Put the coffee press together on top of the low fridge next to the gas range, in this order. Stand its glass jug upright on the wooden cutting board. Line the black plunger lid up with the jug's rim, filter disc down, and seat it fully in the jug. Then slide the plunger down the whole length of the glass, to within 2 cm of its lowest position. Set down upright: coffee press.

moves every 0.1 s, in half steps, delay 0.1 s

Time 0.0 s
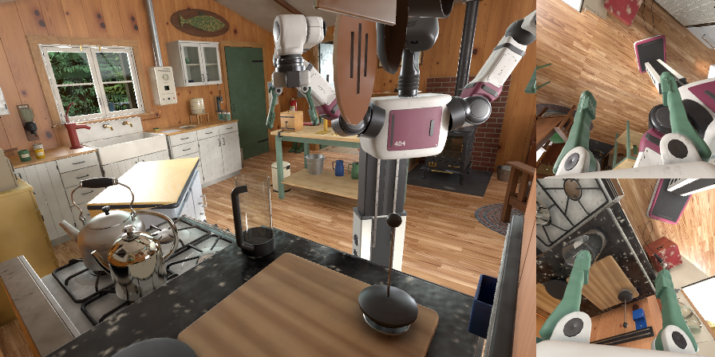C519 R511534441500600500600500509100e512491502 L691526466500600500400500492100e707483522

hold
R494506496499494503500
R485516491497484508500
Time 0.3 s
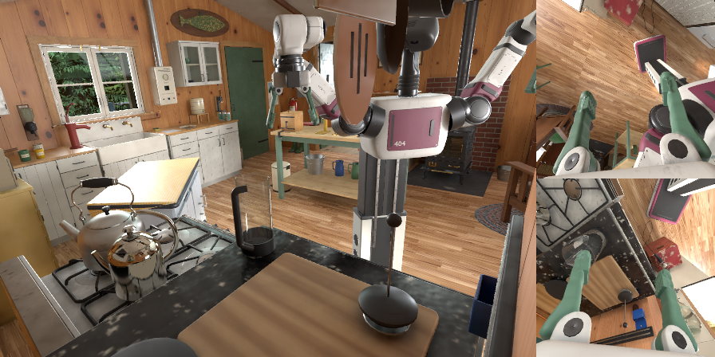C519 R511534441500600500600500509100e512491502 L691526466500600500400500492100e707483522

R480526482494474511500
R478534472489466515500
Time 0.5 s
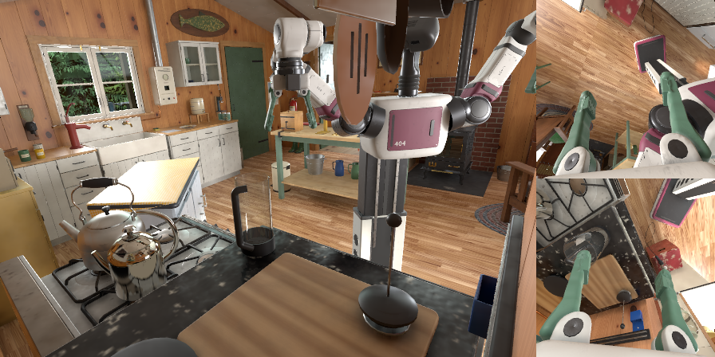C519 R509536440496600498598504517100e510493502 L691526466500600500400500492100e707483522

R481536458486458519500
R488534442482454525500
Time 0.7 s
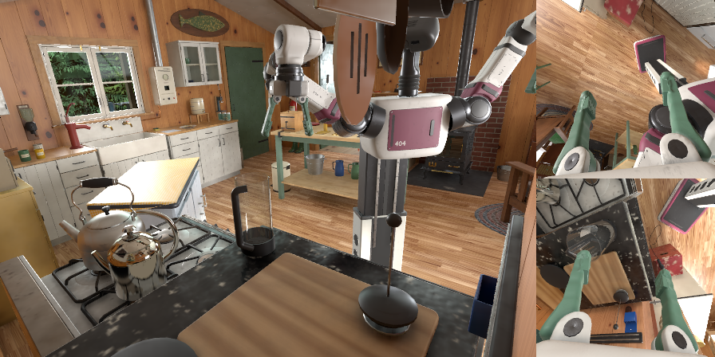C519 R507540436491599492594511531100e504501500 L691526466500600500400500492100e707483522

R494532438481454527500
R500528435481452527500e480542478
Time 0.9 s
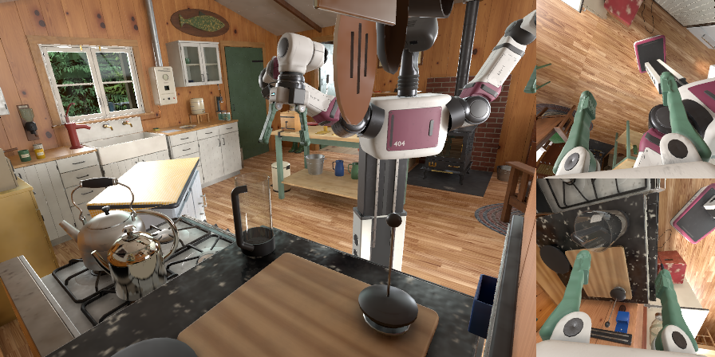C519 R505543431485598485588520542100e501505498 L690526466500600500400500492100e707483522

R502528435480454530500e471570464
R503528432479456532500e468598453
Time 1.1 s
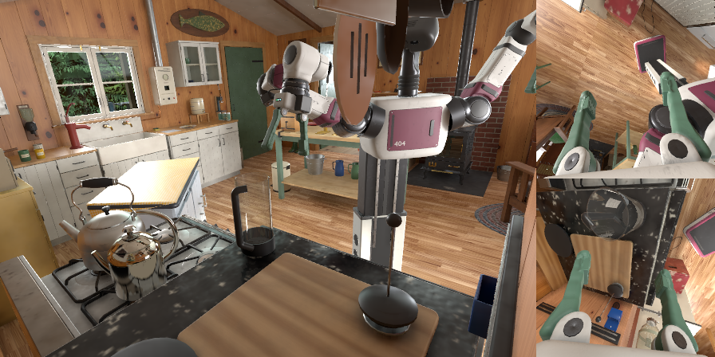C519 R505547422477593473573535559100e498510496 L691526466500600500400500492100e707483522

R501530433479458532500e476602447
R498534436481462533500
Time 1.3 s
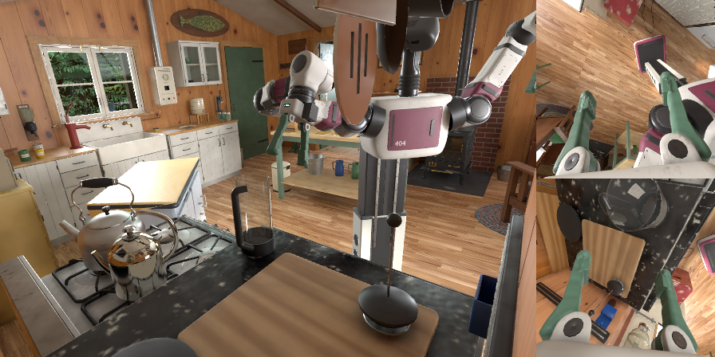C519 R506550415472588461557548566100e495521490 L691526466500600500400500492100e707483522

R499534444482464535500
R500530452482468535500
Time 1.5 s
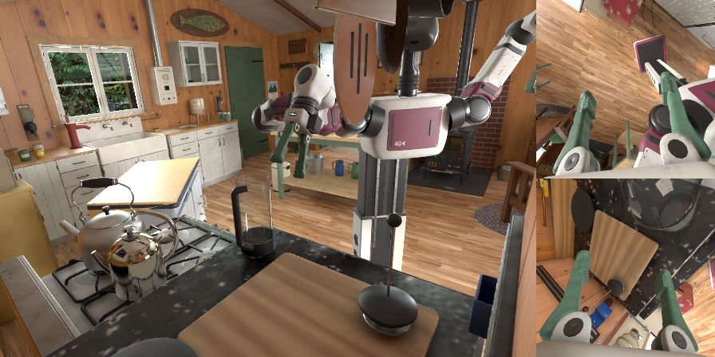C519 R505554408467581451540559570100e493533484 L690526465500600500400500492100e707483522

R503526464484474535500
R504522473483478533500
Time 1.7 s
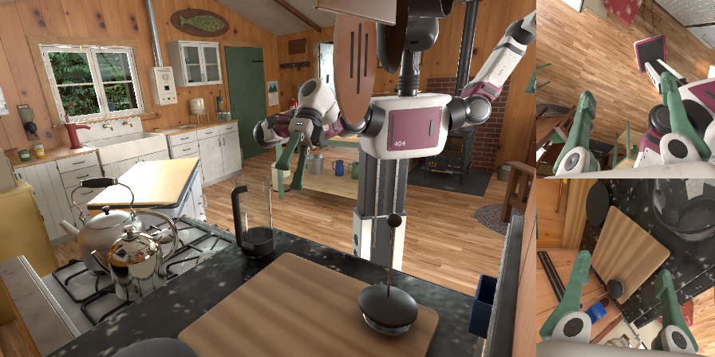C519 R505557403464572441524568569100e494545481 L691526465500600500400500492100e707483522

R504518479483482533500
R506512487485486532500
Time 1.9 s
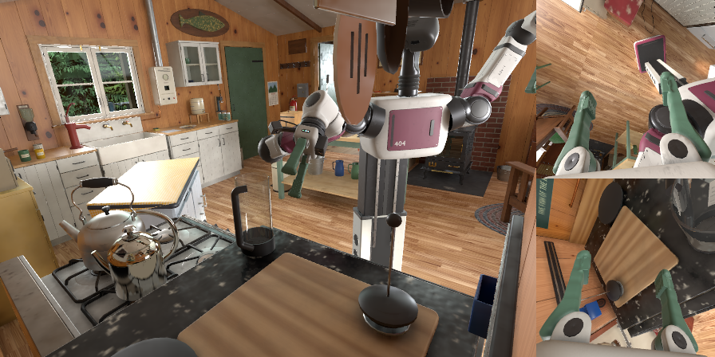C519 R506559401461566436513573567100e496557478 L691526466500600500400500492100e707483522

R509506494487490531500
R510500503487496533500
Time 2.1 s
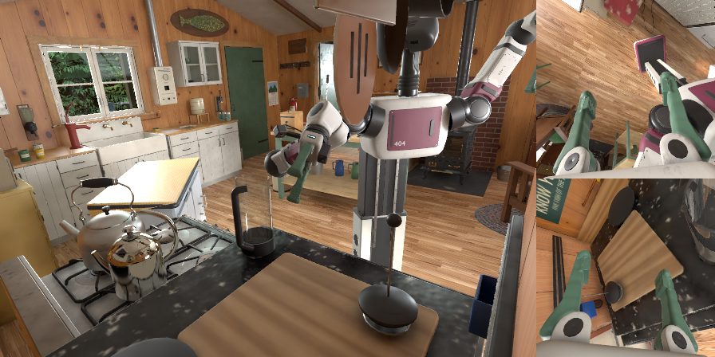C519 R507561399457555428497578562100e501568476 L691526466500600500400500492100e707483522

R511494511491500532500
R511492522496504532500
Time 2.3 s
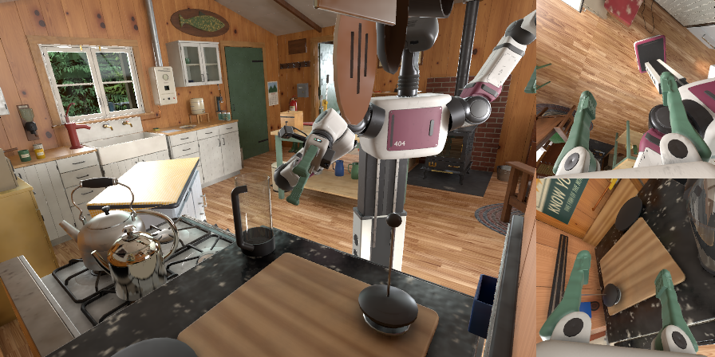C519 R508561400452546426486580559100e507579473 L691526465500600500400500492100e707483522

R508494531502510536500
R504496542509514537500
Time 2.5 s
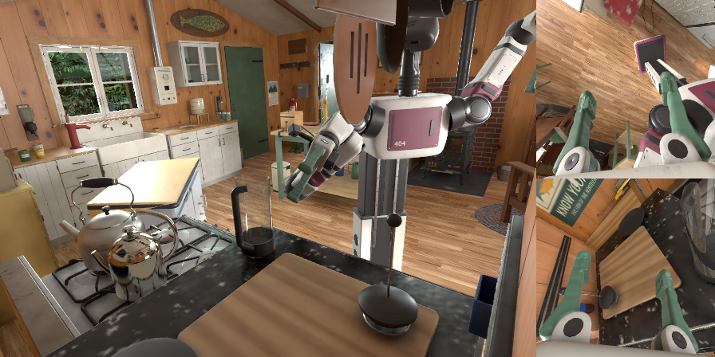C519 R509560403445539426477578558100e515587471 L691526465500600500400500492100e707483522

R497498551516516541500
R489498554526518543500
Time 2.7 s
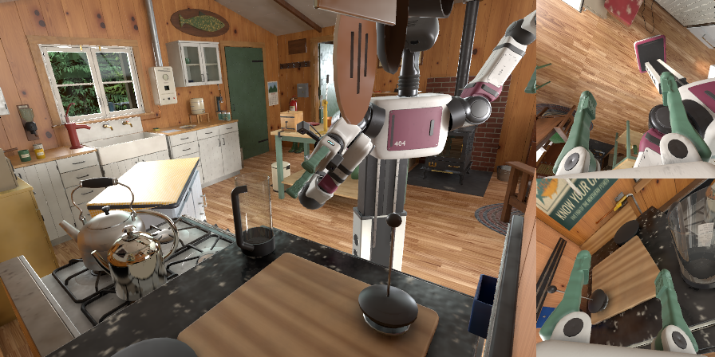C519 R510559408436533431469571563100e526594468 L691526465500600500400500492100e707483522

R481498555532518543500
R474498554535516544500
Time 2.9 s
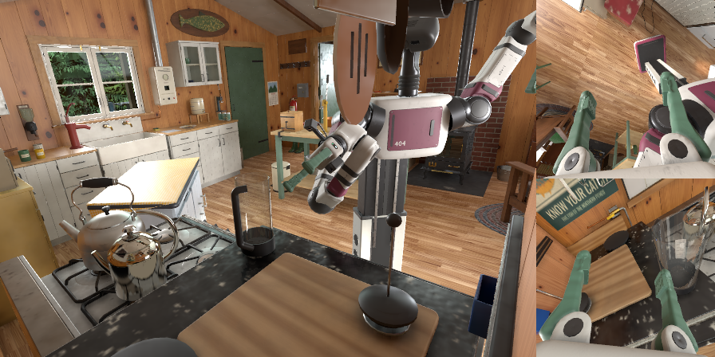C519 R509559414427529438463558572100e533598467 L691526466500600500400500492100e707483522

R470498549536516542500
R470496542535514540500
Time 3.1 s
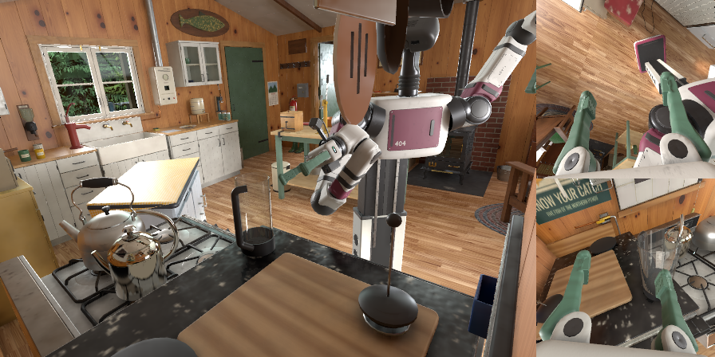C519 R506559420419524446459541581100e535600469 L691526466500600500400500492100e707483522

R474496536534512536500
R478496530530510531500
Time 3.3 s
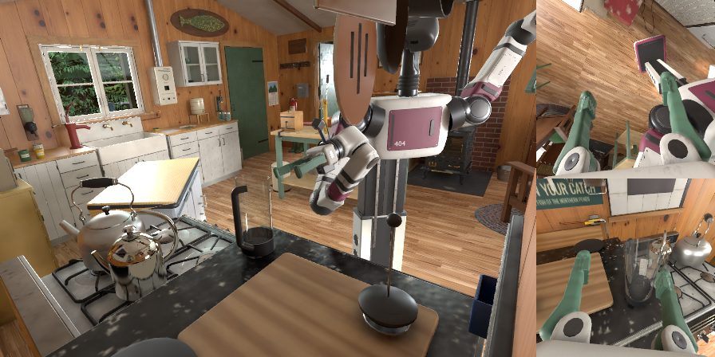C519 R503559424413519453458523588100e535601472 L691526466500600500400500492100e707483522

R482496525525508524500
R488498518517506517500
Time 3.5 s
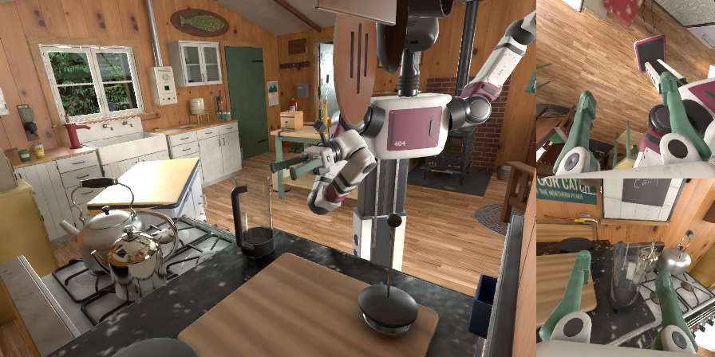C519 R500559427410514458459509591100e534602475 L691526466500600500400500492100e707483522

R494498511511504511500
hold
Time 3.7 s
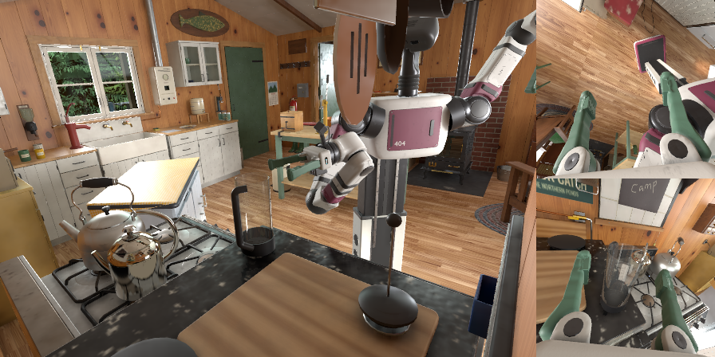C519 R499558429409511461461501592100e532603477 L691526466500600500400500492100e707483522

hold
hold
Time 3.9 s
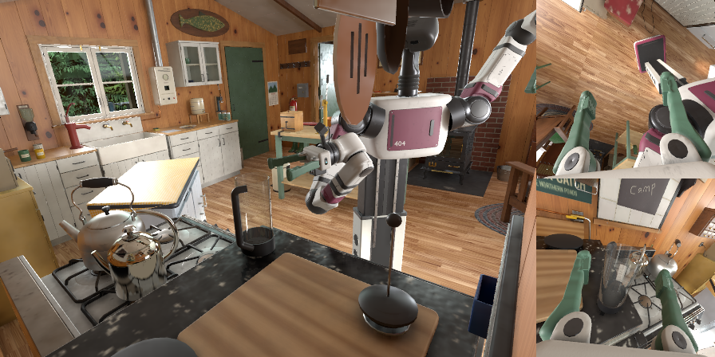C519 R499558429408510462461500592100e532603477 L691526466500600500400500492100e707483522

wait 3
R492514497
R483528494
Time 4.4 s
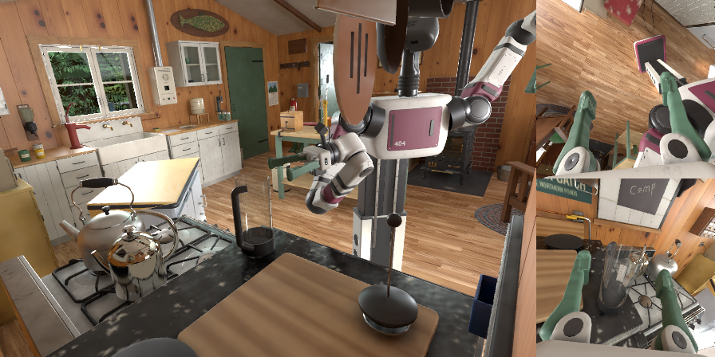C519 R499558429408510461461500592100e532603477 L691526466500600500400500492100e707483522

R473542492
R464552486
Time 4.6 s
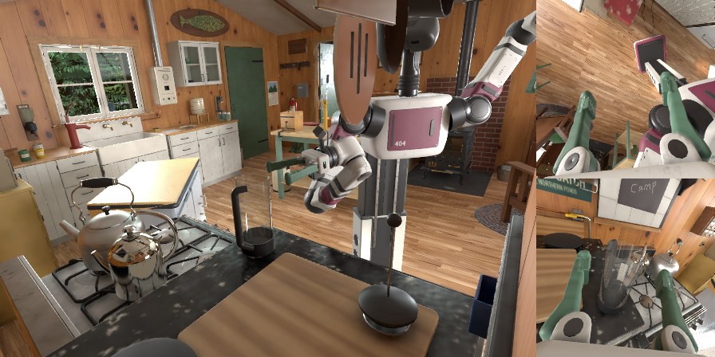C519 R497561429408510462461500592100e531604481 L691526465500600500400500492100e707483522

R459546484
R456534481
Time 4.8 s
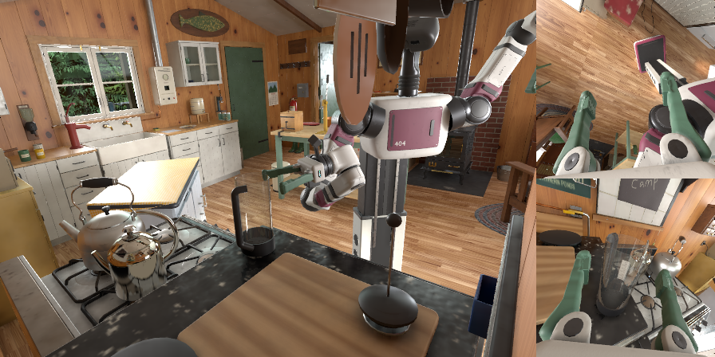C519 R493567427408510462462500592100e528604487 L691526466500600500400500492100e707483522

R456524481
R461516483
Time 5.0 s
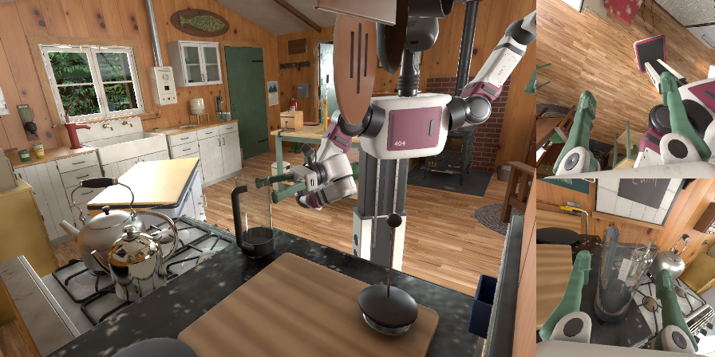C519 R490570426408510462461500592100e523602491 L691526466500600500400500492100e707483522

R469510487
R479506491
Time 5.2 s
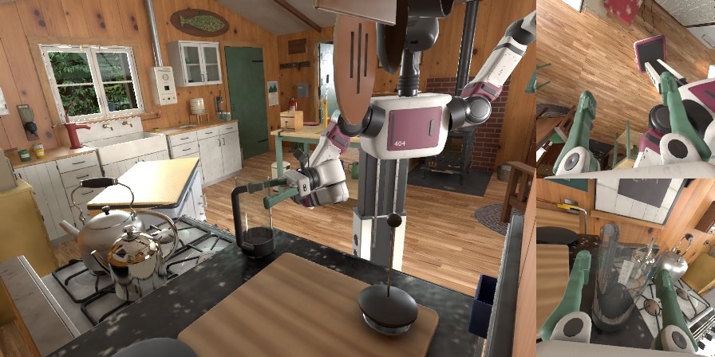C519 R484573423408510462462500592100e519600492 L691526466500600500400500492100e707483522

R490502496
hold
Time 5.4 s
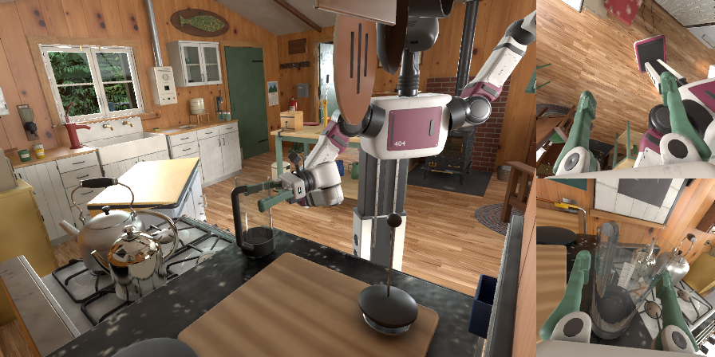C519 R481574422408510462461500592100e517598493 L691526466500600500400500492100e707483522

hold
R500500500500500500473
hold
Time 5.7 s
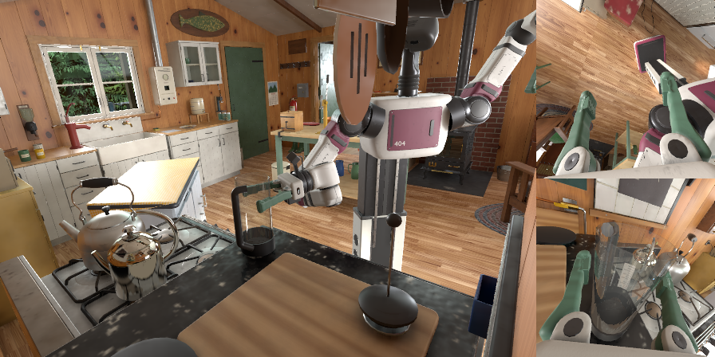C519 R481574422408511461461500592100e517598493 L691526466500600500400500492100e707483522

hold
hold
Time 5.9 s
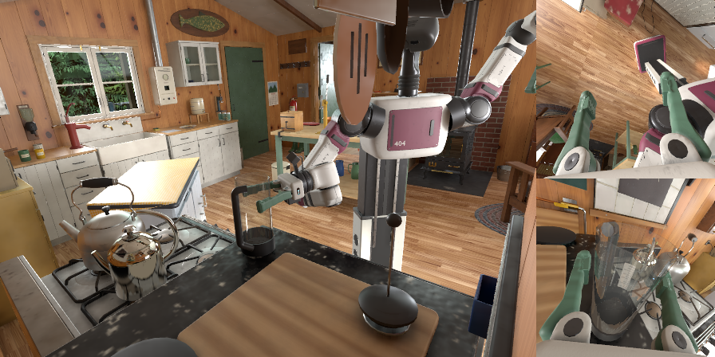C519 R481574422408511461461500592098e517598493 L691526466500600500400500492100e707483522

hold
hold
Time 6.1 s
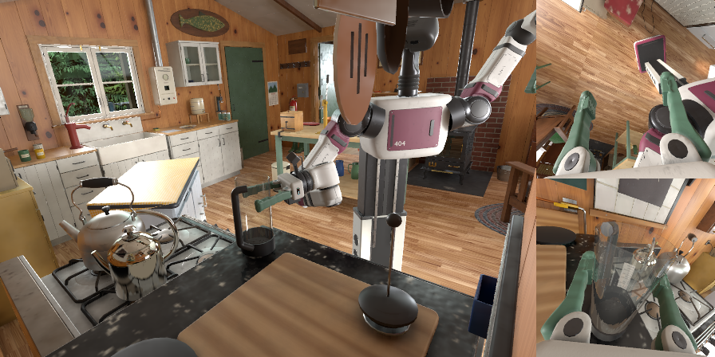C519 R481574422408511461461500592088e517598493 L691526466500600500400500492100e707483522

hold
hold
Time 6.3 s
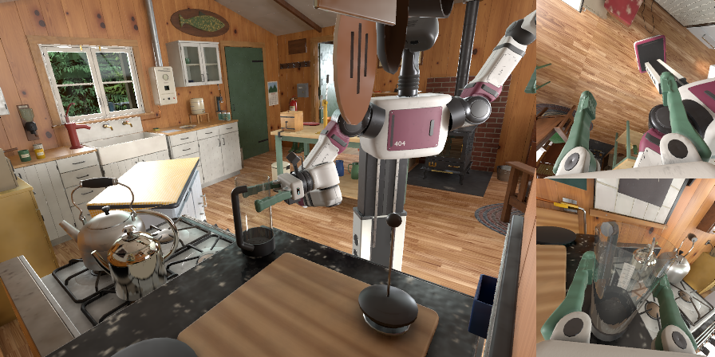C519 R481574422408511461461500592087e517598493 L691526466500600500400500492100e707483522

hold
hold
R503482497
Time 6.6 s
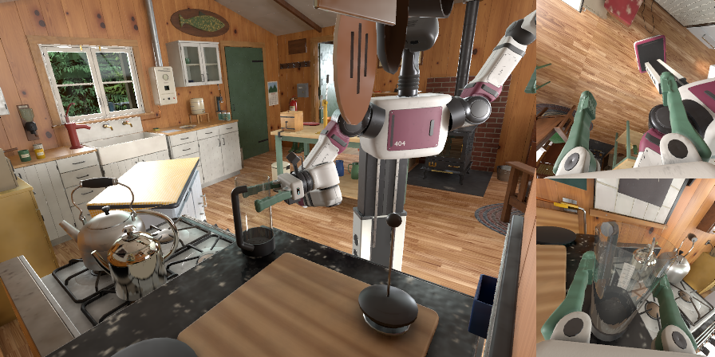C519 R481574422408511461461500592087e517598493 L691526466500600500400500492100e707483522

R506464493
R509448485
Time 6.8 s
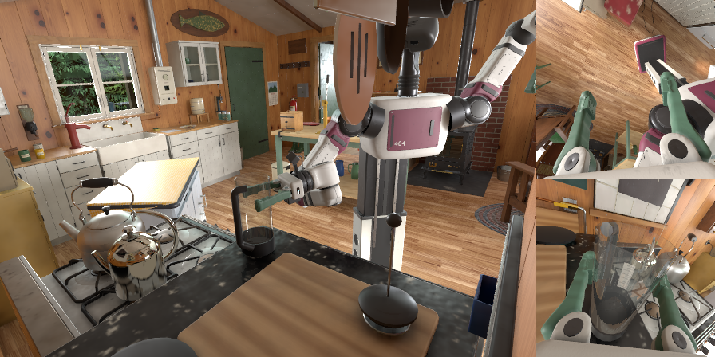C519 R481574422408511462461500592087e516597492 L691526466500600500400500492100e707483522

R514444475
R526458453498498501500
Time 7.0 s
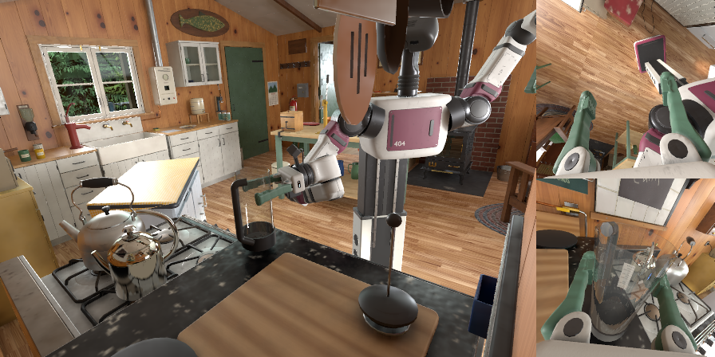C519 R481568420408511461461500592087e515595488 L690526465500600500400500492100e707483522

R536478429
R545490413
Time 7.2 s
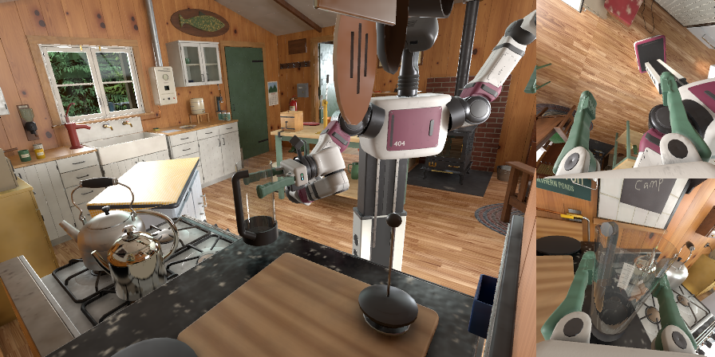C519 R484563415409511461461500592087e518595480 L690526466500600500400500492100e707483522

R551496406500496500500
R552498404
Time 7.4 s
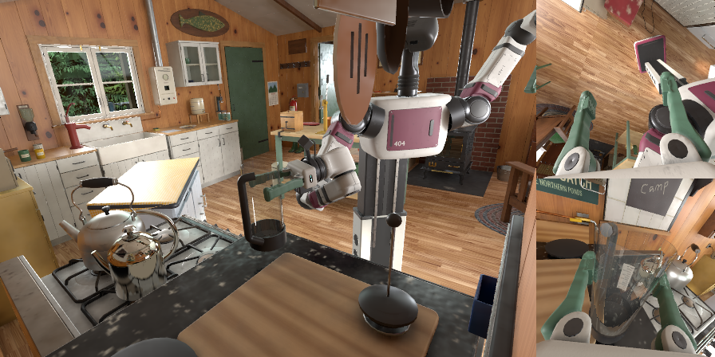C519 R488562406408511461461500592087e527596470 L691526466500600500400500492100e707483522

R549498407498496501500
R547498412498496501500
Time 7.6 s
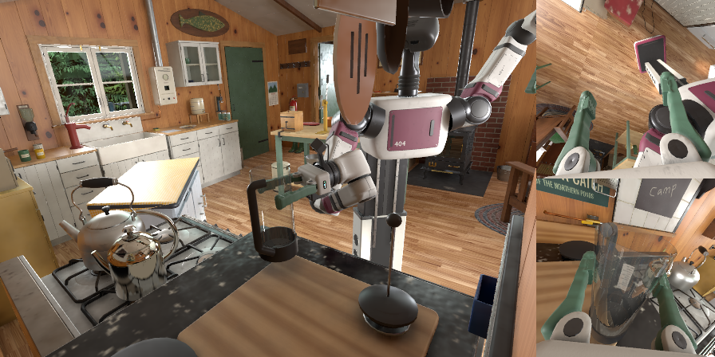C519 R494562394409511461460500592086e536595461 L691526465500600500400500492100e707483522

R543500418500494500500
R534508435
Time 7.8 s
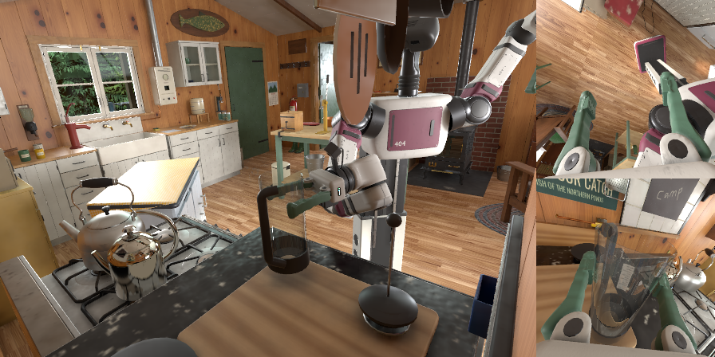C519 R499562384409510460460500592086e543592454 L691526465500600500400500492100e707483522

R524518454
R514528475
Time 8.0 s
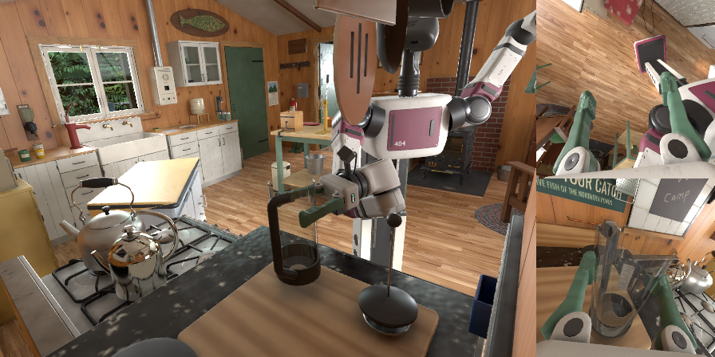C519 R503562376410511459458500591086e548589449 L691526465500600500400500492100e707483522

R506532489
R501528497
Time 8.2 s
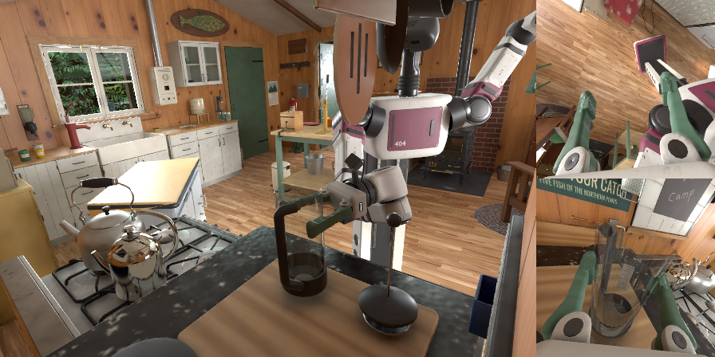C519 R505565373410511458458500591086e550588448 L691526465500600500400500492100e707483522

R499516503
R499506503
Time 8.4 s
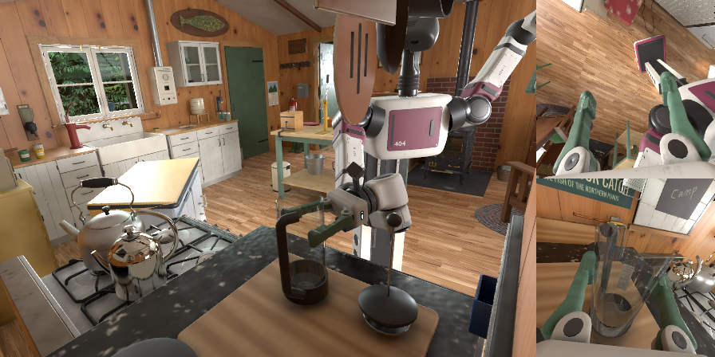C519 R505569372410511458458500591086e550589449 L691526465500600500400500492100e707483522

hold
hold
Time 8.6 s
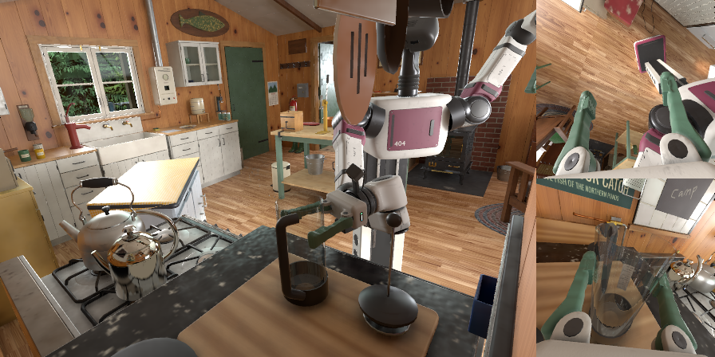C519 R505569372410510458458500591086e550590449 L691526466500600500400500492100e707483522

hold
R497500499500500500500
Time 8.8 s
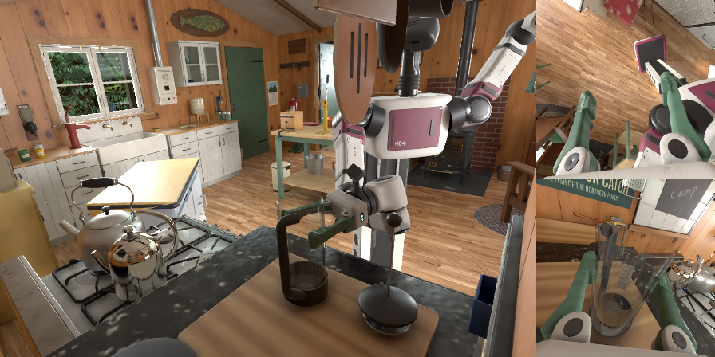C519 R505569372410510458458500591086e550590449 L691526466500600500400500492100e707483522

hold
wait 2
R500500500
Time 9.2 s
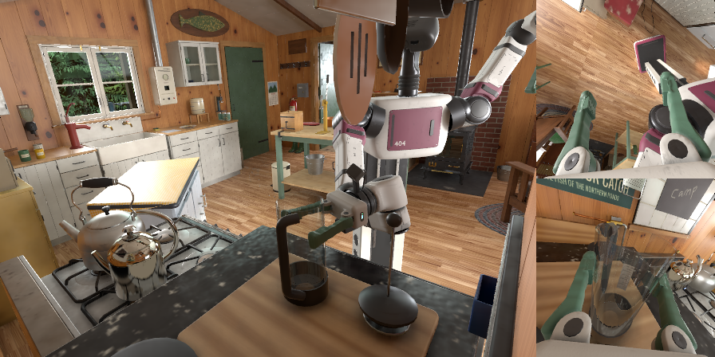C519 R505569372410510458458500591086e550590449 L691526466500600500400500492100e707483522

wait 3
R498500501500500500514
hold
hold
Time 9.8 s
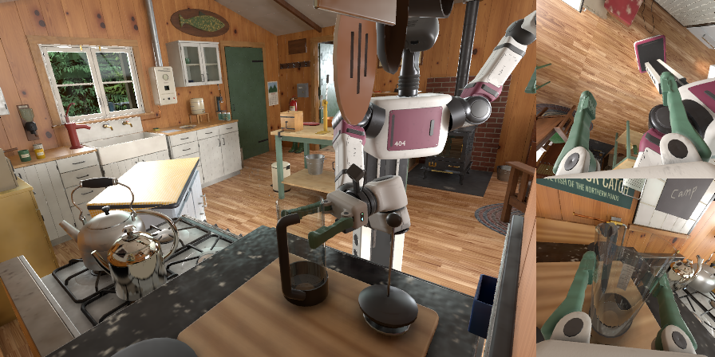C519 R505569372410510458458500591086e550590449 L691526466500600500400500492100e707483522

hold
hold
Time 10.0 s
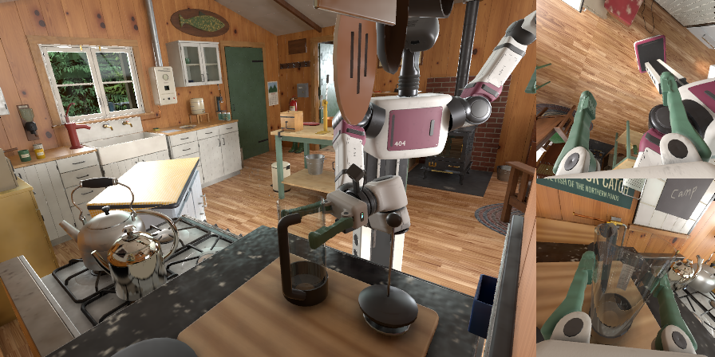C519 R505569372410510458458500591091e550590449 L691526466500600500400500492100e707483522

hold
hold
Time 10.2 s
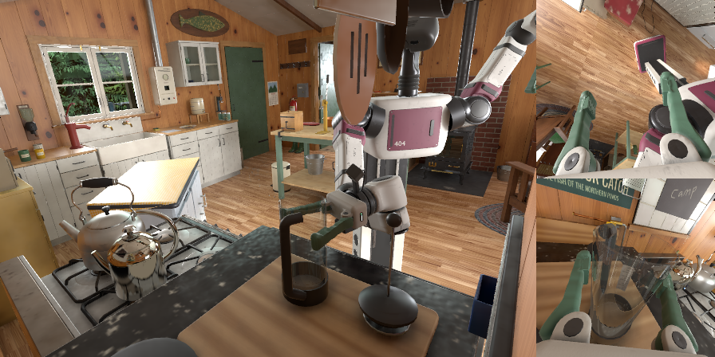C519 R505569372410510458458500591100e550590449 L691526466500600500400500492100e707483522

hold
R513500506
R529498514
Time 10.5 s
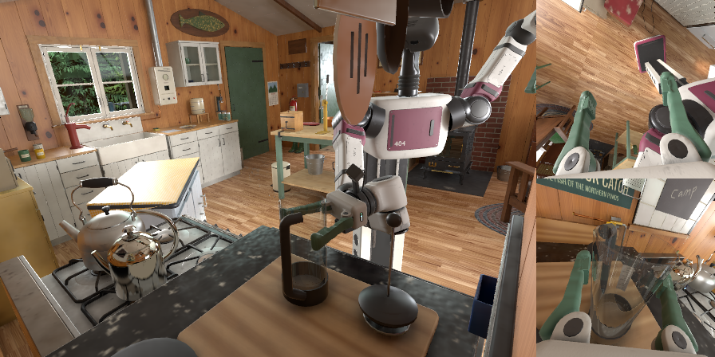C519 R506569373410510458458500591100e550590449 L691526465500600500400500492100e707483522

R548494524
R564486530
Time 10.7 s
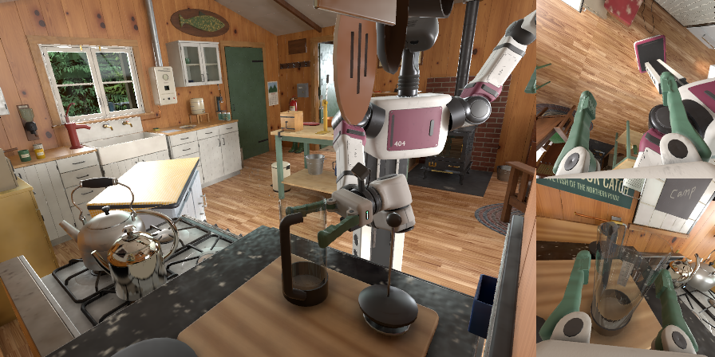C519 R510569375410510458458500591100e552591450 L691526465500600500400500492100e707483522

R573484531
R572484529502500499500
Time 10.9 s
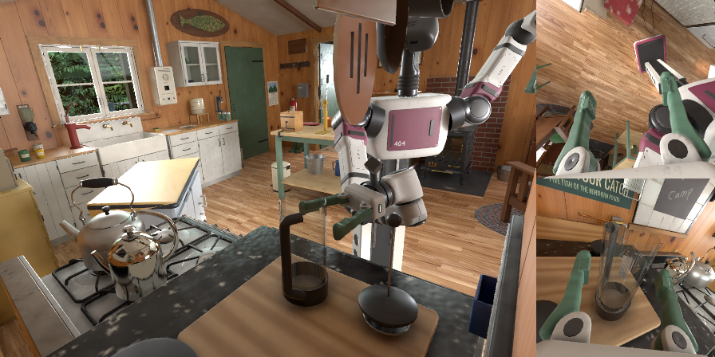C519 R515568377410510458457500590100e557593451 L691526465500600500400500492100e707483522

R564482515501494497500
R551482499503484497500
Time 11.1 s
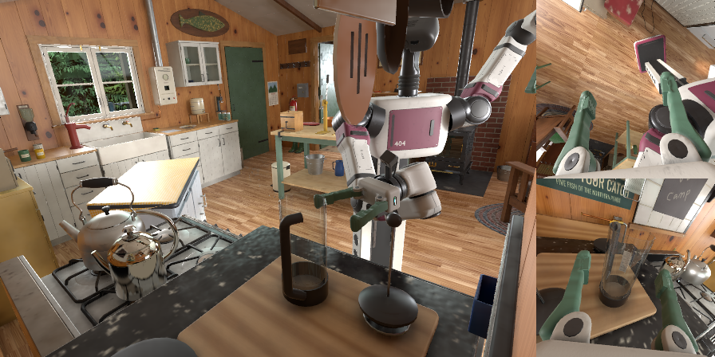C519 R525566381411511457456500590100e563594452 L691526466500600500400500492100e707483522

R538486487505474496500
R527490481506468493500
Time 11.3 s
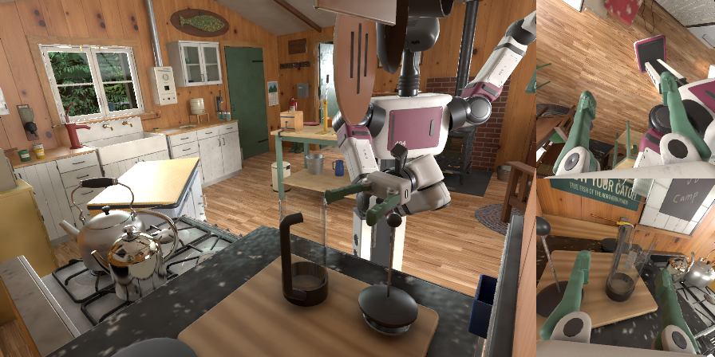C519 R530564381413512452452499588100e567594453 L691526466500600500400500492100e707483522

R524490475506466493500
R526488472505466496500
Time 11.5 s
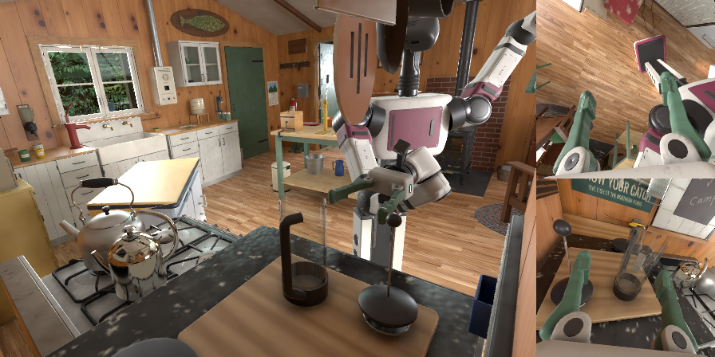C519 R534563378422516440439499579100e569595453 L691526466500600500400500492100e707483522

R527486472505466496500
R527486472506466493500
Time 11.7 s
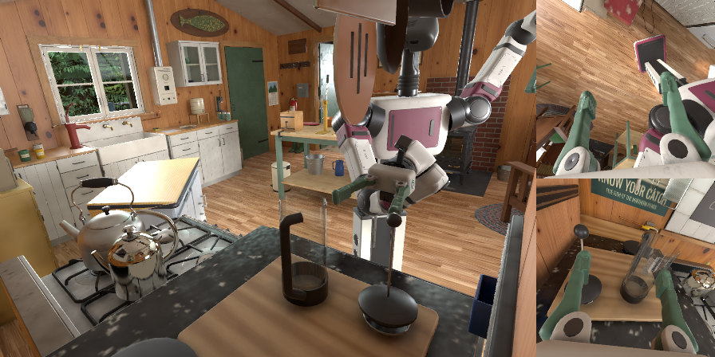C519 R536561375431519430429498570100e569595453 L691526466500600500400500492100e707483522

R526486472506466493500
R526488472506466493500
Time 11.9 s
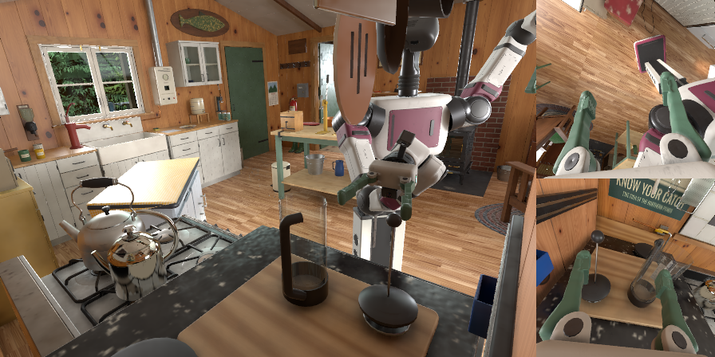C519 R540560371441522422420499560100e568594452 L691526466500600500400500492100e707483522

R526486472505470496500
R526486472503478497500
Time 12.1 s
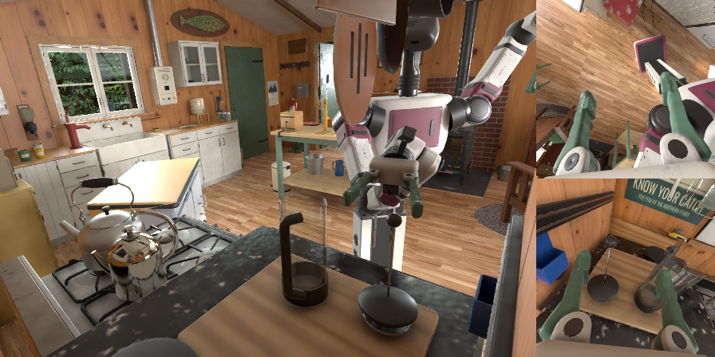C519 R542558368452525416413499550100e566593451 L691526466500600500400500492100e707483522

R523486476501488497500
R520488479
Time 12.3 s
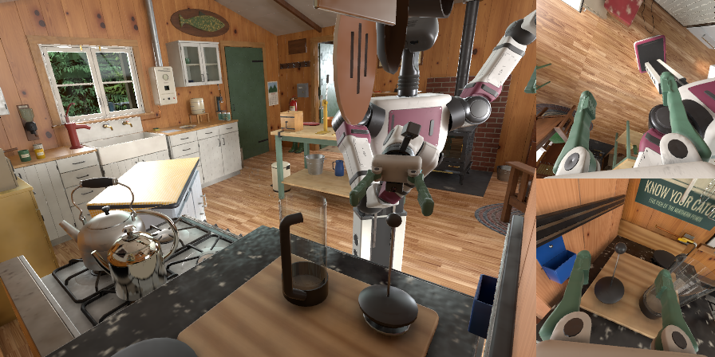C519 R545557365458526413410500544100e565591449 L691526466500600500400500492100e707483522

R512494487
R505498496
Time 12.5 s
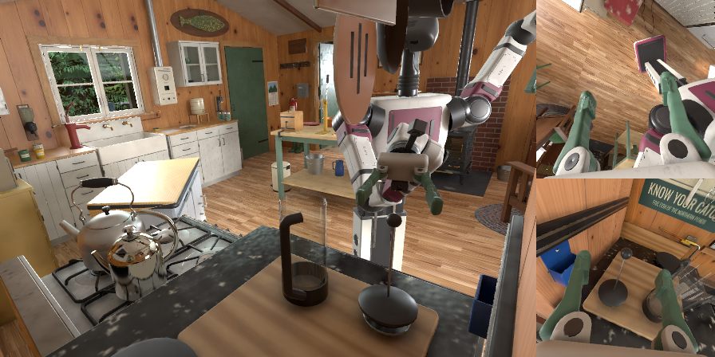C519 R547556363458526413410500543100e566589448 L691526466500600500400500492100e707483522

hold
hold
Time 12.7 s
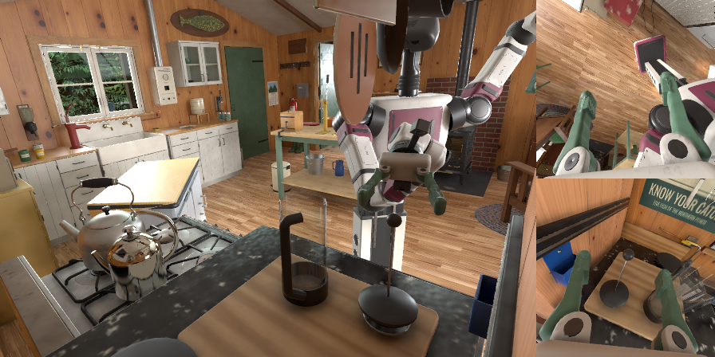C519 R547555363458526413410500543100e566589447 L691526465500600500400500492100e707483522

hold
hold
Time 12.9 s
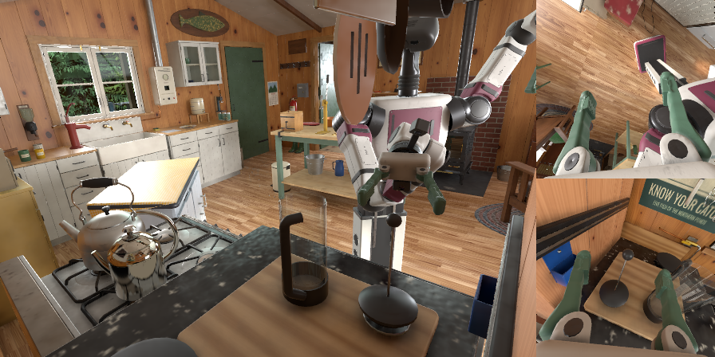C519 R547555363459526413410500543100e566589447 L691526466500600500400500492100e707483522

hold
R493502488500500500460
R483506474500500500460
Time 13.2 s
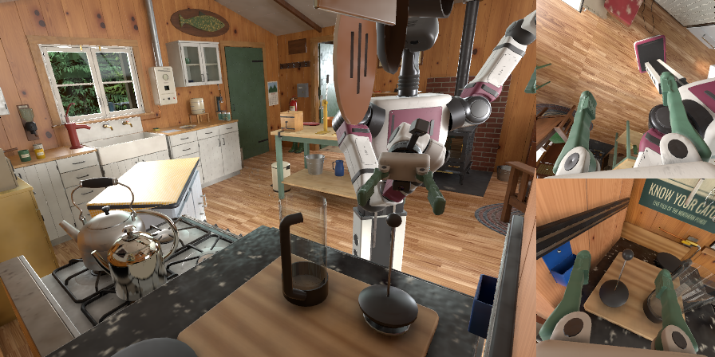C519 R547555363459526413410500543100e566589447 L691526466500600500400500492100e707483522

R478508468500498500460
R477508464
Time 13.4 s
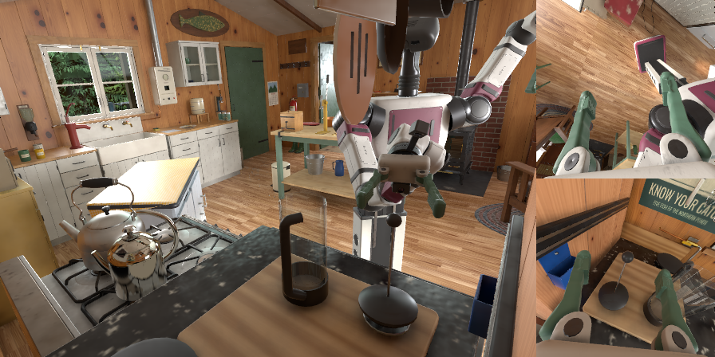C519 R546556360458526413410500543100e564588446 L691526466500600500400500492100e707483522

R482508466
R486506471498500501460
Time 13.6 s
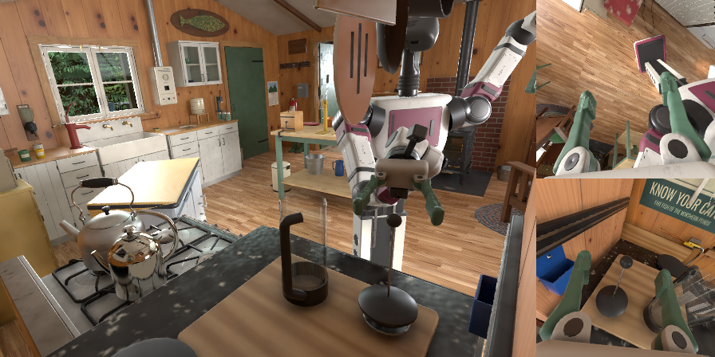C519 R543557356459527413409500542097e562586445 L691526466500600500400500492100e707483522

R490506476498500501460
R492506480500500500468
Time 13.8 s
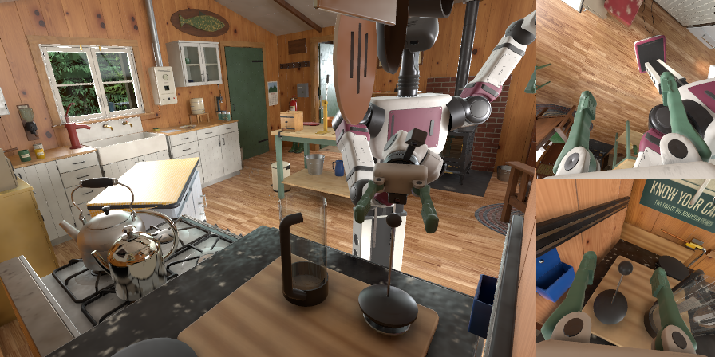C519 R541558352459526413410500543081e560585444 L691526465500600500400500492100e707483522

R494504490
hold
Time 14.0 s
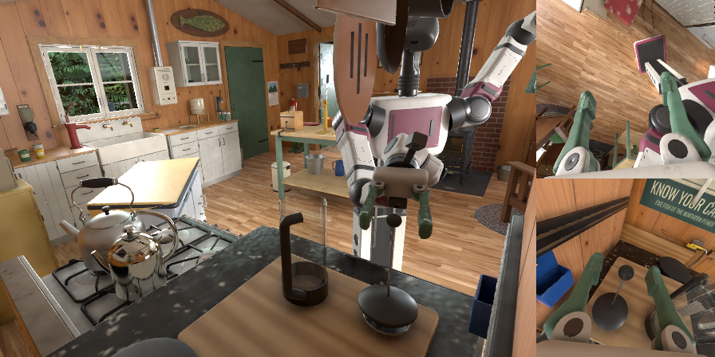C519 R540559350459526413410500543063e560584443 L691526466500600500400500492100e707483522

hold
R500498500500500500460
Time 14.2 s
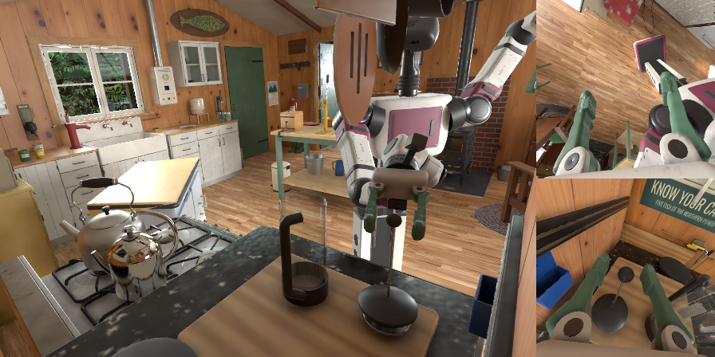C519 R540559350459526413410500543050e559584443 L691526465500600500400500492100e707483522

R500498500500500500460
R500500500500500500460
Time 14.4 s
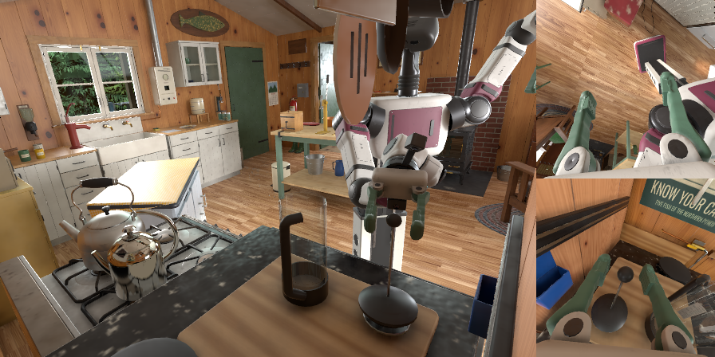C519 R540559350459526413410500543045e559584443 L691526466500600500400500492100e707483522

R500500500500500500463
hold
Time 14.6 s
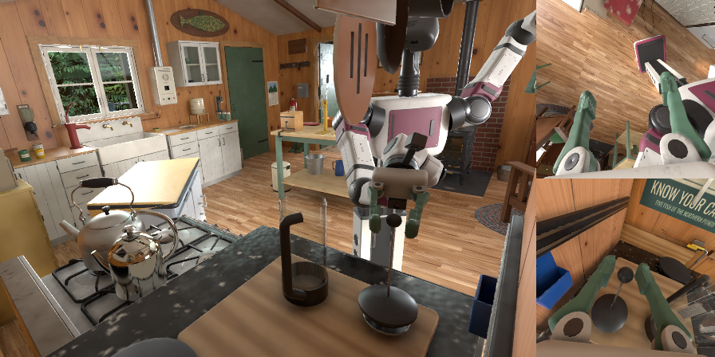C519 R540559350459526413410500543033e559584443 L691526466500600500400500492100e707483522

hold
hold
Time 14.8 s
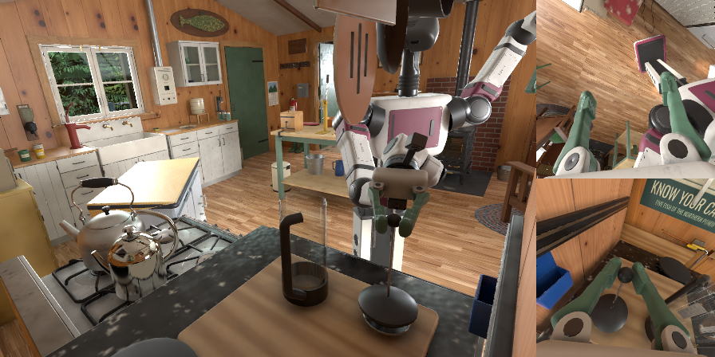C519 R540559350459526413410500543016e559584443 L691526466500600500400500492100e707483522

hold
hold
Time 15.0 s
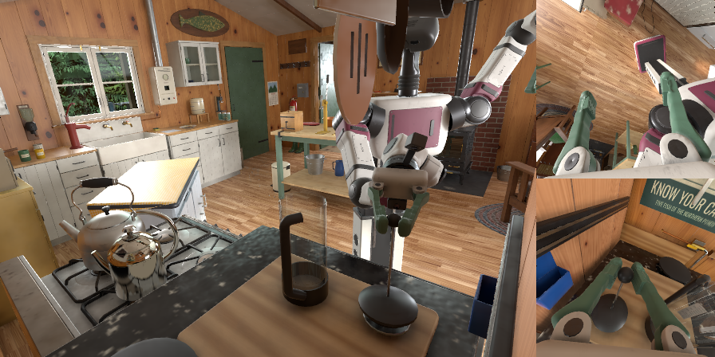C519 R540559350459526413410500543014e559584443 L691526466500600500400500492100e707483522

hold
R501486502
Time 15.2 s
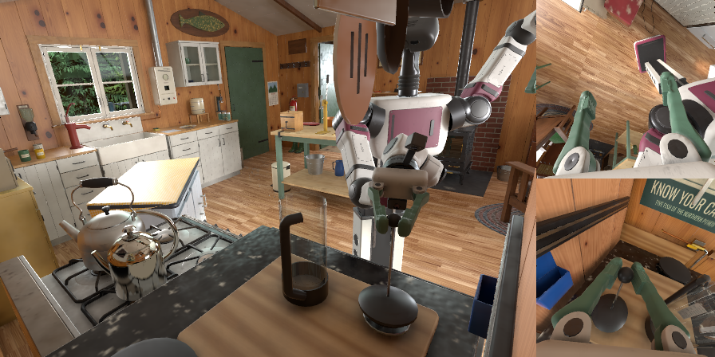C519 R540559350459526413410500543013e559584443 L691526466500600500400500492100e707483522

R501470502
R501452513500498500500
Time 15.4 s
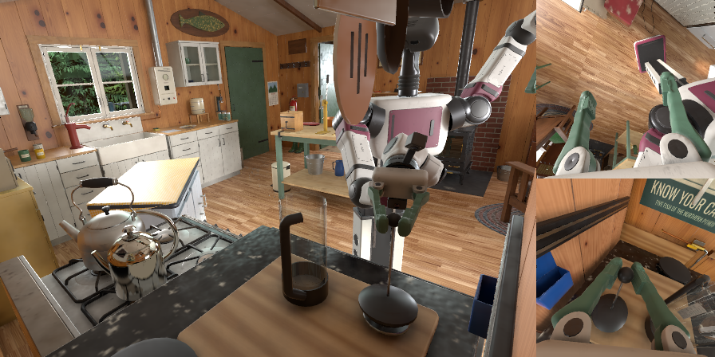C519 R540558350459526413410500543013e559583443 L691526465500600500400500492100e707483522

R502440525
R504428542500498500500
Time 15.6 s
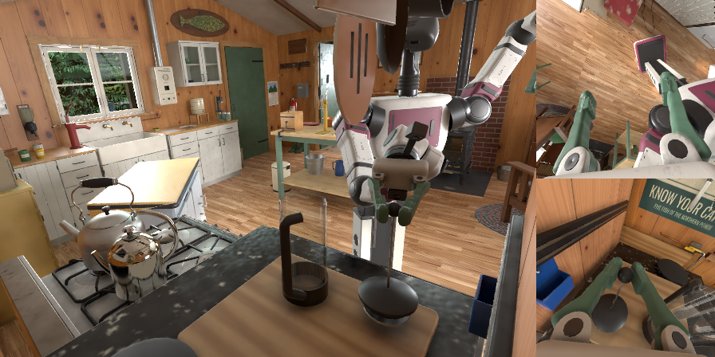C519 R540553351459526412409500542013e559581441 L691526465500600500400500492100e707483522

R506420552500496500500
R504414552
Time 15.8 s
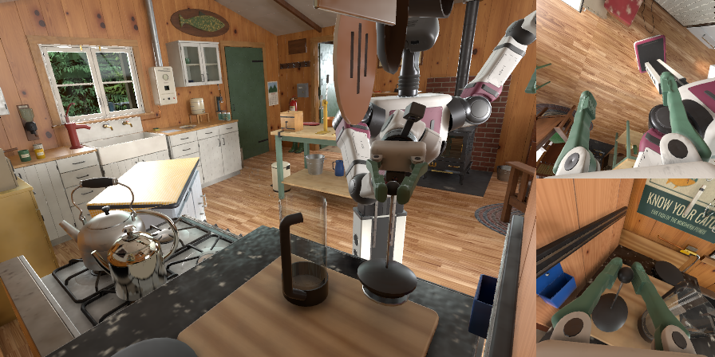C519 R540545355460526412409500541013e558579440 L691526465500600500400500492100e707483522

R502410549500498500500
R500408543500496500500
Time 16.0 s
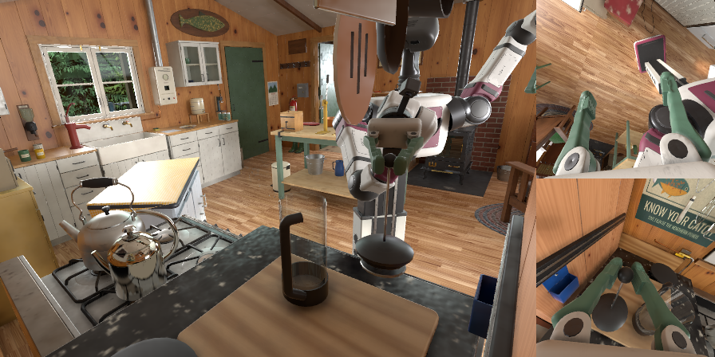C519 R541536361462526411408500540013e557575438 L691526466500600500400500492100e707483522

R499406535500494500500
R495404530
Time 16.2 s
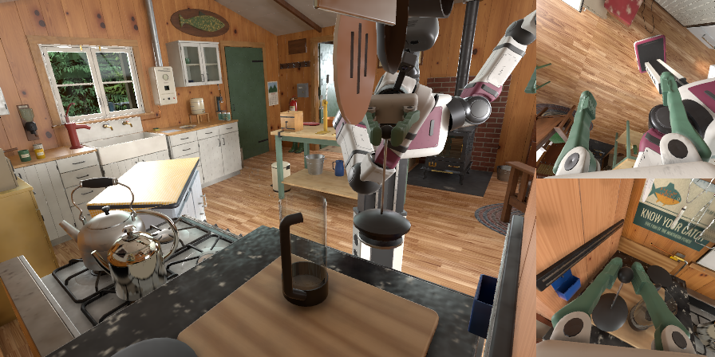C519 R541525366463526411408500538013e556568435 L691526466500600500400500492100e707483522

R485406528500496500500
R457428517500498500500
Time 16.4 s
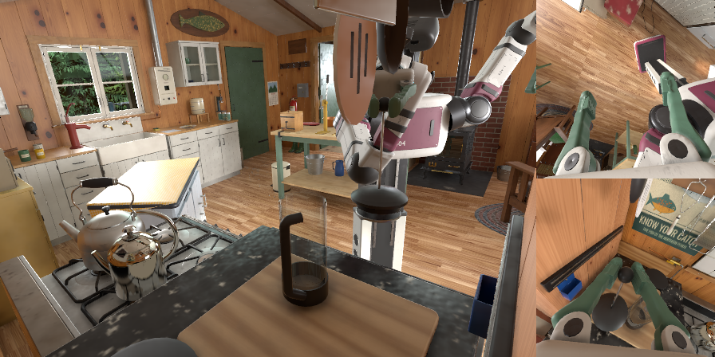C519 R541515369464526410407500537013e554559432 L691526465500600500400500492100e707483522

R426454508498504501500
R405478499498506501500
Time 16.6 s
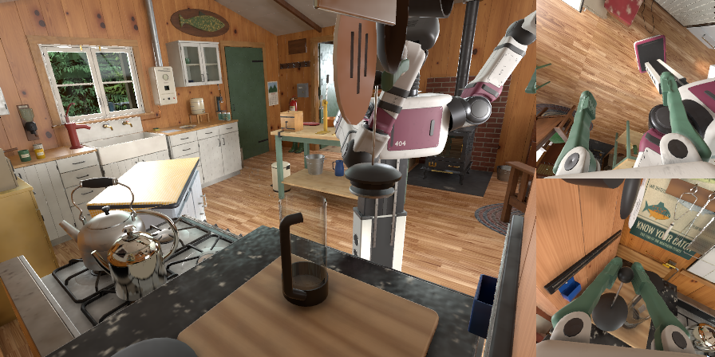C519 R537506371465526410407500536013e549551431 L691526466500600500400500492100e707483522

R401494495499506498500
R410502495500506500500
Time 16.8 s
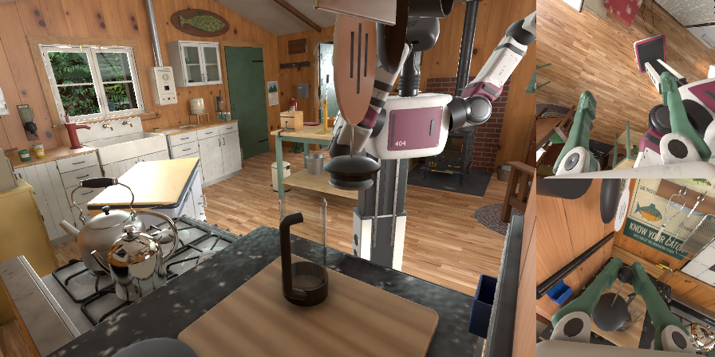C519 R530503372464526410407500538013e540548433 L691526466499600500400499492100e707483522

R428502497498506501500
R452504498498504501500
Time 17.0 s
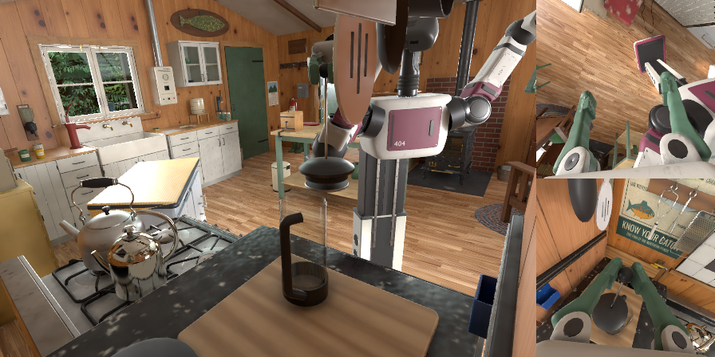C519 R516503371461526412408500540013e532547436 L690526465500600500400500492100e707483522

R471508499
R486514502
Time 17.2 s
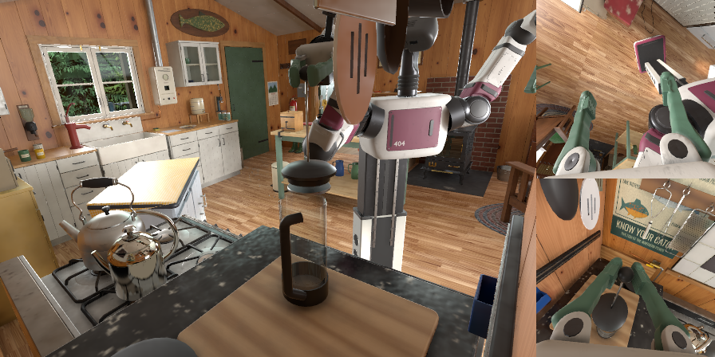C519 R509504370460526412409500542013e527547439 L690526465500600500400500492100e707483522

R490516502500502500500
R494510500
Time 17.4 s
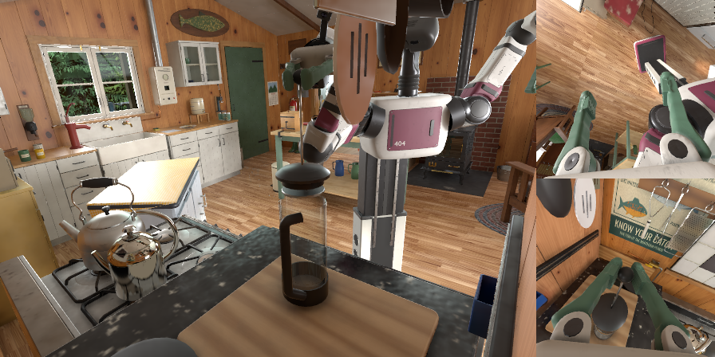C519 R508505370460526412409500542013e524549441 L691526466500600500400500492100e707483522

hold
hold
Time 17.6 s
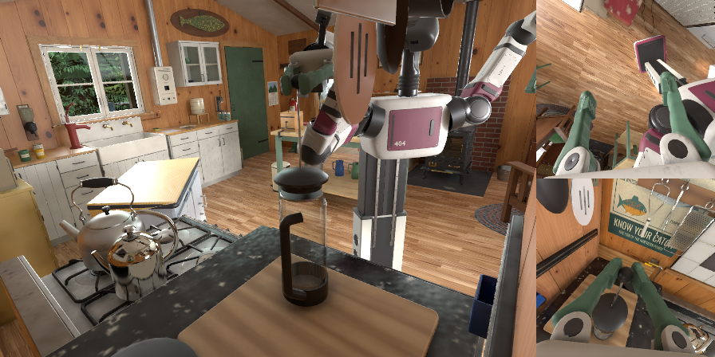C519 R507507370459526412409500542013e524550441 L691526466500600500400500492100e707483522

hold
hold
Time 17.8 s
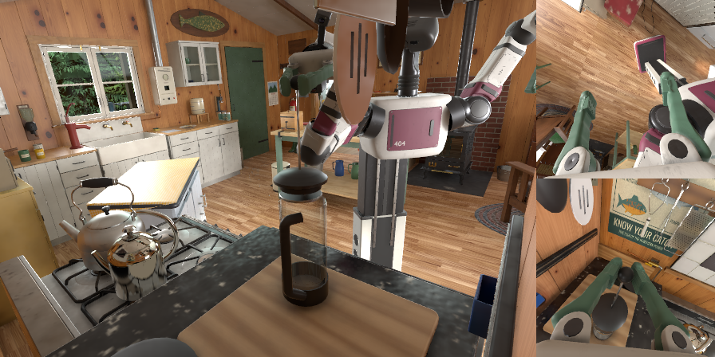C519 R507507370459526412409500542013e524550441 L691526465500600500400500492100e707483522

R503500501
hold
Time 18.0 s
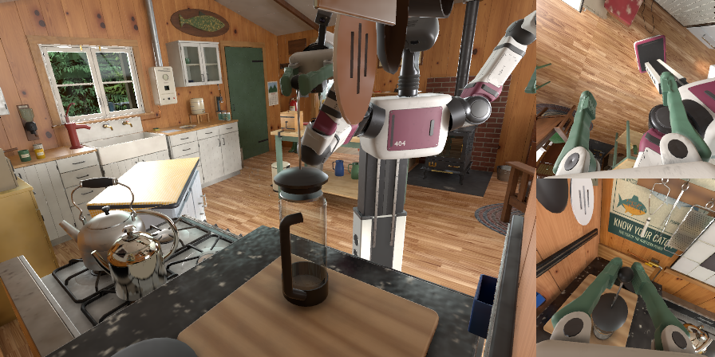C519 R507507370459526412409500542013e524550441 L691526466500600500400500492100e707483522

R501504504
R503506507
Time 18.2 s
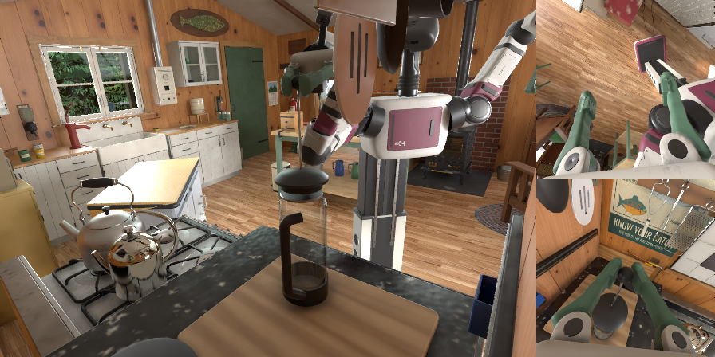C519 R507507370459526412409500542013e524550441 L691526466500600500400500492100e707483522

R503506507
R502506506
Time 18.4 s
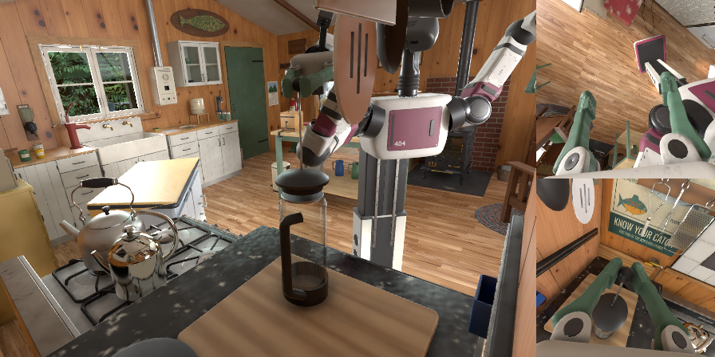C519 R508508371459525412409500542013e524550442 L691526465500600500400500492100e707483522

R503506501
R502506499
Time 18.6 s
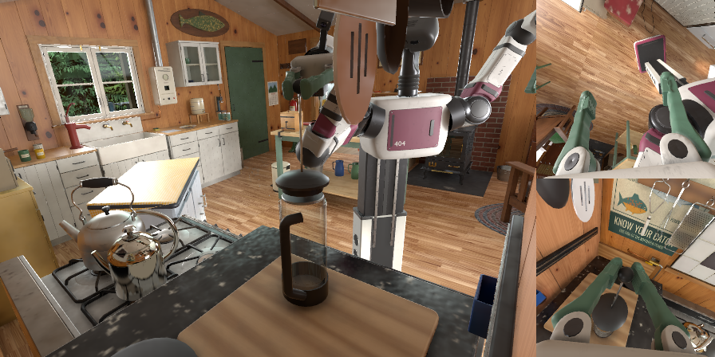C519 R508509372459526412409500542013e523551442 L691526466500600500400500492100e707483522

R500506500
R500506500
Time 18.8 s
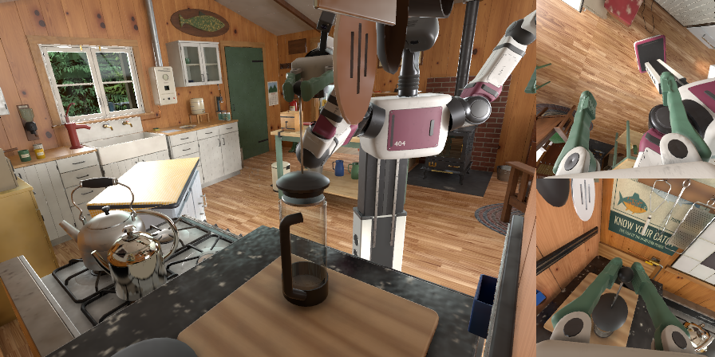C519 R508509372459526412409500542013e523552442 L691526466500600500400500492100e707483522

R501506502
R501506502
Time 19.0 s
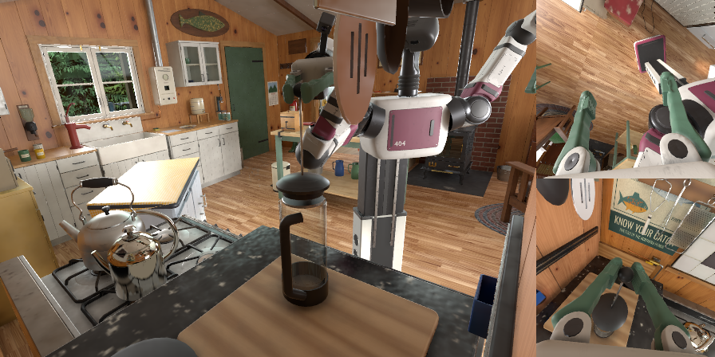C519 R508510371459526412409500542013e523552442 L691526465500600500400500492100e707483522

R500508500
R500510500
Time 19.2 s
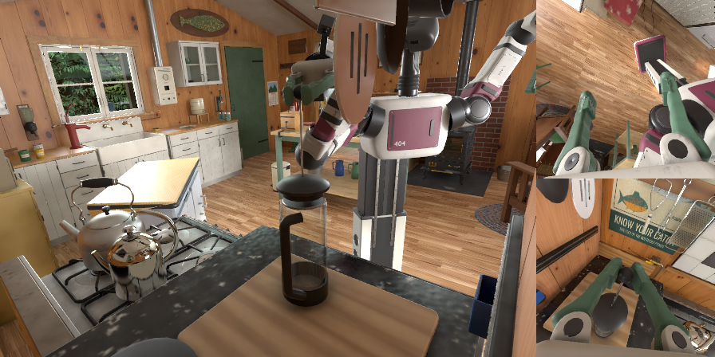C519 R508511372459526412409500542013e523553443 L691526466500600500400500492100e707483522

R500510500
R500510500503500501500
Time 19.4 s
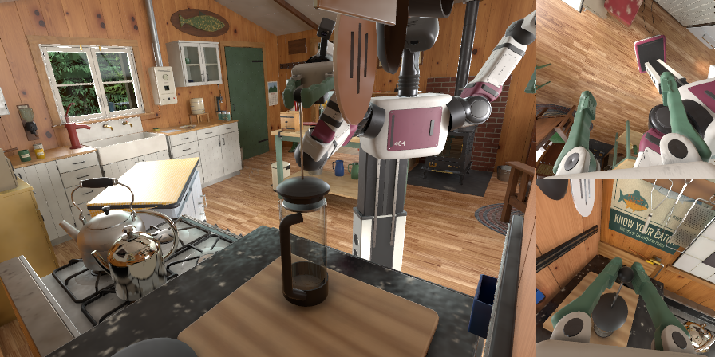C519 R508512371459526412409500542013e522554443 L691526466500600500400500492100e707483522

R500510500
R499510498
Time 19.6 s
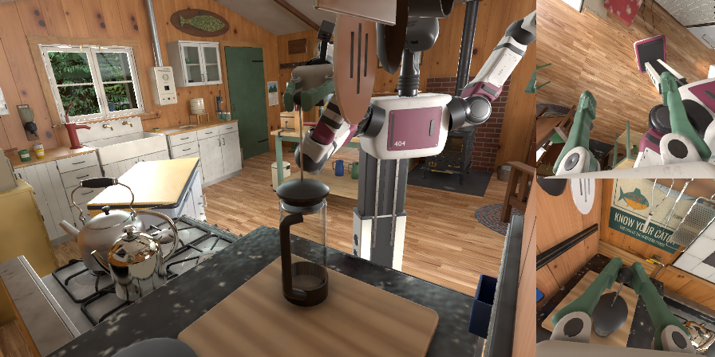C519 R508513371459526413409500542013e522555443 L691526465500600500400500492100e707483522

R499510498
R501512497502500499500
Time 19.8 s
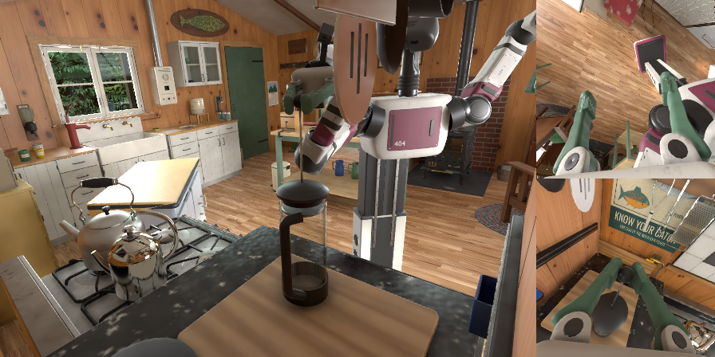C519 R508515371459527413409499542013e522555444 L691526466500600500400500492100e707483522

R501512497
R499512498
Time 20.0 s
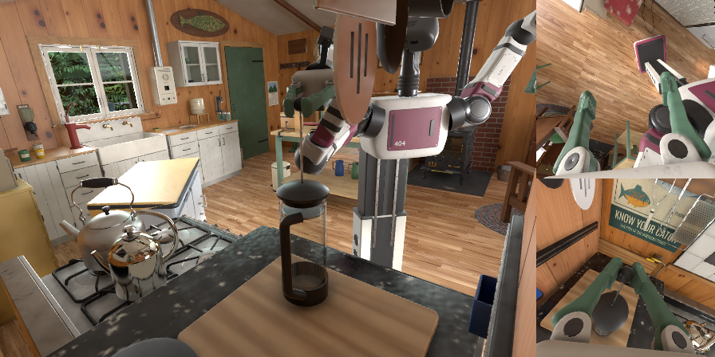C519 R508516371459527413409499542013e522556444 L691526466500600500400500492100e707483522

R500508500
R500502500
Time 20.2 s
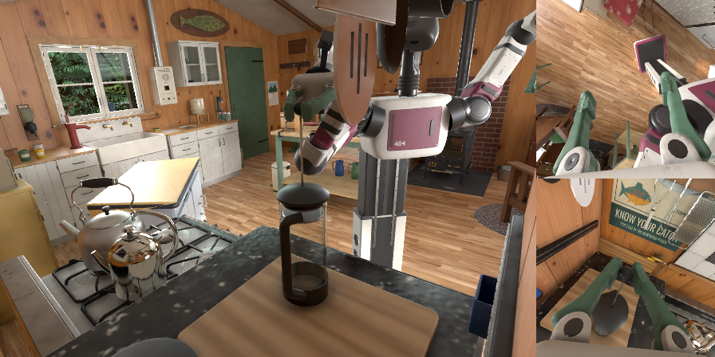C519 R508517371459527413409499542013e522557444 L691526465500600500400500492100e707483522

hold
hold
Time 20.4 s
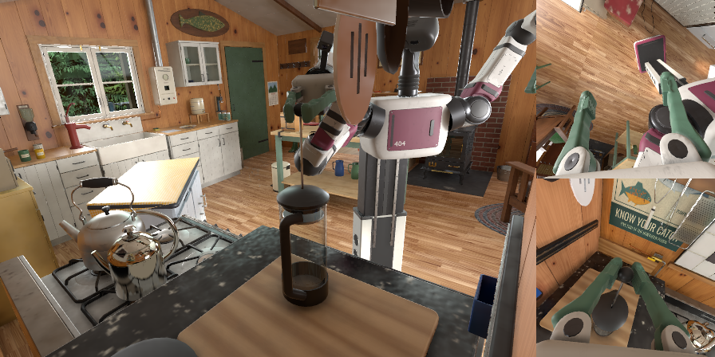C519 R508518370459527413409499542013e522558444 L691526465500600500400500492100e707483522

hold
hold
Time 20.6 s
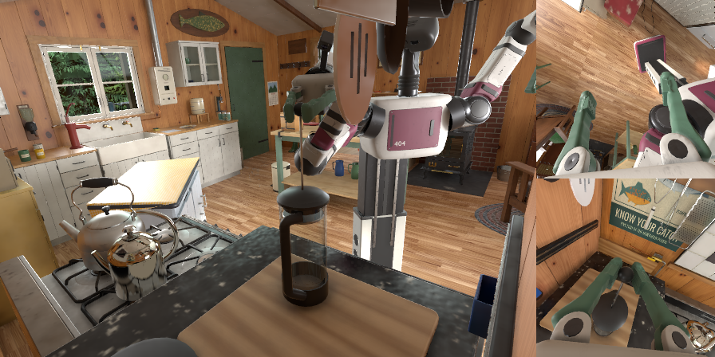C519 R508517371459527413409499542013e522557444 L691526466500600500400500492100e707483522

R501510502
R501522502
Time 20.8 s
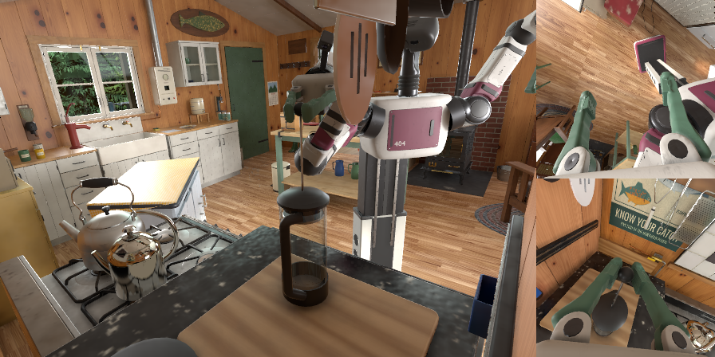C519 R508518371459527413409499542013e522557444 L691526465500600500400500492100e707483522

R500534500
R500540500
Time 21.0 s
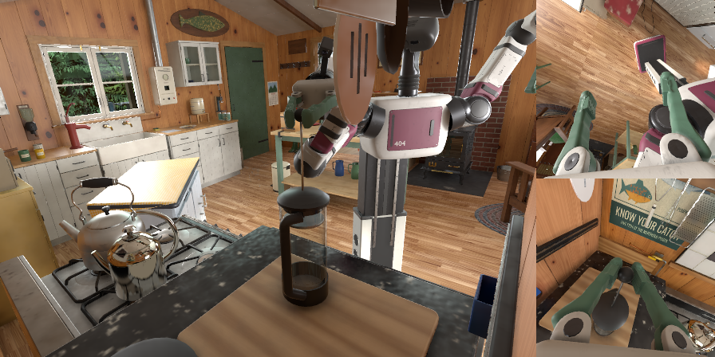C519 R508520371459527413409500542013e521559445 L691526466500600500400500492100e707483522

R498544501
R500544500
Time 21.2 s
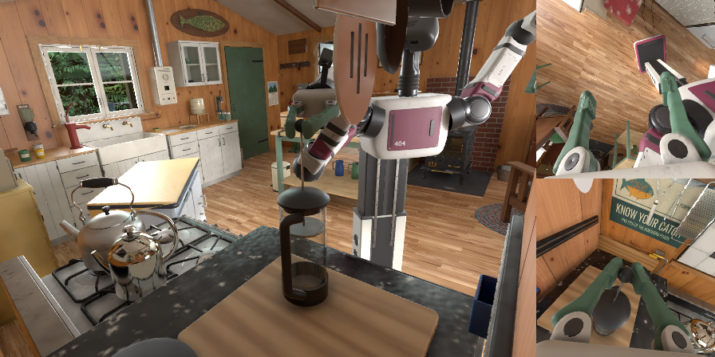C519 R508525371459527413409500542013e521563447 L691526466500600500400500492100e707483522

R500542500
R500542500
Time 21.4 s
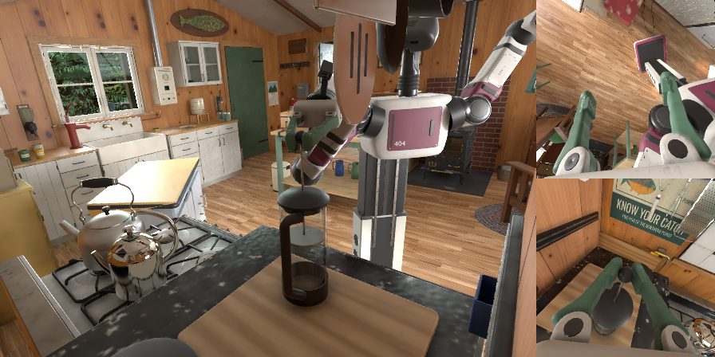C519 R508529371459527413409500542013e520566449 L691526466500600500400500492100e707483522

R500542500
R500544500
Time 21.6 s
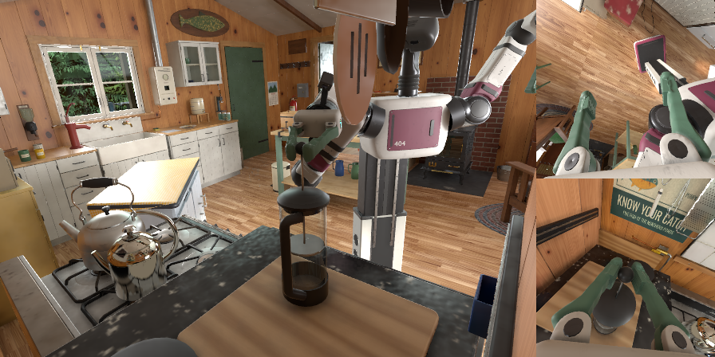C519 R508534371459527413409500542013e520570451 L691526466500600500400500492100e707483522

R500542500
R500540500
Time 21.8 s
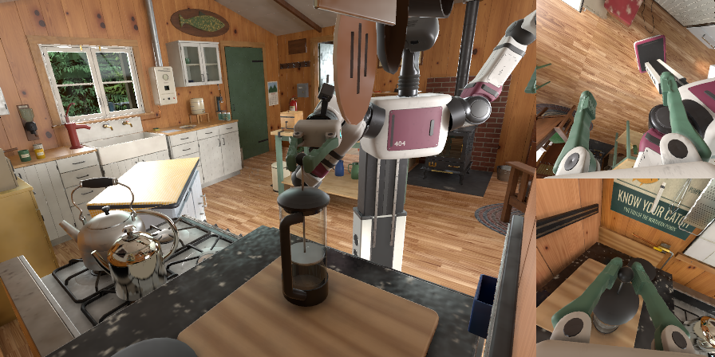C519 R508540371459527413409500542013e520573453 L691526466500600500400500492100e707483522

R500532500
R500524500
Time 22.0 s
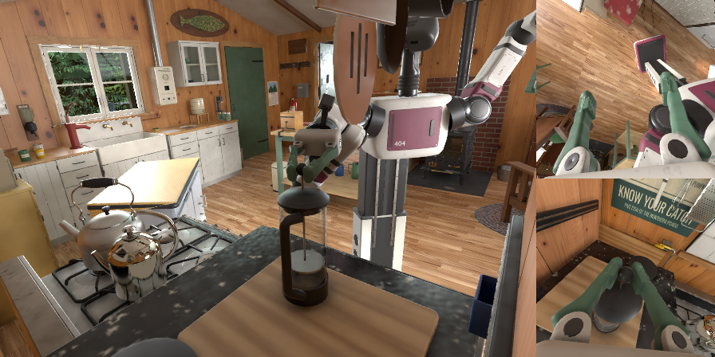C519 R508544371459527413409500542013e520576455 L691526466500600500400500492100e707483522

R500520500
R500516500
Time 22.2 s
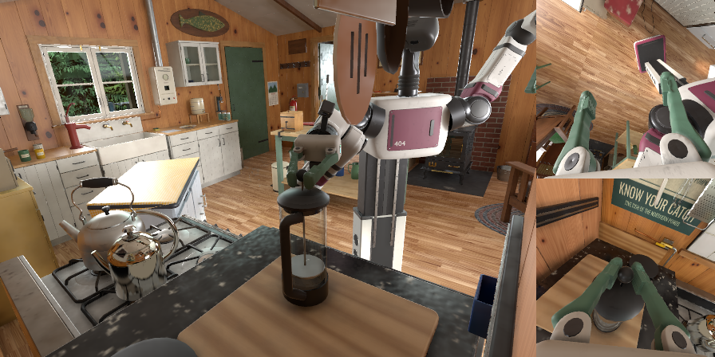C519 R508546371459527413409499542013e520578456 L691526466500600500400500492100e707483522

R500508500
hold
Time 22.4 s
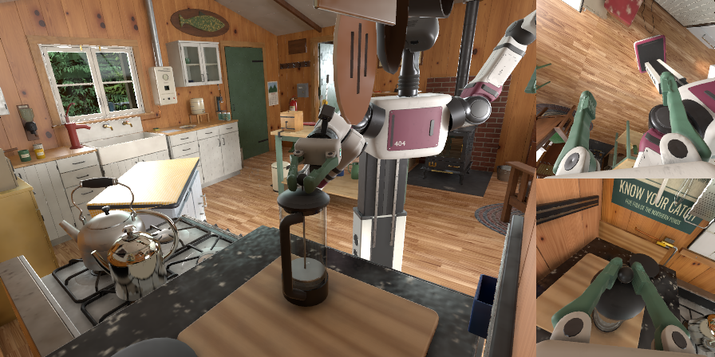C519 R508548371459527413409499542013e521579457 L691526466500600500400500492100e707483522

hold
R500500500500500500522
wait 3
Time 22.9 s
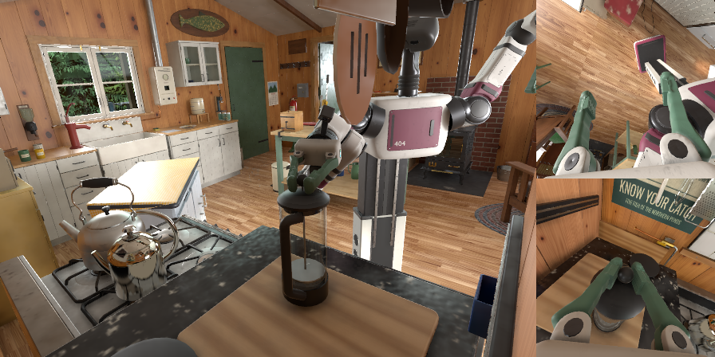C519 R508548371459527413409500542013e521580457 L691526466500600500400500492100e707483522

hold
hold
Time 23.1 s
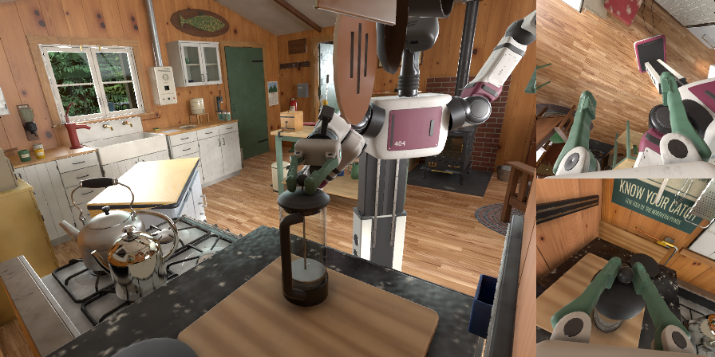C519 R508548371459527413409500542020e521580457 L691526466500600500400500492100e707483522

hold
hold
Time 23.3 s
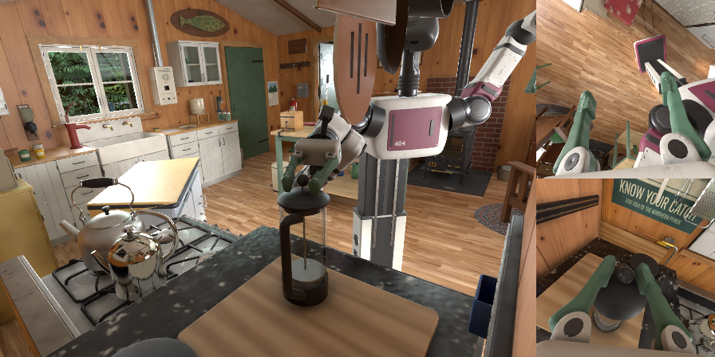C519 R508548371459527413409499542035e521580457 L691526466500600500400500492100e707483522

R501494504500500500526
R504484509
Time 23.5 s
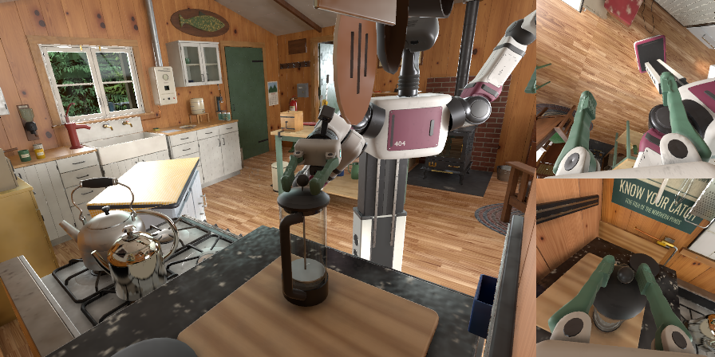C519 R508548371459527413409499542035e521580457 L691526466500600500400500492100e707483522

R506472515500500500540
R507460519502500499540
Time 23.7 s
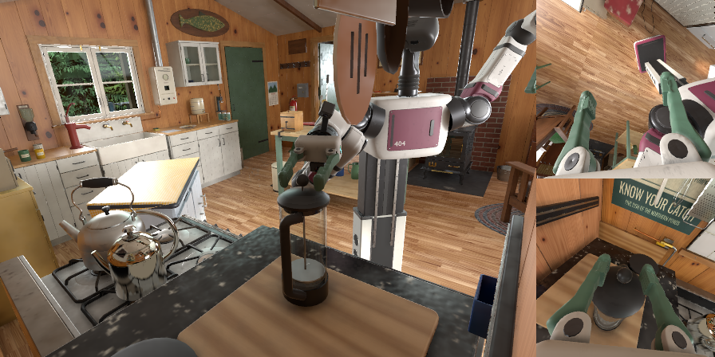C519 R508546372459527413409499542052e520579457 L691526465500600500400500492100e707483522

R512448523500500500540
R514440529500500500535
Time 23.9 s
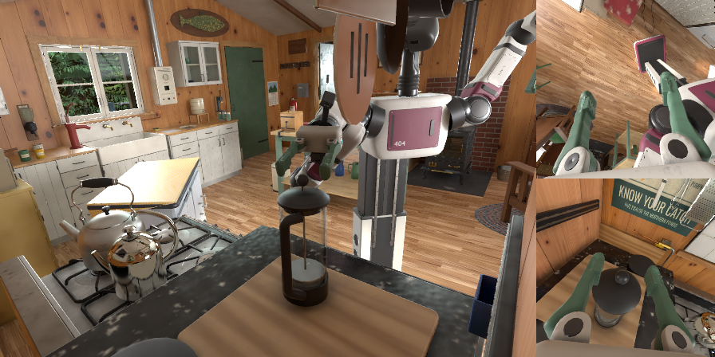C519 R509542374459528413409499542065e519576456 L691526465500600500400500492100e707483522

R514438529
R513442527
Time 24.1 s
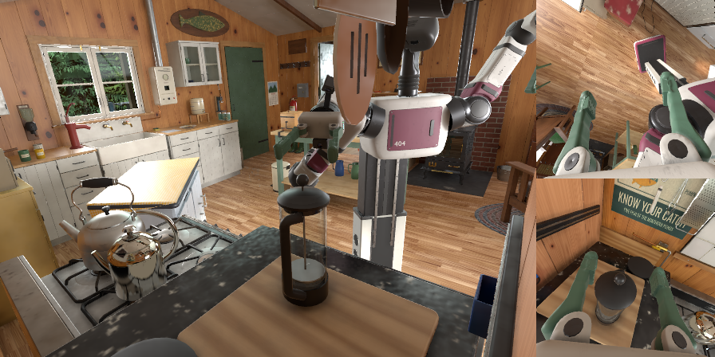C519 R511534378459527413409499542087e518572454 L691526466500600500400500492100e707483522

R511454522
R508468514
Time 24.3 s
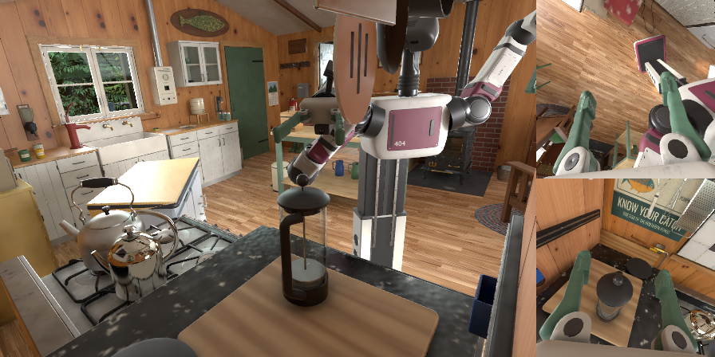C519 R512528381459527413409500542100e517567452 L691526466500600500400500492100e707483522

R503482507
R501494502
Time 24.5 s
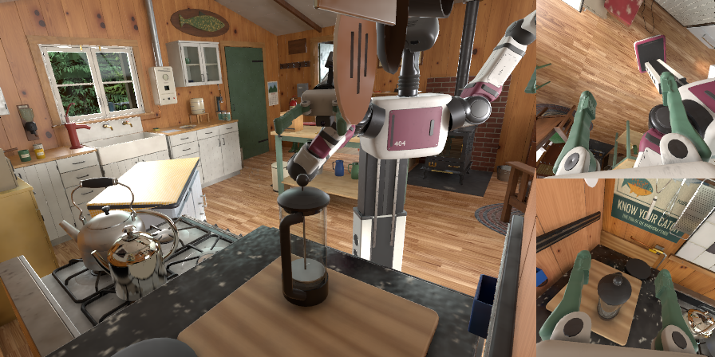C519 R513525382459527413409499542100e517565451 L691526466500600500400500492100e707483522

R500498500
hold
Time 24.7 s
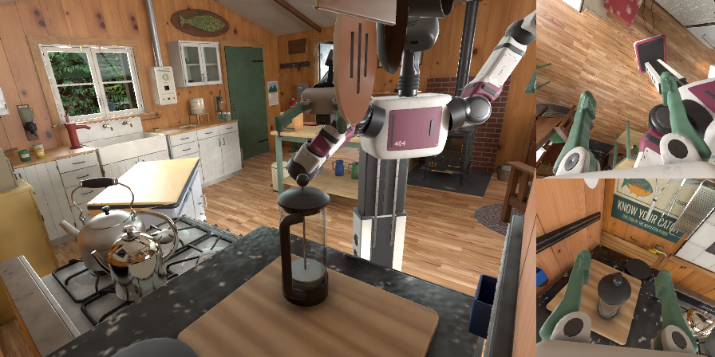C519 R513524382459528413409499542100e517564450 L691526466500600500400500492100e707483522

hold
hold
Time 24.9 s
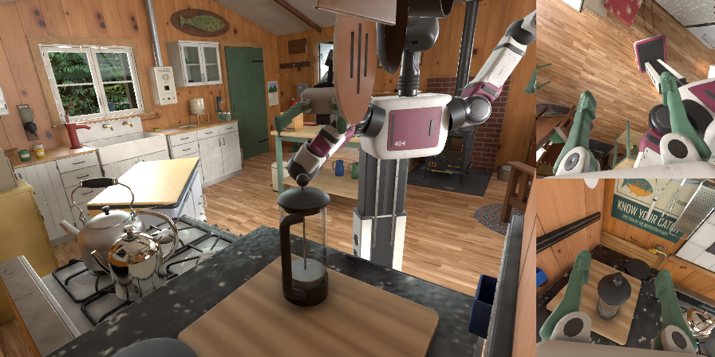C519 R513524382459528413409499542100e517564450 L691526465500600500400500492100e707483522

hold
hold
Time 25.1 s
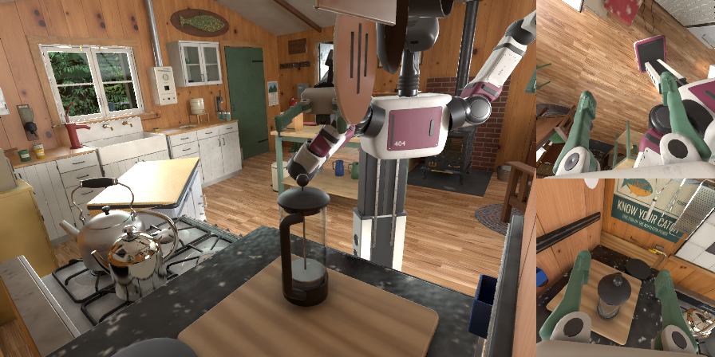C519 R513524382459528413409499542100e517564450 L691526466500600500400500492100e707483522

hold
hold
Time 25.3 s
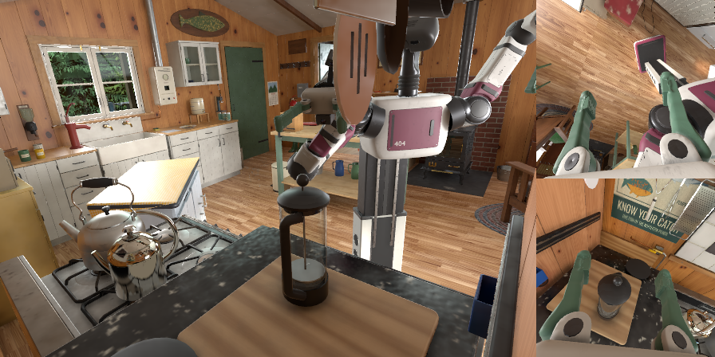C519 R513524382459528413409499542100e517564450 L691526466500600500400500492100e707483522

done
